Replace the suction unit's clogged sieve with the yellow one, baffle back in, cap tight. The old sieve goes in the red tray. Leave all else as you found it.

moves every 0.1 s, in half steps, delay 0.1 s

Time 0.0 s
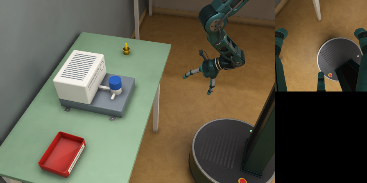C546 R569751507477592533597523503148t500416653i573542653m427542653e563648482

hold
R502500500
R506502497
R516502496498500496500
R525504493497500494500
R537506492497498492500
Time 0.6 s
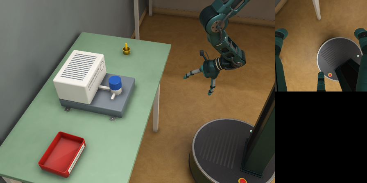C546 R572752506479592532598522502148t500416653i573542653m427542653e564649480

R547506491497498492500
R558504494497500490500
R564504499499500488500
R571502507499500488500
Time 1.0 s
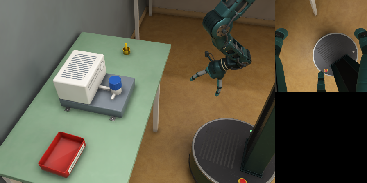C546 R582753505484594530599516502148t500416653i573542653m427542653e569651472

R574498516501498488500
R573492529503498488500e550518461
R571486541505500489500e556518460
R562480554507500493500
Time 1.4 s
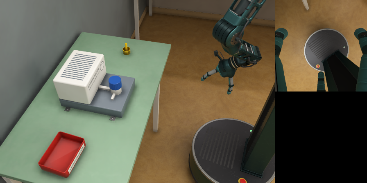C546 R597752509491595531600508504148t500416653i573542653m427542653e580655464

R553474565510500495500
R538466574510498499500
R521460582512496503500
R501452588513496507500
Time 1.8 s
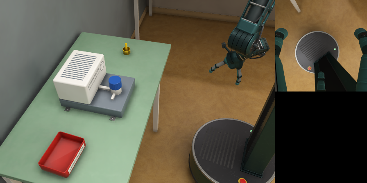C546 R607746523493593536600505505148t500416653i573542653m427542653e594659459

R481446590513496511500
R461438587512492517500
R442434576510490521500
R424430566507488525500
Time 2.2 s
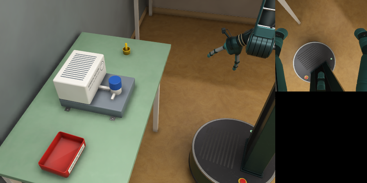C546 R602734541484589543599513510148t500416653i573542653m427542653e609663460

R411426553505486528500
R402424540503484528500
R398424525499484528500
R396424509495482529500
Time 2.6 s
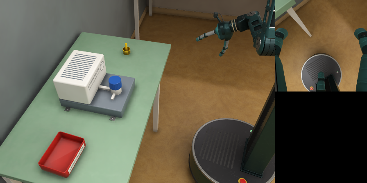C546 R582719551464583543593531519148t500416653i573542653m427542653e620666465

R399426496493480529500
R404430486493480527500
R413436477493480525500
R423440472490482523500
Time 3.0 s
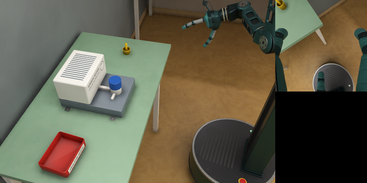C546 R561704549444576533583548529148t500416653i573542653m427542653e624667472

R434448469490484519500
R445456472491486515500
R457466474493488513500
R470474481495490511500
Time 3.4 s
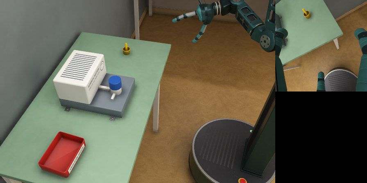C546 R549695544433571522574559533148t500416653i573542653m427542653e625668476

R483484488497494506500
R491492495498496502500
R498498498
hold
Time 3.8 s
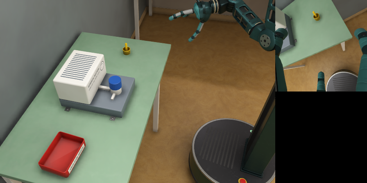C546 R545691541429568517569563535148t500416653i573542653m427542653e625668478

hold
B501500502
B503500509
B507500522
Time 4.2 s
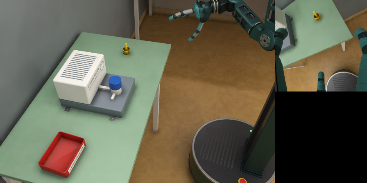C546 R544691540429568516569563536148t500416653i573542653m427542653e625668478

R498500498 B512500537
B518501550
B522501561
B524501570
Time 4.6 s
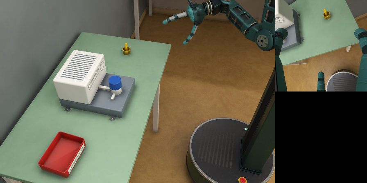C546 R532691529427568507563563544148t500416653i573542653m427542653e620668478

B526502576
R500500498 B528502580
B528502579
B527502577
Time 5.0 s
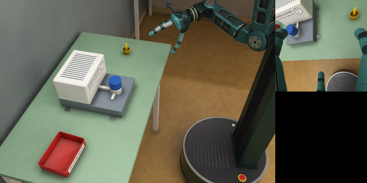C546 R513691508428568491552563557148t500416653i573542653m427542653e611668478

B525502574
B523502566
B519501555
B515501543
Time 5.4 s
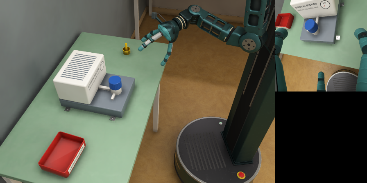C546 R501691487431569477541563566148t500416653i573542653m427542653e604668476

B510501530
R504498502 B506501516
R503498504
hold
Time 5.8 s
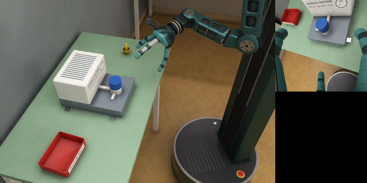C546 R499691480432568473537563568148t500416653i573542653m427542653e601668475

hold
hold
hold
B500500500
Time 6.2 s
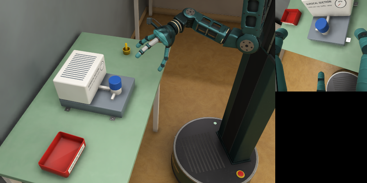C546 R499691481432568473537563568148t500416653i573542653m427542653e601668475

R490502497501504494500t500506500i495497500m505497500
R481504494501508485500t500512500i490494500m510494500
R463506489506516472500t500511500i490494500m510494500
R449510485508522461500t500509500i491495500m509495500
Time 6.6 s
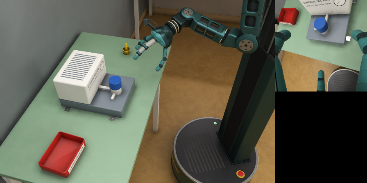C546 R496692480439576478547557567130t500426653i564537653m436537653e599669478

R438510480509526455500t500506500i491495500m509495500
R434510479508530452500t500505500i491495500m509495500
R434512479509530450500t500505500i491495500m509495500
R437514481509530450500t500507500i491495500m509495500
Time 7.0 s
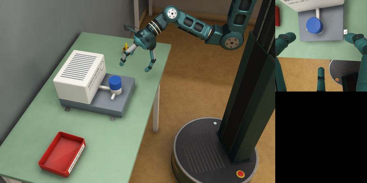C546 R483695476464593493574533558110t500434653i554531653m446531653e579669484

R437512481510530448500t500508500i490494500m510494500
R436512483509532450500t500508500i490494500m510494500
R436520483508530452500t500508500i490494500m510494500
R441528483508526456500t500508500i496498500m504498500
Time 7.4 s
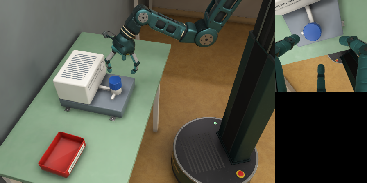C546 R471698473499600503591500541086t500443653i542524653m458524653e551661481

R453534486508520465500t500508500i496497500m504497500
R469540490505514475500t500508500
R484546496503508486500t500502499i496498499m504498499
R492548498501504494500t500511498i484491496m516491496
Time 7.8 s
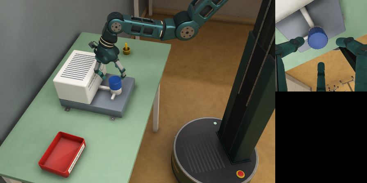C546 R464706470519598506593480531074t500452653i538522653m462522653e535651478

R498550499t500504500i499500500m501500500
R500548500t500507499i493496499m507496499
R500542500t500515497i485491495m515491495
R500534500t500504501i497498501m503498501
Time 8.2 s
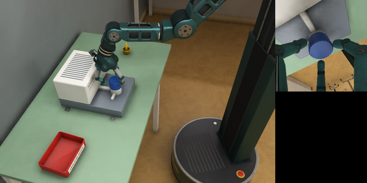C546 R464716470520598506593479530055t500462651i531518651m471517651e534650478

R498520499t500505501i502501501m497502501
Rt500503500i491495498m509495498
Rt500516495i477487491m523487491
Rt500524490i466480482m533481483
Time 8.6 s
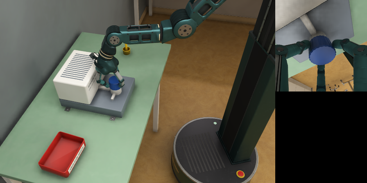C546 R464718470520598506593479530052t500466652i531518652m471517652e534650478

hold
hold
R500500500500478500500
R500500500500452500500m531483483
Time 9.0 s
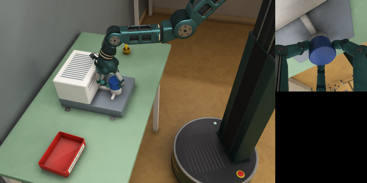C546 R464718470519598507592480535050t500467651i530517652m472516651e534650478

R501498498501418498500m531483483
R501498498501392498500
R503500499500376500500
R503498499498374499500i467482482m532483483
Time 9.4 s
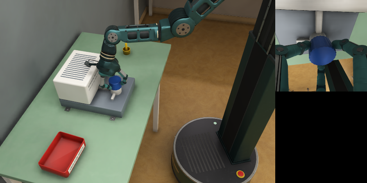C546 R464718470511598518550479584050t500467651i530517652m472516651e532649479

R503498499500374500500i467482482m532483483
R502500501500374500500i467482482m532483484
R502498501500374500500i467482482m532484484
R502498501501374498500i467482482m532484484
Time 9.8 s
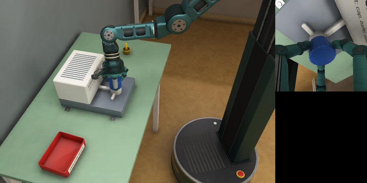C546 R464718470492598519466479592050t500467651i530517652m472516651e527644479

R501498503501376498500i467482482m532484484
R501498503500374500500i466482482m532484484
R499498502500374500500i467482482m532484484
R499498502502374501500i466482482m532484484
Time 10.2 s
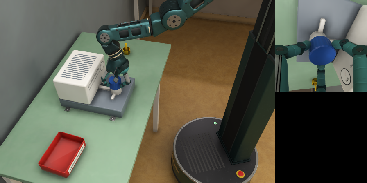C546 R465718471480598506408479533050t500467651i530517652m472516651e523639478

R499498502502376501500i466482482m532484484
R496498503502374501500i466482482m532484484
R496498503502374501500i466482482m532485484
R497498501502374501500i466482482m532485484
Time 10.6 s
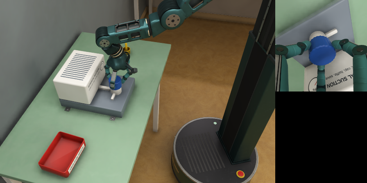C546 R464718471483598489416479450050t500467651i530517652m472516651e523639476

R496498500501374503500i466482482m532485484
R496500500501374503500i466483482m532485484
R496498500501374503500i466483482m532485484
R496498498501374503500i466483481m532485484
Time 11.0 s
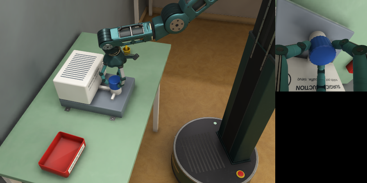C546 R464718471497598479484479404050t500467651i530517652m472516651e527643475

R496500498501374503500i466483481m533485484
R496500498499374502500i466483481m533486484
R497498496499374502500i466483481m533486484
R497498496499378502500i466483481m533486484
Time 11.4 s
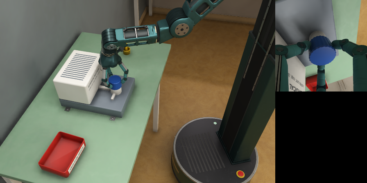C546 R464717471515598484564478426050t500467651i530517652m472516651e531648475

R497500496501400503500i466483481m533486484
R499500497501428503500t500517494i473487488m525489490
R500498500499458502500t500506498i490495497m509496497
R500500500497480501500t500499500i501500500m499500500
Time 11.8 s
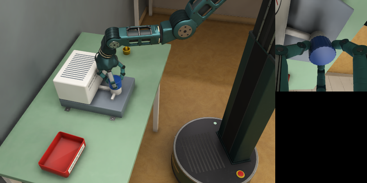C546 R464717471520598494593479470051t500466651i530517652m471517652e534650476

R500500500498496499500t500499500
R500498500500508500500t500498500i501501500m499501500
R499498502500528500500t500498500i501501500m499501500
R501498503500550500500t500495500i503502500m495503500
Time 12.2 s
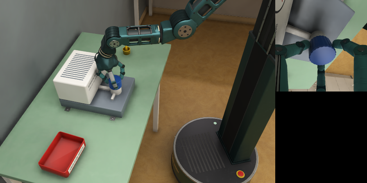C546 R464717471520598492591479466056t500464651i532519652m469518652e534650476

R501500503500582500500t500495501i504502500m495503500
R504500502501608498500
R504500502501620498500
R502498501502624501500
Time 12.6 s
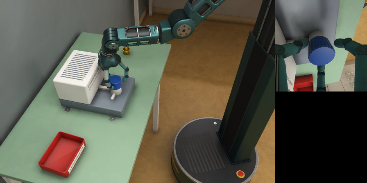C546 R464717471511598481549478416066t500459652i536521652m464521652e531648475

R503500499502626501500
R503500499500626500500
R503500499500624500500
R503500499500624500500
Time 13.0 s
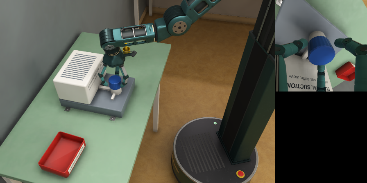C546 R464717471492598480466479408066t500459652i536521652m464521652e527643475

R501500498501624498500
R501498498501624498500
R501498498500624500500
R501500498500624500500
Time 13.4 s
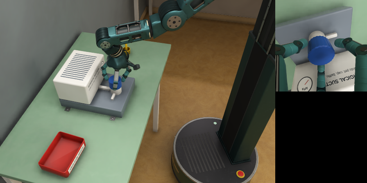C546 R464717470480598493408479467066t500459652i536521652m464521652e523639475

R499500497500624500500
R499498497500624500500
R499500497500626500500
R498500499498626499500
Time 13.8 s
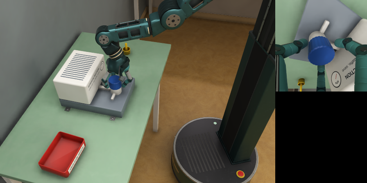C546 R464717470482598511416479550066t500459652i536521652m464521652e523640477

R498500499497626501500
R498500499499624502500
R498500499500624500500
R497500501500624500500
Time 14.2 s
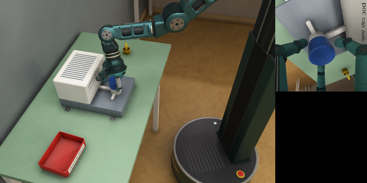C546 R464717470497598521485479597066t500459652i536521652m464521652e528645479

R497502501500624500500
R497500501500624500500t500502500i498499500m502499500
R497500501500624500500t500504499i495497499m505497499
R499500502500620500500t500501500i499499500m501499500
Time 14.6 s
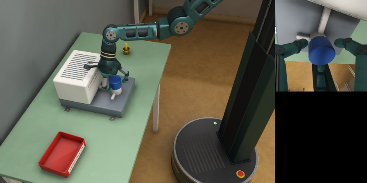C546 R464717470515598516565479573063t500460652i534520652m466520652e532649479

R499500502499598502500t500506501i495497501m505497501
R498500499501570503500t500509501i497498501m507496501
R500500500500538500500t500504500m503498500
R500500500t500502499
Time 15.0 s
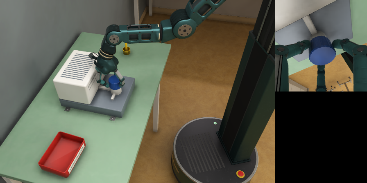C546 R464717470520598506593480531054t500466653i532518653m469518653e534650478

Rt500511496i484491494m514492495
Rt500522492i472484487m527485488
R500498500500496500500t500528488i466480481m534481482
R501498498502478501500
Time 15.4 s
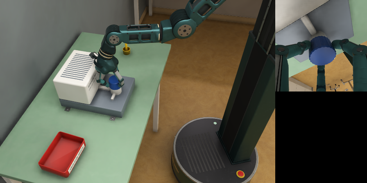C546 R464717470520598506593479530051t500467652i530517652m471517652e534650478

R501498498500454500500
R503498499501418498500
R503498499501392498500t500526489
R504498497500378500500
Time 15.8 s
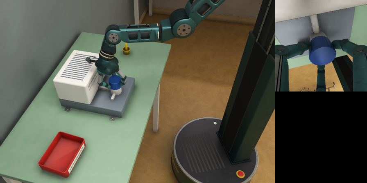C546 R464717470514598515566479572050t500467652i530517652m471517652e533649479

R504498500500376500500
R504498500500374500500
R504498502501374498500
R504498502501374498500
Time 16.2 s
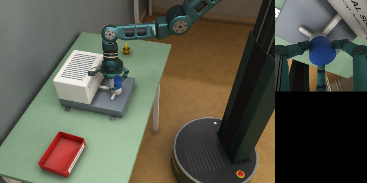C546 R464717470497598520487479597050t500467652i530517652m471517652e529646479

R501498503500376500500
R501498503500376500500
R501498503502376501500
R500498504502374501500
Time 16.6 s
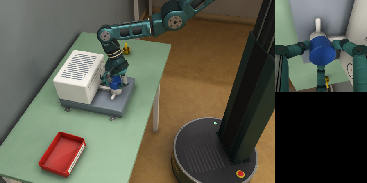C546 R465717470482598511418479553050t500467652i530517652m471517652e524641478

R498498504502374501500
R498498504502374501500
R496498503502374501500
R496498503502374501500
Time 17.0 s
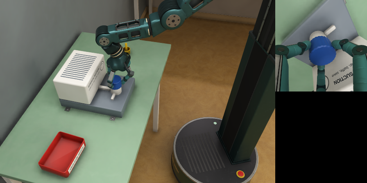C546 R465717471481598493407479470050t500467652i530517652m471517652e523639476

R495498502501374503500
R496498500501374503500
R496498500501374503500
R494498499499374502500
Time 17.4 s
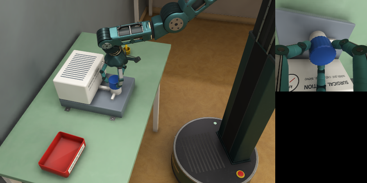C546 R464717471493598480464479409050t500467652i530517652m471517652e526643475

R495498497499374502500
R495498497499374502500
R497498496499374502500
R497498496499374502500
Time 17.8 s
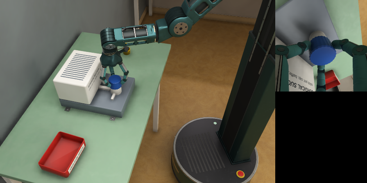C546 R464717471511598482547478414050t500467652i530517652m471517652e531647475

R498498495499378502500
R499498497499400502500
R499498497499430502500t500520493i474485488m525487489
R501498498499458502500t500507498i491494497m509495497
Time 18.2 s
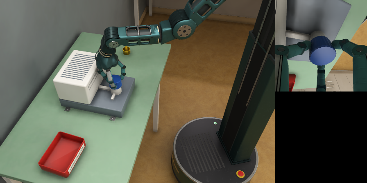C546 R464717471520598493591479464050t500467652i530517652m471517652e534650476

R501498498497478501500t500499500i501500500m499500500
R500498500498496499500t500499500
R500498500500510500500t500499500i501501500m499501500
R500500500500528500500t500498500i501501500m499501500
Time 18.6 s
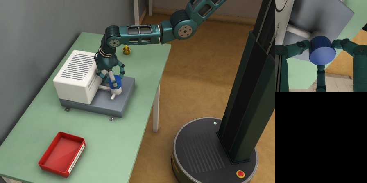C546 R464716471520598494593479471055t500465652i532518652m469518652e534650477

R502500501500550500500t500495500i504503500m495503500
R504500502500582500500t500494500m495503500
R503500504500606500500
R501500503501620498500t500498500
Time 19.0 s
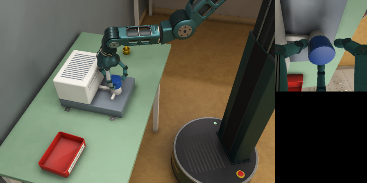C546 R464717471514598484566479428065t500459652i536521652m465520652e533649476

R502500501501624498500
R503498499500626500500
R503500499500626500500
R503500499500624500500
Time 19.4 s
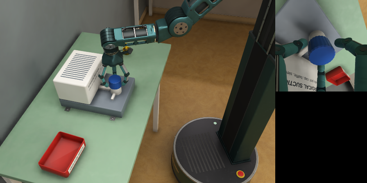C546 R464717471497598479487479403066t500458652i536521652m464521652e528645475

R503498499501624498500
R503500499501624498500
R501498498500626500500
R501500498500626500500
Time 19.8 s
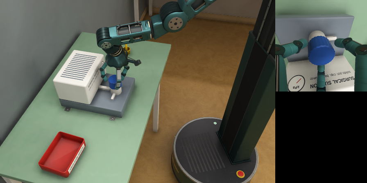C546 R464716470482598489417479449067t500458652i536521652m464521652e524640475

R501500498500624500500
R499500497500624500500
R499500497500624500500
R499500497498624499500
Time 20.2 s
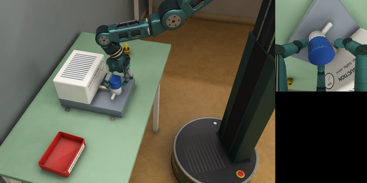C546 R464717470480598507407479531067t500458652i536521652m464521652e523640477

R498500499498624499500
R498500499500626500500
R498500499500624500500
R498500499496624500500
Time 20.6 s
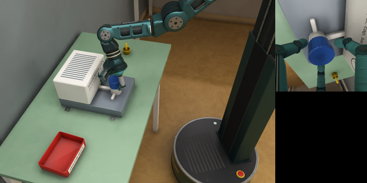C546 R464717470493598520465479591067t500458652i536521652m464521652e527644479

R497498501493624501500
R498500504487624502500
R500500504483624506500t500502500i498499500m502499500
R502500505483626511500t500504500i494497499m505497499
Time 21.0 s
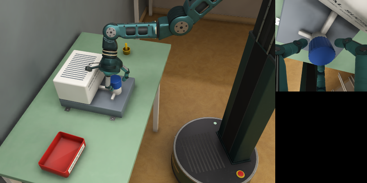C546 R464716470506599512548487587066t500459652i536521652m464521652e534651481

R505500503485620515500t500501500i498499500m502499500
R504500500490596515500t500506500i495497500m505497500
R503500499493568512500t500504500
R499500497497538505500t500504500i496498500
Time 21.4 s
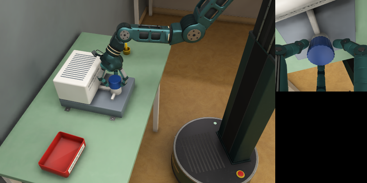C546 R464716471501600500593499536055t500464652i531518652m469518652e546659480

R498502499499514502500t500505500i496498500m501500500
Rt500506499i492496498m507496498
Rt500515495i479488492m521488492
R501500498500496500500t500524490i468482483m532481483
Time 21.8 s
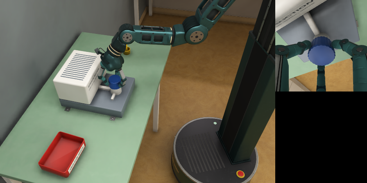C546 R464716471500600500595500530051t500467652i530517652m470517652e547659480

R501500498500478500500t500525489i467481482m534481482
R502500501501456498500
R502500501501424498500i467481482
R502500501500396500500
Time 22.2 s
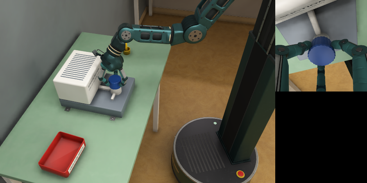C546 R464716470500600501582499557049t500468651i529517652m471517652e544658482

R502498501498382499500
R502498501498380499500
R501498503500380500500
R499496502500384500500
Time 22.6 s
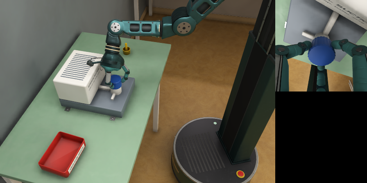C546 R464716470500600500514500599049t500468651i529517652m471517652e532649485

R499494502498406499500
R499494502498434499500
R499498502500464500500
hold
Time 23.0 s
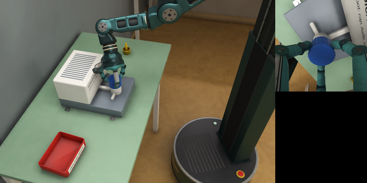C546 R464716470500600499464500593049t500468651i529517652m471517652e520636485

hold
R500498500500500500500
hold
R500498500500502500500
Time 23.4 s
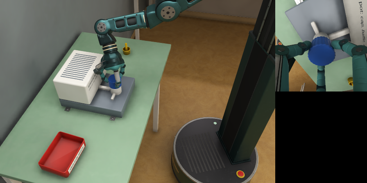C546 R464716470500600500463500593049t500468651i529517652m471517652e520635485

R499488502500518500500
R499474502500534500500
R503460506500544500500
R507452513500548500500
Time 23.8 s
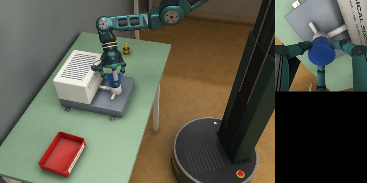C546 R464711471500600500482500598049t500468651i529517652m471517652e526643486

R510462531500556500500
R513480551500564500500
R520512575500562500500
R526540594500554500500
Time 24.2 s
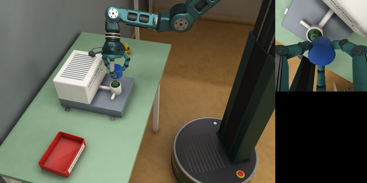C546 R466706478500600500518500598049t500468651i529517652m471517652e534650488

R529556605501550498500
R528558607500548500500i467482482m533482483
R528558602500548500500i467482482m533482483
R527558597502546501500i467482482m533482483
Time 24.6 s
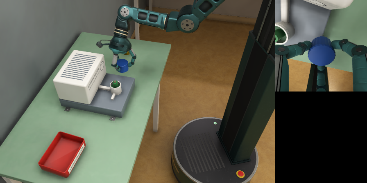C546 R472717499500600499551501586049t500468651i529517652m471517652e543656495

R521554578503536499500i467482482m533482483
R515550556502526501500i467482482m533482483
R508544534502516501500i467482482m533482483
R507542520502510501500i467483482m533482483
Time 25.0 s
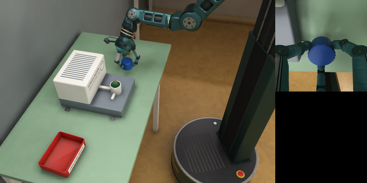C546 R476729515500600499571500570049t500468651i529517652m471517652e547657501

R503538511i467483482m533483483
R502538505500502500500i466483482m533483483
R499534502i466483482m533483483
R499530502t500518493i474486488m526486488
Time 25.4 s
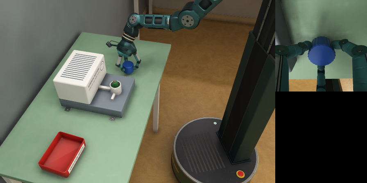C546 R476737516500600500573500568049t500468651i529517652m471517652e545655503

R500516500t500506498i490495497m509495497
Rt500499500i501500500m499500500
Rt500499500
Rt500499500i501501500m499501500
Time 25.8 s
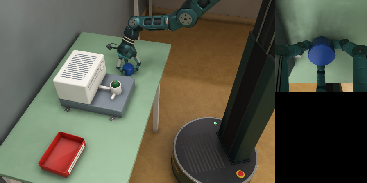C546 R476739516500600500573500569054t500466652i531518652m469518652e544655503

Rt500498500i501501500m499501500
Rt500494500i505503500m496503500
Rt500492500i507504500m494504500
Ri505503500m495503500
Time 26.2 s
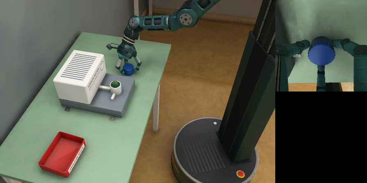C546 R476739516500600500573500569063t500461652i535520652m465520652e544655503

hold
R500496500t500499501
R500482500t500499501
R501466498
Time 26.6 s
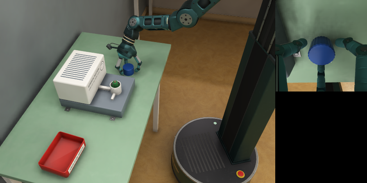C546 R476738516500600500573500569069t500457652i537521652m463522652e545655503

R498448492
R496436482t500504500i497498500m503498501
R490430465500498500500t500510500i492495500m508496501
R485434444500494500500t500513500i490494500m510494500
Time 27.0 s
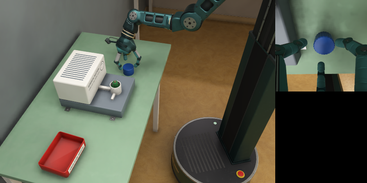C546 R476725513500600500572500569063t500461653i535520652m465520653e549658499

R476438419500492500500t500513500i490494500m511494500
R471446399501492498500t500502500i496497500m505497500
R469450390501492498500t500505498i493496498m507496498
R469450390500492500500t500504500i498499500m503498500
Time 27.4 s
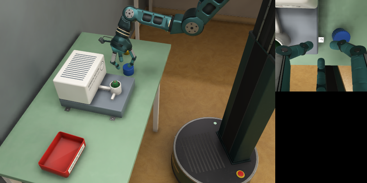C546 R470714494500600501568499573042t500470652i526515652m474515652e547658492

R472452393497492501500t500505500i496498500m504498500
R473464403497492501500t500501500i499499500m502499500
R480492425500494500500t500507497i490494496m510494496
R485520448500496500500t500501500i499499500m501499500
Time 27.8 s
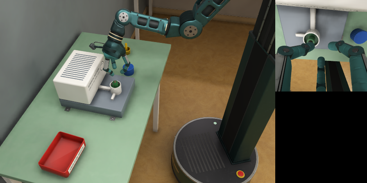C546 R465707474500600500565500576031t500476652i521512651m479512651e542656485

R492542473t500504499i496497499m505497498
R497548489t500497502i504502502m497502502
R501544498t500503501i498499501m502499501
R502534501t500508501i494496502m506497502
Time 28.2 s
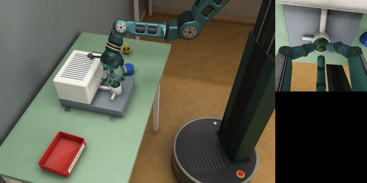C546 R464716470500600500564500577028t500477652i520511652m481511652e541656483

Rt500503499i496498499m504498499
R499506502t500501500i499500500m501500500
Rt500502499i497498498m503498498
R500500500t500509497i489494495m510494495
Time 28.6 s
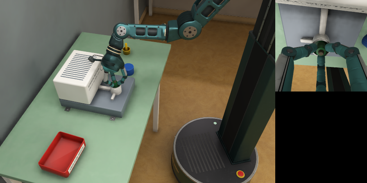C546 R464718471500600500564500577020t500482652i516509652m484509652e541656483

Rt500515494i483490491m517490491
Rt500515493i481489490m519489490
R500496500i482490490m518490490
R500482500
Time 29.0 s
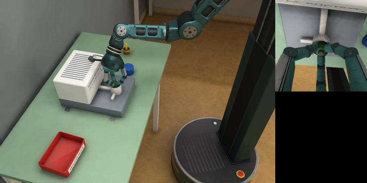C546 R464718471500600500564500577015t500484652i514508651m487508652e541656483

R500464500
R500446500
R505438507
R518452526
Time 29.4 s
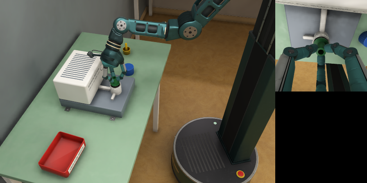C546 R464708471500600500564500577015t500484652i514508651m487508652e542656484

R532478545
R546512562
R547536565
R535546549
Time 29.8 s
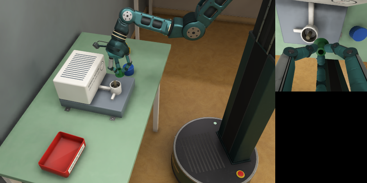C546 R472709482500600500564500577015t500484652i514508651m487508651e549660488

R520542527
R508542511
R503542504
R500542500
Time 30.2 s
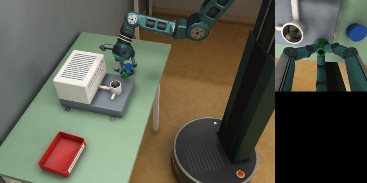C546 R475718486500600500564500577015t500484652i514508651m487508651e551661489

R500540500
R500536500
R500528500t500510495i489493494m511493494
Rt500502499i497498499m503498499
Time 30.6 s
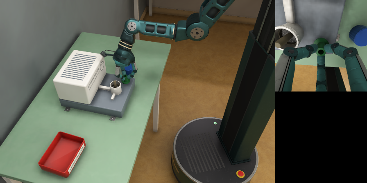C546 R475725486500600500564500577015t500484652i514508651m487508652e551661489

Rt500499500i501500500m499500500
Rt500499500i501501500m499501500
Rt500498500i501501500m499501500
Rt500498500i502501500m498501500
Rt500494500i505503500m494503500
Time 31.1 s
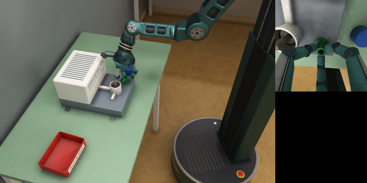C546 R475725486500600500564500577021t500481652i516509652m484509652e551661489

hold
R500492500
R500478500
R497462496t500501500m501500500
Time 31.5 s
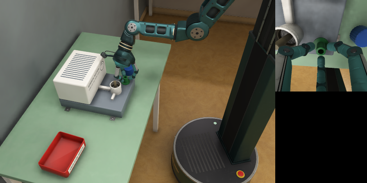C546 R475723486500600500564500577031t500476652i521512652m479512652e551661489

R492446489t500505498i495497498m506497498
R478438470t500502500i499499500m501499500
R460438444t500501500i498499500m501499500
R453454433t500506498i493496497m507496497
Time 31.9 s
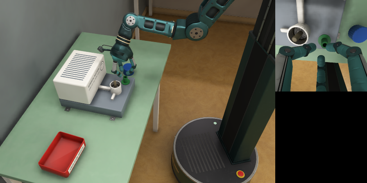C546 R471712480500600500564500577026t500478652i519511652m482511652e548659487

R457478437t500500501i501500501m499501501
R470506459500498500500t500504499i495497498m506497498
R486532481t500498502i502501502m498501502
R497544496t500503501i498499502m502499502
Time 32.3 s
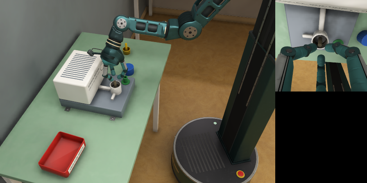C546 R464712471500600500563500577018t500481651i515509651m486508651e541656483

R502542501t500503501m501499502
R500528500t500505500i497498500m503498500
Rt500505500i495497500m505497500
Rt500505500i495497500m505497500
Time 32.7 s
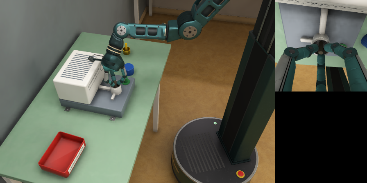C546 R464718471500600500563500577013t500486652i513508653m487507653e541656483

R500500500t500505500i495497500
R502500501t500502500i497499499m502499499
Rt500507496i490494494m509495494
Rt500512493i484491489m516491489
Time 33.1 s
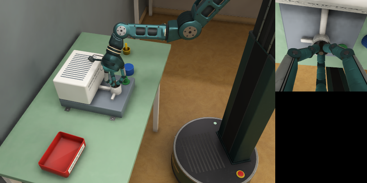C546 R464718471500600500563500577008t500488653i511506653m489506653e541656483

R500494500t500515491i480489487m520489487
R500480500
R500458500m518489488
R500440500
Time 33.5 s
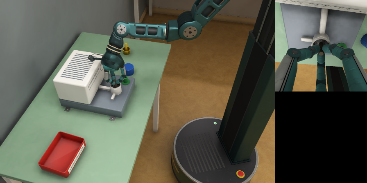C546 R464714471500600500563500577006t500489652i510506652m490506652e542656483

R498432492498502504500
R494432478495504509500
R491448458489508519500
R486472435483512534500
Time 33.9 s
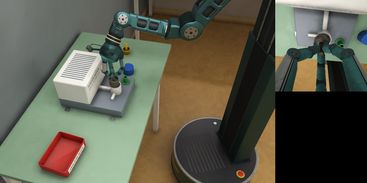C546 R463701466493600497565507575006t500489652i510506652m490506652e543657482

R483498415479514543500
R480512407477516547500
R479522406476516548500
R478528408477516549500
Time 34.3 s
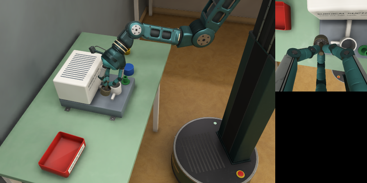C546 R458702448462591484565539565006t500489652i510506652m490506652e556663478

R482538421480514541500
R486548442485510531500
R491554467491506520500
R496550486495504509500
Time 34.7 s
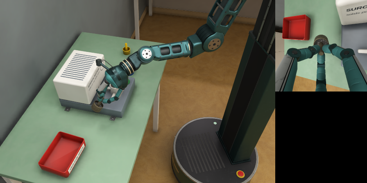C546 R454710435441578479559559555006t500489652i510506652m490506652e561665475

R499534497498502504500
R500514500
hold
hold
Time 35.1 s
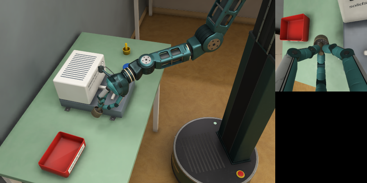C546 R454715435440577479558561554006t500489652i510506652m490506652e561665475

hold
B503500501
B513500506
B528500513
B543501520
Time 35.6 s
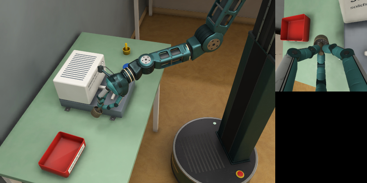C546 R452714433439576478557561554006t500489652i510506652m490506652e556665473

B554501525
B560501527
R495504497 B561501526
B556501525
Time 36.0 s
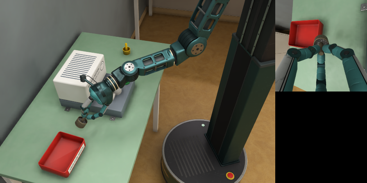C546 R434715417442577474554561558006t500489652i510506652m490506652e534665464

R507496500 B546501522
B532501516
B517500508
R506494505
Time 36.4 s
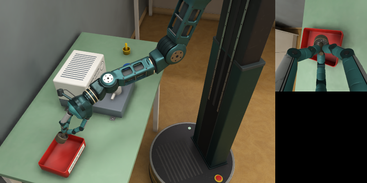C546 R421716403443577471551560561006t500489652i510506652m490506652e521665457

hold
hold
hold
hold
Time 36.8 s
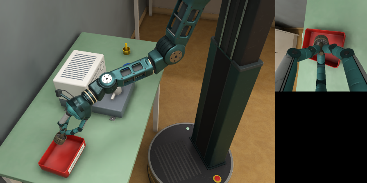C546 R422714404443577471550561561006t500489652i510506652m490506652e522665457

hold
hold
hold
hold
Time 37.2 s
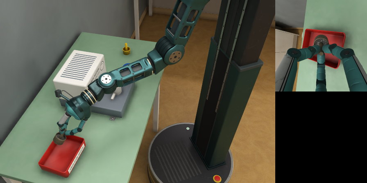C546 R421715404443577471551561561006t500489652i510506652m490506652e521665457

hold
R502508504
R502520507
R504536508
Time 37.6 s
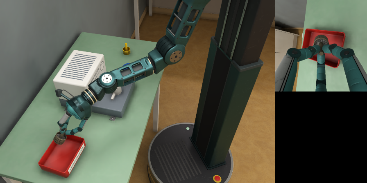C546 R422716404443577471550561561006t500489652i510506652m490506652e522665458

R502546507
R502548504
R502544501
R500536500
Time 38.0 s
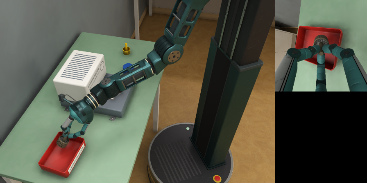C546 R422725405443577470551561561006t500489652i510506652m490506652e518664456

R497526500t500511494i486492491m513492492
R497514500t500504498i495497497m505497497
R496504499t500499500i501500500m499500500
R495498496t500499500
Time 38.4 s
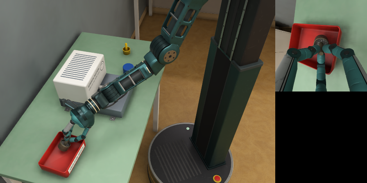C546 R422730405443577471550561561007t500488652i511506652m490506652e516662455

R490496493t500498500i501501500m499501500
R486496492t500498500i502501500m498501500
R482496491t500495500i505503500m495503500
R483496493t500491500i508505500m492505500
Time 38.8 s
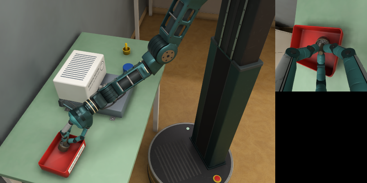C546 R419729404443577471550561561013t500485653i513507653m488507652e512661454

R488496493
R494498495i504502500
hold
hold
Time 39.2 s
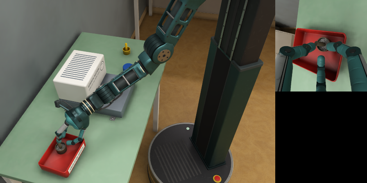C546 R417728403443577471550561561029t500477653i520511653m480511652e510659453

hold
R502486501
R502472501
R506458505
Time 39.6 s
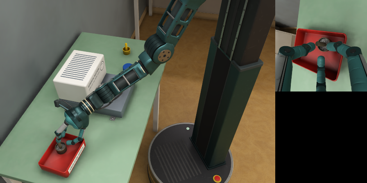C546 R417726403443577471550561561029t500477653i520511653m480512652e512661454

R512450511
R525450523500502500500t500502499i497498499m502499499
R542456541503504500500t500505498i493496497m506496497
R562466558503504500500t500501499i498499499m501499499
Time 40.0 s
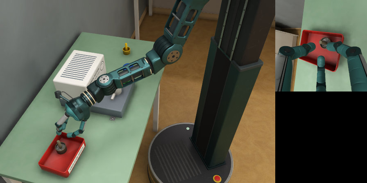C546 R422716407443577472551560561025t500479652i517510652m482510651e523665459

R578476573503506500500t500503499i496497498m504497498
R588484580503508500500t500498502i503502502m498501502
R590490587503508500500m498501502
R585490590503510500500t500498501
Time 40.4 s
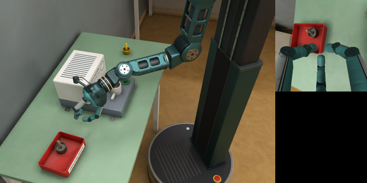C546 R439712423442578476554559560024t500479653i517510652m483510652e545670468

R580492594503514500500
R573494599503518500500
R565496603504522498500
R555496600504524498500
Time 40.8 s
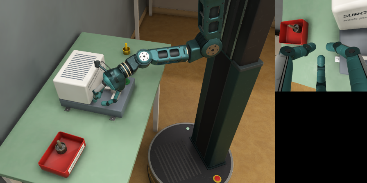C546 R454711444440578484561558554026t500478652i518511653m482511652e565668471

R534498568503516500500
R513500530503508500500
hold
hold
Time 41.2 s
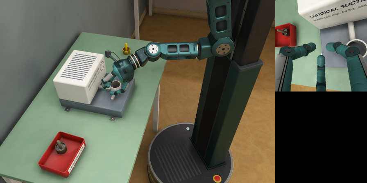C546 R459710453439579490565557550026t500478652i518511653m482511652e571666470

hold
hold
R500500500 B499500498
B496500491
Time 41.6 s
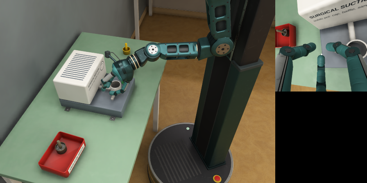C546 R459710453439579491566556550026t500478652i518511653m482511652e571666470

B490500478
B483501463
R502498504 B476501449
R504496505499500502500 B471502438
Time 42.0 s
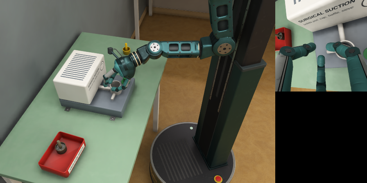C546 R462711464439579496570556544026t500478652i518511653m482511652e576666471

B467502430
B465503423
B463503420
B462503418
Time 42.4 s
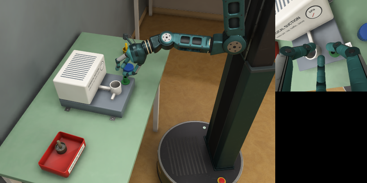C546 R476710490439579509577557528026t500478652i518511653m482511652e589666472

R502500501 B462503422
B465503426
B468502433
R498500498 B473502443
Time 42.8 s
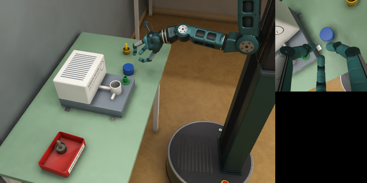C546 R496710512442579521581557511026t500478652i518511653m482511652e602666471

B478501454
R496502498 B485501467
B491501482
R496502498
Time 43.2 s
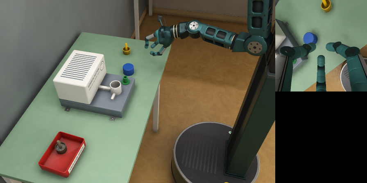C546 R507710521444579527582557503026t500478652i518511653m482511652e608666469

hold
hold
hold
hold
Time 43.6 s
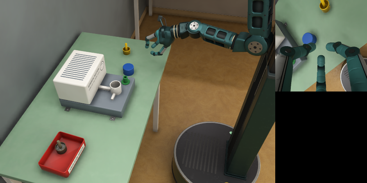C546 R506710520445579527582557503026t500478652i518511653m482511652e608666470

hold
R494500508 B500500500
R482500520
R463500541502500498500
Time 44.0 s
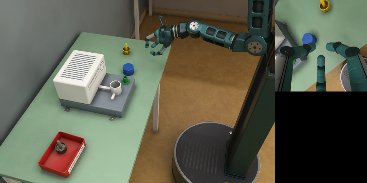C546 R505710522444579527582557503026t500478652i518511653m482511652e606667470

R449502557504500496500
R434500573504500494500
R428502580504500494500
R424500586504500494500
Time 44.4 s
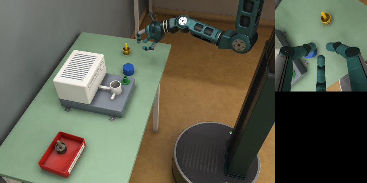C546 R493711536447580529584554505026t500478652i518511653m482511653e591670480

R424502584504500496500
R426504582504500496500
R434512573504500496500
R451528555504500496500
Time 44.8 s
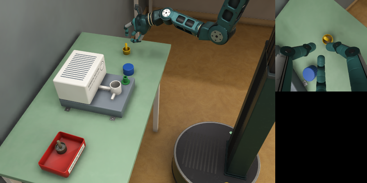C546 R478712552450580531586551506026t500478652i518511653m482511653e573667494

R471544535
R488546516
R496534504
R500518500
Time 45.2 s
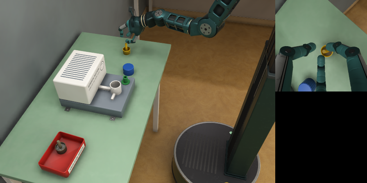C546 R474720557450581532586550507026t500478652i518511653m482511653e567665500

hold
R500500500
hold
hold
R500508496
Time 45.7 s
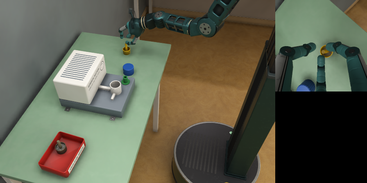C546 R474721557450581532586550507026t500478652i518511653m482511653e567665500

R500518494
R498532494
R498540498t500503500i497498500m502499500
R500538500t500505500i495497500m504497500
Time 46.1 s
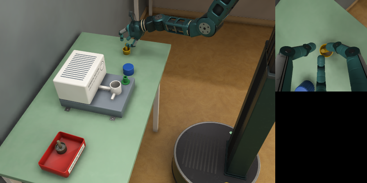C546 R474727556450581532586550507025t500479652i518510653m482510653e565664501

R500528500t500505500
R500514500t500505500i495497500m505497500
R500504500t500505500i495497500m505497500
Rt500505500i495497500m505497500
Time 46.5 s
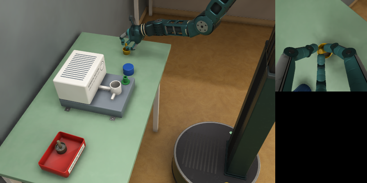C546 R474730556450581532586550507013t500485653i512507653m487508653e564664502

Rt500501500i498499499m501499499
Rt500506497i491495495m508496495
Rt500511494i484491490m515492491
R500498500t500515491i480488486m519489487
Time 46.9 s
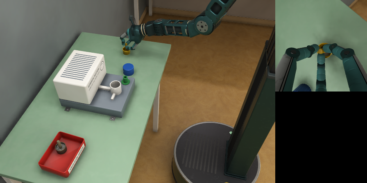C546 R474730556450581532586550507009t500487652i511506653m488507652e564664502

R500484500t500514492m518489488
R500468496i481489487
R498448488500498500500t500512494m517490489
R499438474500494498500
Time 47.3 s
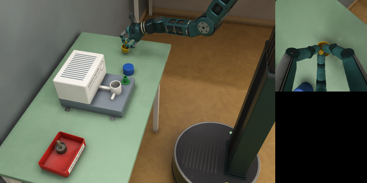C546 R474726556450581532586550507007t500488651i511506652m489506651e565664501

R499434448498488496500
R500442420498484494500
R500454396498478494500
R499462382496474494500
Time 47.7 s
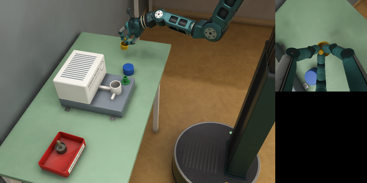C546 R473713541450583526587547516007t500488651i511506652m489506651e573668492

R499466376496472492500
R497468376496474492500
R495468376496472492500
R493468374496472494500
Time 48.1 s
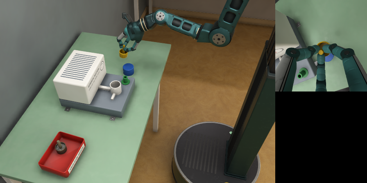C546 R473706515451586515585543532007t500488651i511506652m489506651e577669487

R489466376496472494500
R485468376496472492500
R477466379498470492500
R473470381498470492500
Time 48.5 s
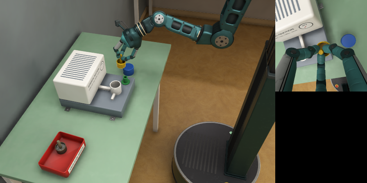C546 R470699489454589504579539547007t500488651i511506652m489506651e575668485

R474482395498474494500
R480498418498480494500
R487516446498486496500
R493530468498492498500
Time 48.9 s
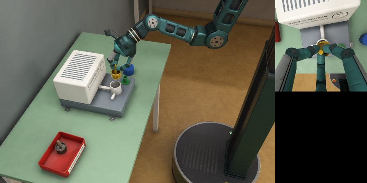C546 R466698471458591497573536559007t500488651i511506652m490506651e568667483

R496538486500496500500i480489487m517491490
R498534496m517491490
R500520500m517492490
Rm517492489
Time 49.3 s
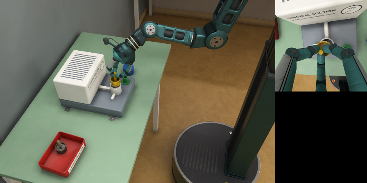C546 R465705469458591496572536560007t500488651i511506652m490506652e568667482

Rm517492489
Rm517492489
R500500502m517492489
R498500504t500511494m517492489
R498500506m517492489
R496502508m517492489
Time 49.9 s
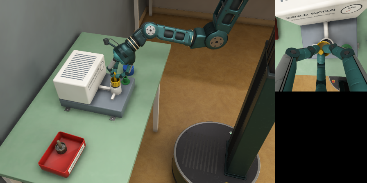C546 R465705470458590496572536560007t500488651i511506652m490506651e568667482

R496504508m517492489
R498506506m517492489
R500508502i480489486m517492489
R500510500m517492489
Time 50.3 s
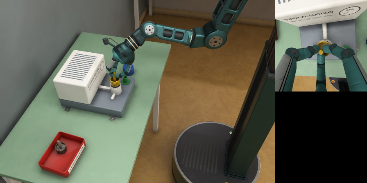C546 R465706471458591496572536560007t500488651i511506652m490506651e567667483

R500512498m517492489
R500512500i480489487m517492490
R500512500m518492490
R500510500i480489487m518492490
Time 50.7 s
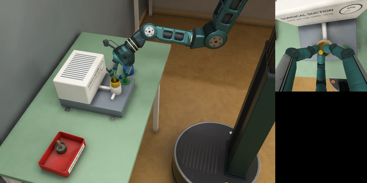C546 R465708471458591496572536560007t500488651i510506652m490506652e568667483

R500512500m518492489
R500512500m518492489
R500512500m518492489
R500510500m518492489
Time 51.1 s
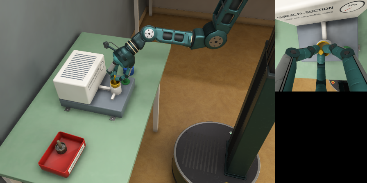C546 R465711471458591496572536560007t500488651i510506652m490506652e568667483

R500512500m518493489
R500512500m518493489
R500510500m518493489
R500510500m518493489
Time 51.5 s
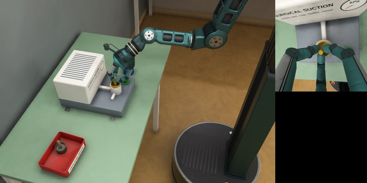C546 R465713471458591496572536560007t500488651i510506652m490506652e568667483

R500512500m518493489
R500512500m518493489
R500510500m518493489
R500510500m518493489
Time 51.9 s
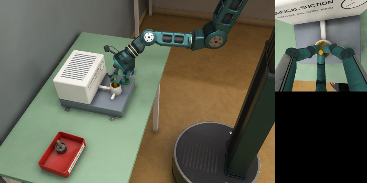C546 R465715471458591496572536560007t500488651i510506652m490506652e568667483

R500512500m518493489
R500510500m518493489
R500508500t500508496i485491490m514495492
Rt500503499i495497497m505498498
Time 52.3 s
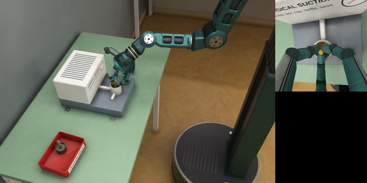C546 R465717471458591496572536560007t500488651i510506652m490506652e568667483

Rt500499500i501500500m499500500
Rt500499500m499501500
Rt500498500i501501500m499501500
Rt500498499i501501499m498501499
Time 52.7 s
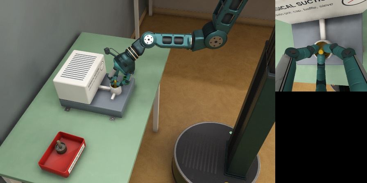C546 R465718471458591496572536560011t500486652i512507653m488507652e568667483

Rt500497499i502501499
Rt500498500m498501500
Ri503501501m498501501
R500496500t500499501i502501501m498501501
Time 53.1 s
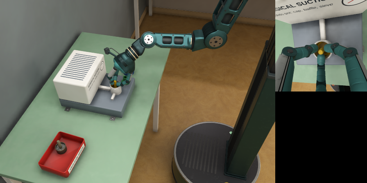C546 R465718471458591496572536560016t500483651i514508652m486508652e568667483

R500484500t500499501
R504472506500498496500t500495501i504502500m495503500
R512462518502492484500t500493501i506503500m494504500
R519464534505486472500
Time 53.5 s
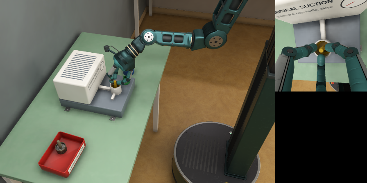C546 R466713472462592496572533562025t500479652i518510653m482510652e567667483

R525484547509480462500
R531508553509476456500
R531522553509476456500
R527528545507482462500
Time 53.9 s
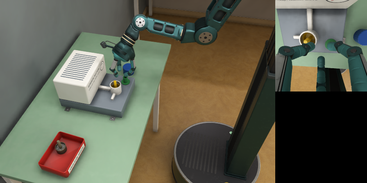C546 R472713482489599498567509574032t500476653i521512653m479512652e556663487

R517530526505488476500
R508528510
R504516502502498496500
hold
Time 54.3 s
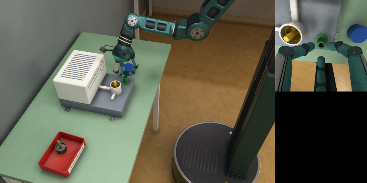C546 R475718486500600499563500577032t500476653i521512653m479512652e551661489

hold
hold
R498506500
R498514498
R498524498
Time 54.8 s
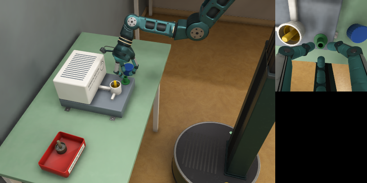C546 R475719486501600500563500577032t500476653i521512653m479512652e551661489

R498530498t500504500i497498500m502499500
R498526498t500506500i495497500m507496500
R498518498t500506500m509495500
R498508500t500506500i495497500m504498500
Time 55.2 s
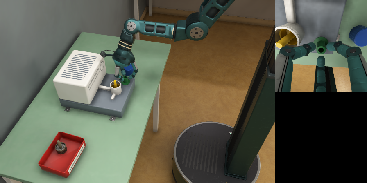C546 R475724485501600500563500577024t500480653i518510653m482510653e550661489

Rt500505500i495497500m504498500
Rt500504498i495497498m504498498
Rt500508495i489493493m512493493
Rt500514492i482490488m518490488
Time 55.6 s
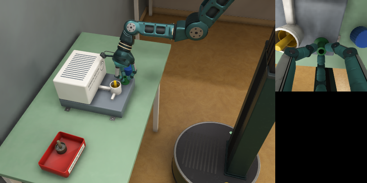C546 R474725486500600500563500577017t500483653i515509653m486508653e550660489

Ri482490489m518490489
R500498500t500514493
R500486500
R498468498
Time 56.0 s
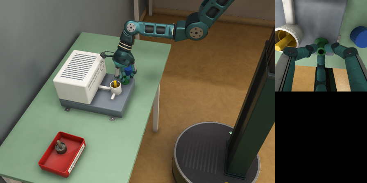C546 R474725486500600500563500577015t500484652i514508652m487507651e550661489

R492446488
R483430474
R467422453
R457424437500502500500
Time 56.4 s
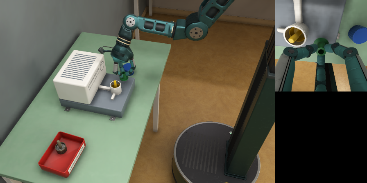C546 R472713482500600500563500577015t500484652i514508652m487507651e547659487

R457446439
R469476453
R483506476
R494520490
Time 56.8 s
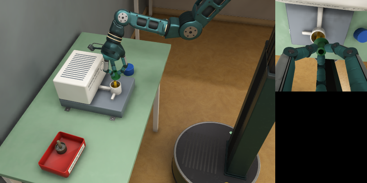C546 R464704471500600500564500577015t500484652i514508652m487507651e541655483

R500518500
hold
R500502500500500502500
hold
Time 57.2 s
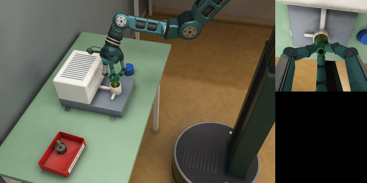C546 R464707471500600500564500577015t500484652i514508652m487507651e541656483

R500500500
hold
R500502500t500515493m516490491
R500506500
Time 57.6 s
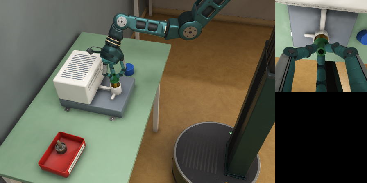C546 R464707471500600500564500577015t500484652i514508652m487507651e542656483

R500510500
R500512500
R500512500
R500510500
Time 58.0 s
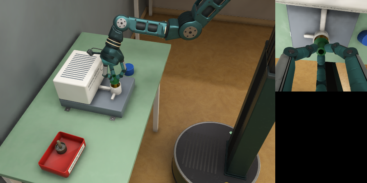C546 R464709470500600500564500577015t500484652i514508652m487507652e542656483

R500510500m516489490
R500512500
R500512500m516489490
R500510500m516489490
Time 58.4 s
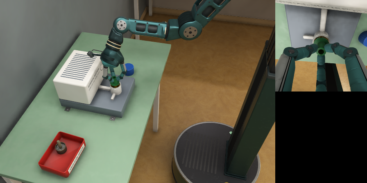C546 R464712470500600500564500577015t500484652i514508652m487507652e542656483

R500510500t500515492m516489490
R502512500m516489490
R500512500m516489490
R500510500m516489490
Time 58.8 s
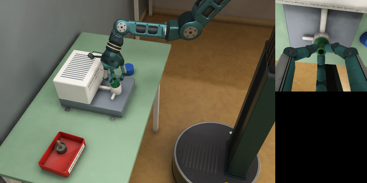C546 R464714470500600500564500577015t500484652i514508652m487507652e542656483

R500510500m516489490
R500512500m516489490
R500512500m516489490
R498510500m516489490
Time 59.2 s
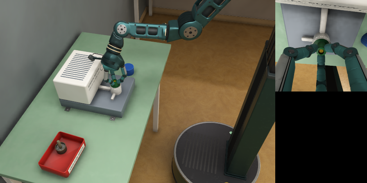C546 R464716470500600500564500577015t500484652i514508652m487507652e542656483

R500510500m516489490
R500508500t500511495i487492493m512492493
Rt500504498i495497498m504497498
R500500500t500499500i501500500m499500500
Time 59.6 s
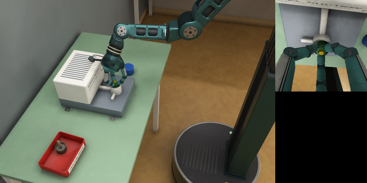C546 R464718470500600500564500577016t500483652i515508652m487508652e542656483

R500498500t500499500
Rt500498500i501501500m499501500
Rt500498500i502501500m498501500
Rt500495500i505503500m494503500
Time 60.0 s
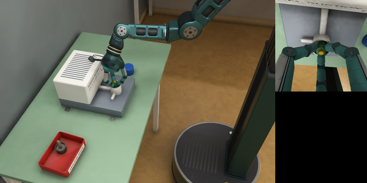C546 R464718470500600500564500577021t500481652i517510653m485509652e542656483

Rt500495500m494503500
hold
R500498500
R500488500t500499500
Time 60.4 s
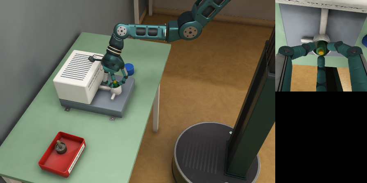C546 R464718470500600500564500577031t500476652i521512653m480512652e542656483

R500476502
R504460510500502500500
R508448522500506500500t500498500i502501500m498501500
R513460548500512500500t500492500i507504500m493504500
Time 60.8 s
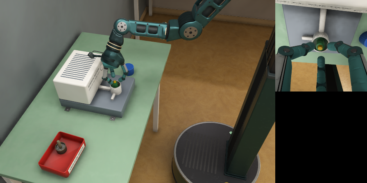C546 R465710472499600500565500576033t500475652i521512653m479512652e543656484

R518482572500516498500t500487500i511507500m488507500
R524508593500522498500t500484500i514508500m485509500
R528524603500526500500i511506500
R530534609500526500500
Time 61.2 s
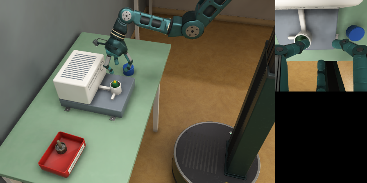C546 R469710490500600500576500565064t500459653i535520653m465520652e548659490

R530536607500526500500
R526538603500524500500
R524542593500522500500
R519550568502516500500
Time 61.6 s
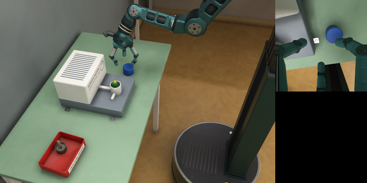C546 R475718511499600499586501551070t500457653i537522653m462522652e552660496

R511556542502510498500
R506550518502506500500
R502536506
R500520500
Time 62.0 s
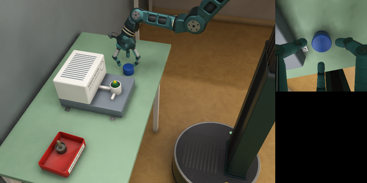C546 R477728516500600500588500547070t500457653i537522653m462522652e552660498

hold
R500500500
hold
R500502500
R500508500
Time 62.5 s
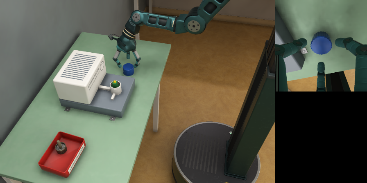C546 R476729517499600500588501547070t500457653i537522653m462522652e552660498

R500518498
R502532500
R502542500t500502500i498499500m502499500
R502540500t500508500i493496500m506496500
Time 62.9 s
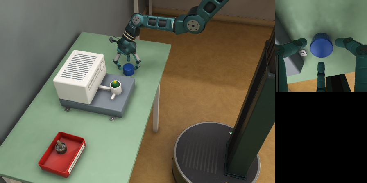C546 R477735516500600500588500547069t500457653i537521653m462522652e551659499

R500530500500500500500t500512500i489494500m510494500
R502518500t500511500i490494500m510494500
Rt500505499i493496498m507496499
Rt500513495i482490492m517490493
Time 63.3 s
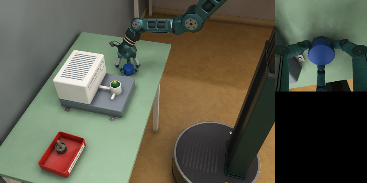C546 R477739516500600500588500547053t500466653i530517653m469518653e549658500

Rt500523489i471483484m529483485
Rt500526488i468482482m531482483
Rt500525489i469482483
R500498500
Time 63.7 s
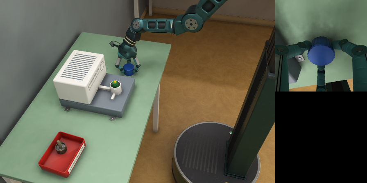C546 R477739516500600500588500547050t500467652i528516652m471517652e549658500

R498488500
R498472498
R498452492500496500500
R496438484500490500500
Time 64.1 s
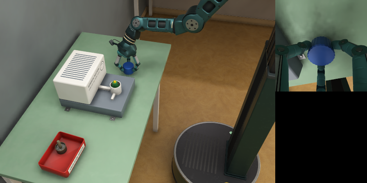C546 R477734516500600500588500548050t500467652i528516652m471517652e551659499

R491430470500480500500
R487430454500468500500
R481438436500458498500
R478444424500450498500
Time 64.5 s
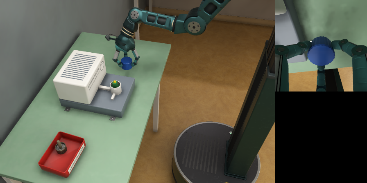C546 R474720507500600500576500565050t500467652i528516652m471517652e550659496

R476448419500446500500
R478450420498444500500
R476452419498444500500
R478452418498444498500
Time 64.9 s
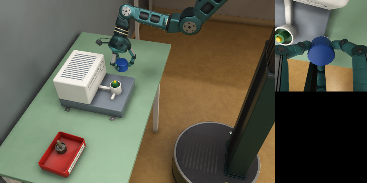C546 R470710490500600500546500589049t500467652i528516652m471517652e542656492

R478454420500444498500
R478456422500444500500
R481474434498444500500
R487494450498444500500
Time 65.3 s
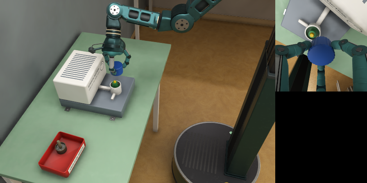C546 R465702475500600500508500600049t500467652i528516652m471517652e532649487

R493518470500446500500
R494532484500450500500
R498534494500460498500
R500524498498472500500
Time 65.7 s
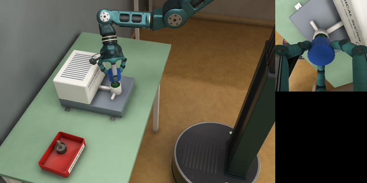C546 R464707470500600500473500596049t500467652i528516652m471517652e525641485

R500514500500484500500
hold
R500500500500500500500
hold
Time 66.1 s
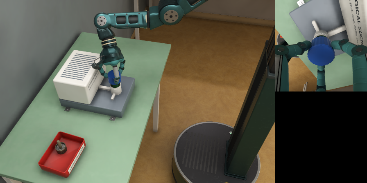C546 R464709470500600500466500594049t500467652i528516652m471517652e523639485

hold
R500502500
R500506500
R500510500
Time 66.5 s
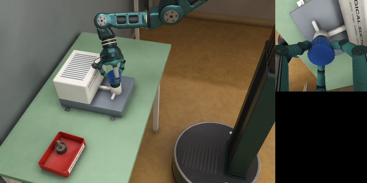C546 R464709470500600500467500594049t500467652i528516652m471517652e523639485

R500510500
R500510500
R500512500
R500512500i470482484m531481483
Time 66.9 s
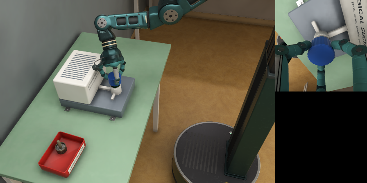C546 R464712470500600500467500594049t500467652i528516652m471517652e522638485

R500512500
R500510500
R500510500
R500510500
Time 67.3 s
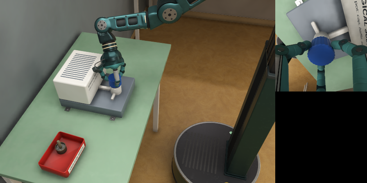C546 R464714470500600500467500594049t500467652i528516652m471517652e521637485

R500512502
R500510502
R500508500
R500506500
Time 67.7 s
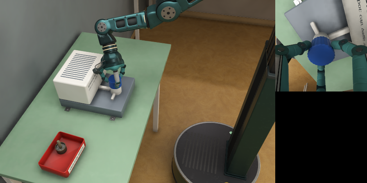C546 R464716470500600500467500594049t500467652i528516652m471517652e520636485

hold
hold
R500502500500520500500
R500502500500544500500i470482484m530481483
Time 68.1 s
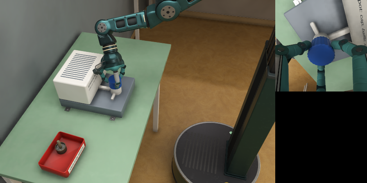C546 R464716470500600500471500596049t500467652i528516652m470517652e521637485

R500504500500576500500i470482484m531481483
R500504502500598500500i470482484m531481483
R500504502500612500500i470482484m531481483
R500504502500616500500i470482484m530481483
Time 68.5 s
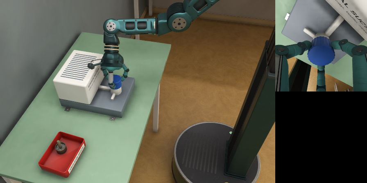C546 R464716471501600500532500595049t500467651i528516652m471517652e535651485

R500504500500616500500i470482484m530481483
R500504500500612502500i470482484m530481483
R500502500500590502500i470482484m530481483
R500502500500566500500t500519493i477486489m524485488
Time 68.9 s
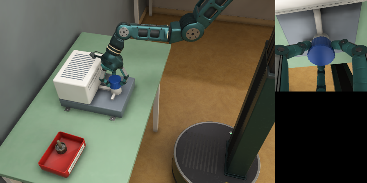C546 R464716471500600499588500548049t500467651i528516652m471517651e545658481

R500504500500540500500t500507498i492495497m509495497
R500502500500520500500t500499500i500500501m499500500
R502500500500504500500t500499500i501500500
R502500498502492498500t500498500i501501500m499501500
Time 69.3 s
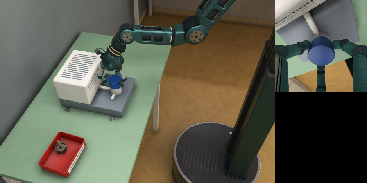C546 R464716471500600499595500531054t500465652i530517652m469518652e547659480

R500500498504474496500t500498500i501501500m499501500
R500500498504452492500t500495500i505503500m496503500
R498500500508422488500t500495500i506503500
R498500498512398486500
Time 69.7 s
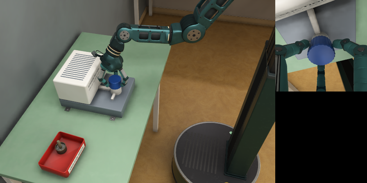C546 R464717471505600504580494560062t500460652i534520652m466520652e542656481

R496498496514384488500i502501500
R498500496516382490500
R500498496514380496500
R504500498508380498500
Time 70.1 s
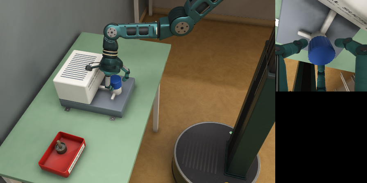C546 R464717470502598519511481598066t500459652i536521652m465520652e530647480

R504498500504382500500
R504498502502382500500m499500501
R502500502500380500500
R502500502500382500500
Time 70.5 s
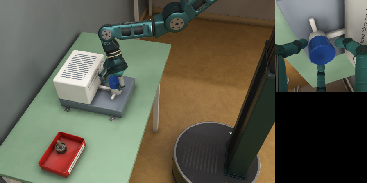C546 R465716470486598516434479572066t500459652i536521652m464521653e525642478

R500500502500382500500
R500500502500382500500
R500500502500382500500
R502500502500380500500
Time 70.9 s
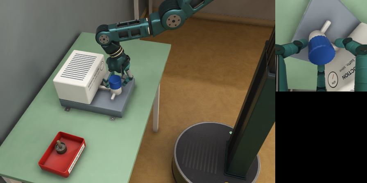C546 R464717471479598500402479501067t500459652i536521652m464521653e523639477

R500498502500380500500
R498500502500382500500
R498500502502382500500
R498500502502380500500
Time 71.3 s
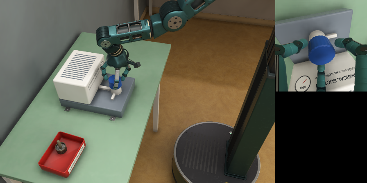C546 R464716471486598484434478428067t500459652i536521652m464521653e525641475

R498500502500380500500
R498500500500380500500
R498500500500382500500
R498500498500382502500
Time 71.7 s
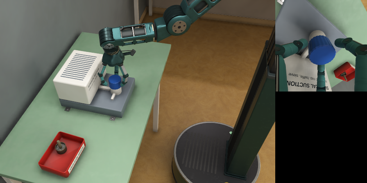C546 R464716471503598479510478403067t500459652i536521652m464521653e529645474

R496500498500382502500
R498502498500380502500t500502501i498499501m502499500
R498500498502380500500t500504499i495497499m506496498
R500500498502386500500t500501500i499499500m502499499
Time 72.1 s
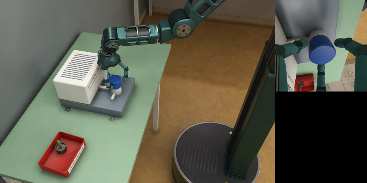C546 R464716471516598485573479435065t500460652i535520653m464521653e532648475

R498498500500408502500t500505500i495497500m505497500
R500500500498434502500t500509501
R500500502500464500500t500504500
Rt500499500i501500500m504498500
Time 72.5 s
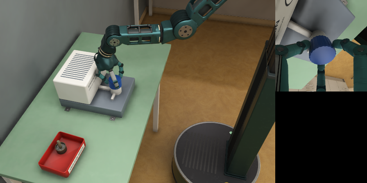C546 R464716471520598497597479488054t500466653i532518653m469518653e534650477

Rt500509497i487493496m513493496
Rt500521493i475486489m525486489
R502500502500506500500t500528488i466480481m534481481
R502500502500528500500i467481482
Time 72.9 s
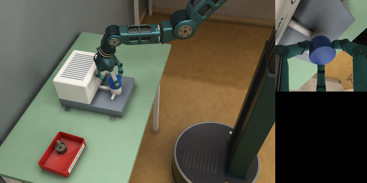C546 R463716471521598497597479487050t500468652i530517652m471517652e534650477

R502500502500556500500t500526489
R504500502500588500500
R506500502500610498500
R506500502500624498500
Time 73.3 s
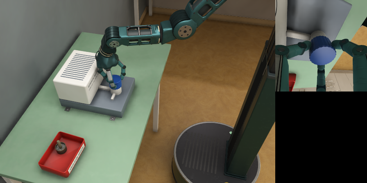C546 R464717471516598487576479438050t500468652i530517652m471517652e533649476

R506500500500626498500
R506500500500626498500
R506500498500626498500
R506500496500626500500
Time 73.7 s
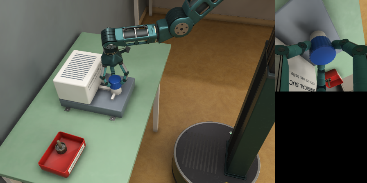C546 R464717471500598479500479402050t500468652i530517652m471517652e529645474

R504500496498626500500
R504500496498628500500
R502500494498628498500
R500500494498626498500
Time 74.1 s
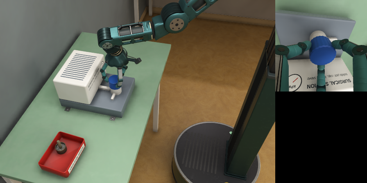C546 R465717471483598487424479439050t500468652i530517652m471517652e524640475

R500500494498626500500
R498500494498626502500
R498500494498626502500
R496500496498626500500i467482483
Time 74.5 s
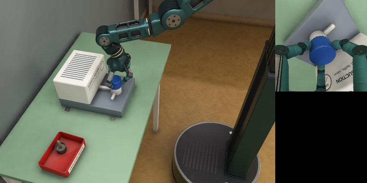C546 R465717471479598504404479520050t500468652i530517652m471517652e523639477

R494500496500626500500i467482483
R494500498500626500500i467483483m533482482
R494500498500626502500i467483483m533482482
R494500500500628502500i467483483m533482482
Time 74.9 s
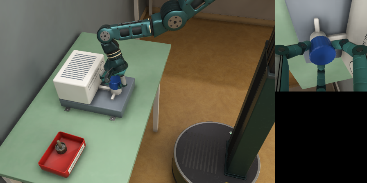C546 R464717470491598519455479587050t500468652i530517652m471517652e526643479

R494500500500626502500i467483483m533482482
R494500502500626502500i467483483m533482482
R496500504500626500500i467483483m533482482
R496500504502626500500i467483483m533482482
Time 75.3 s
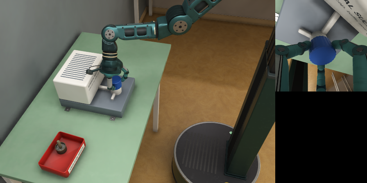C546 R464717470509598518540480590050t500468652i530517652m471517652e531648479

R498500504502622500500i466483483m533482482
R500500504502604500500i466483483m534482482
R500500504500580500500t500519493i474487489m526486488
R500500502500550500500t500507498i491495497m509495497
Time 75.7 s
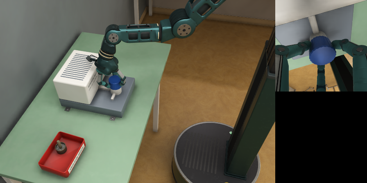C546 R464717470519598508589479540050t500468652i530517652m471517652e534650478

R502500502500526500500t500499500i501500500m499500500
R502500500502504500500t500499500
R502500500502490500500t500499500i501501500m499501500
R502500500500466498500t500498500i502501500m499501500
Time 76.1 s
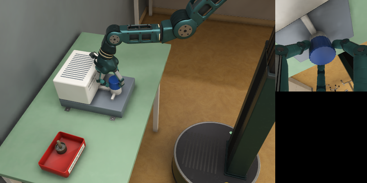C546 R464717470519598507592480532055t500465652i532518652m468518652e534650478

R502500498500440498500t500495500i505503500m496502500
R502500498500410500500t500494500i504502500m496503500
R504500498500388500500t500495500
R504500498500376500500
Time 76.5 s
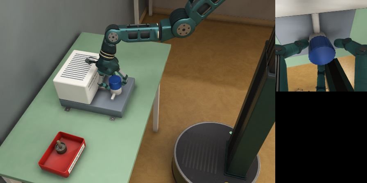C546 R464717470513598517560479577065t500459652i535520652m465520652e533649479

R502500498498372500500
R502500500498374500500
R502500500500374500500
R502498502500374500500
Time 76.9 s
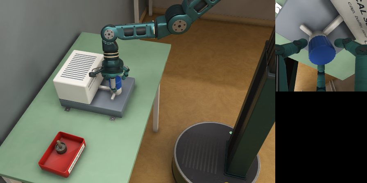C546 R464717470495598520478479595066t500458652i536521652m464521652e528645479

R502498502500374500500
R504500502500374500500
R502500500500372500500
R500500502500374500500
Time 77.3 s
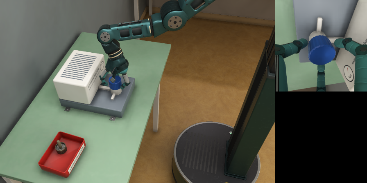C546 R465717471481598509412479543066t500458652i536521652m464521652e524640478

R500498504500374500500
R500500504500374500500
R500500502500374500500
R498500500502374500500
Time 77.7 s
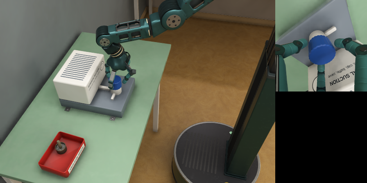C546 R464717471481598490411478459066t500458652i536521652m464521652e523639476

R498500500502374500500
R498500502502374500500
R498500502500374500500
R498500500500374500500
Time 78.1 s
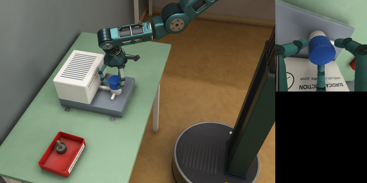C546 R464717471495598479476478405066t500458652i536521652m464521652e527643474

R498500498500372500500
R498500498500374502500
R498500498500374502500t500502500i499499500m502499500
R500500498500374502500t500504500i495497499m506497499
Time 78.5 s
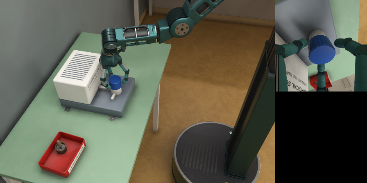C546 R464717471513598483559478422066t500458652i536521652m464521652e532648475

R498500498500378502500t500501500i499499500m502499500
R498500500500396502500t500506500i495497500m505497500
R498500500502422500500t500509501i497498501
R500500500500456500500t500506500
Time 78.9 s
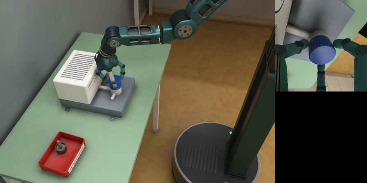C546 R464717471521598496596479481055t500464652i532518652m469518652e534650477

Rt500499500i501501500m501500500
Rt500509497i486492496m513493496
R502500500500500500500t500520492i474485488m525486489
Rt500528488i466480482m533481482
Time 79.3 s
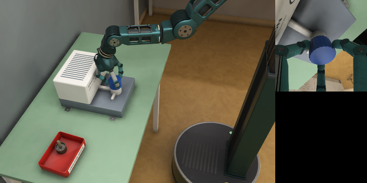C546 R464717471521598497597479489051t500467652i530517652m471517652e534650477

hold
R500498500500504500500
R502498502500522500500
R502498502500546500500
R504500502500580498500
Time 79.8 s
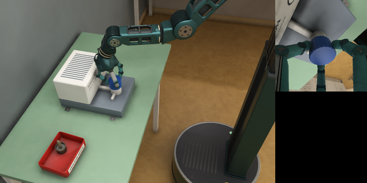C546 R464717471520598495596479479050t500468651i530517652m471517652e534650477

R504500502500606498500
R504500502500620498500
R506498502500624498500
R506498500500624498500
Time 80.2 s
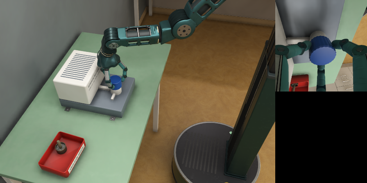C546 R464717471512598482557479421050t500468651i530517652m471517652e531648475

R506500500500624498500
R506500498500622498500
R506498496500622498500
R504498496500622498500
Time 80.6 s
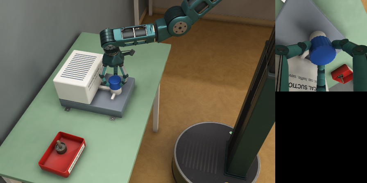C546 R464717471494598479476479405050t500468651i530517652m471517652e527643474

R504500496500624498500
R502498494498624500500
R502498494498622500500
R500498494498622500500
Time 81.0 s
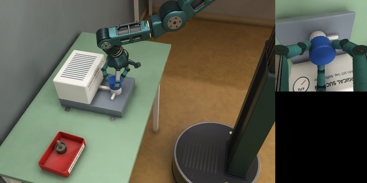C546 R465718471481598491412479457050t500468651i530517652m471517652e523639475

R498500494498622500500
R498498494500624500500
R496498496500624500500
R496500496498624500500
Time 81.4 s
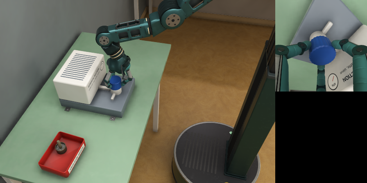C546 R465718470481598509410479538050t500468651i530517652m471517652e523639477

R496500498498624502500
R494500498500622502500
R494498500500620500500
R496498500500604500500t500525490i467482482m533482482
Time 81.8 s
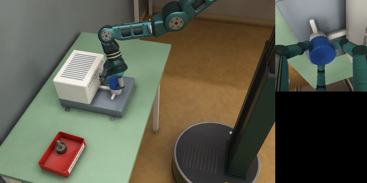C546 R464718470494598520471479593050t500468651i530517652m471517652e527644479

R496500500500584502500
R498498500500562502500
R498498500500546500500
R498498500500538500500i467482482m533483482
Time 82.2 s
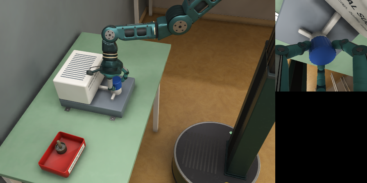C546 R464718470505598519525480595050t500468651i530517652m471517652e530647479

R498498500502538500500i467482482m533483482
R498498502502538500500i467482482m533483482
R498498502500538500500i467482482m533483482
R498498502500538502500i467482482m533483482
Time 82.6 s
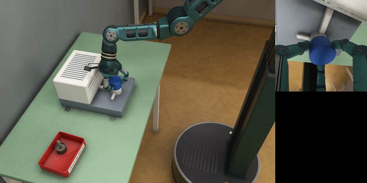C546 R464718470511598518548479585050t500468651i530517652m471517652e532648479

R500498502500538502500i467482482m533483482
R500498502502530500500i467483482m533483482
R500498500502522500500i467483482m533483482
R500500500500498500500i467483482m533483482
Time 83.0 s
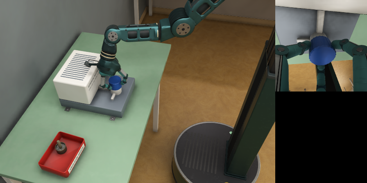C546 R464718470514598515565480573050t500468651i530517652m471517652e533649479

Ri466483482m533483482
Rt500524490i466483482m533483482
Ri466483482m533483482
Ri466483482m533483482
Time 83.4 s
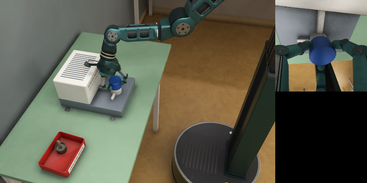C546 R464718470513598515563480575050t500468651i530517652m471517652e533649479

Rt500518493i474486488m526487488
R502498502t500506498i490495497m509495497
Rt500499500i500500501m499500500
R502496500t500499500i501500500
R502494500t500499500i501501500m499501500
R502482500t500499500i502501500m499501500
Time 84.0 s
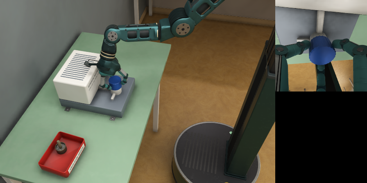C546 R464717470513598515563480575055t500465652i532518653m469518652e533649479

R500466500t500495500i504502500m495503500
R500448500500500502500t500492500i506503500m494503500
R504436500500498502500t500496500i502501500m498501500
R512430500502492508500t500494500i505503500m495503500
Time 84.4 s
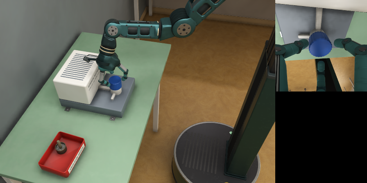C546 R464708470512598515564481575066t500458652i536521653m464521652e534650479

R520432502504486516500t500491501i508505500m492505501
R534442503503476528500
R544452505505468536500t500494500m494503500
R552464505507462542500
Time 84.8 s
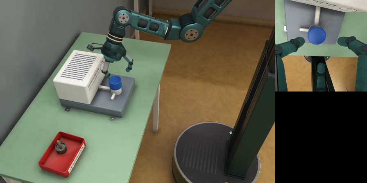C546 R469696471492598518554490583083t500450653i543525653m457525653e546659479

R552474505507462544500
R552480505507462544500
R550480505507462542500
R548480507507462542500
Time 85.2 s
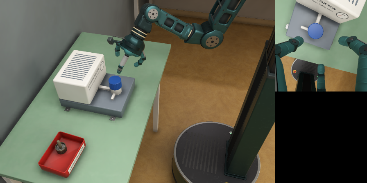C546 R479690472457589515532499595085t500449652i544525653m456526652e568667482

R546480507507464542500
R538484505505472534500
R528488503503480524500
R512494500502488512500
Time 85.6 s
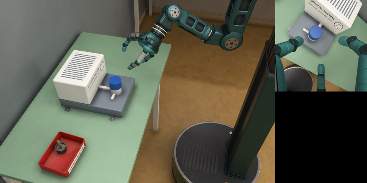C546 R486686472435575507511500599085t500449652i544525653m456526652e586670482

hold
hold
hold
R502500500
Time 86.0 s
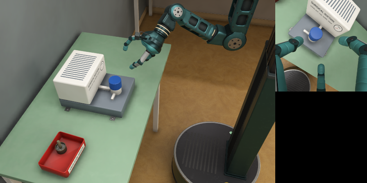C546 R486686472433574506509500600085t500449652i544525653m456526652e587670482

hold
hold
hold
hold
hold
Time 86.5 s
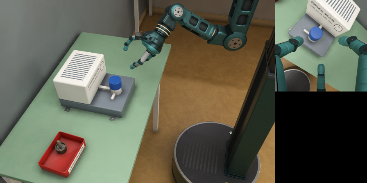C546 R487686472433574506509500600085t500449652i544525653m456526652e587670482

hold
hold
hold
hold
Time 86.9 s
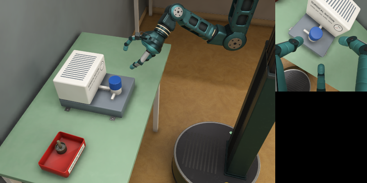C546 R487686472433574506509500600085t500449652i544525653m456526652e587670482

hold
hold
hold
hold
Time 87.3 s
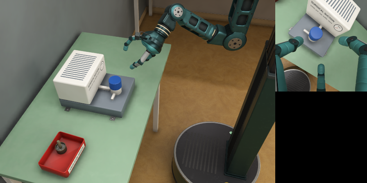C546 R487686472433574506509500600085t500449652i544525653m456526652e587670482

done
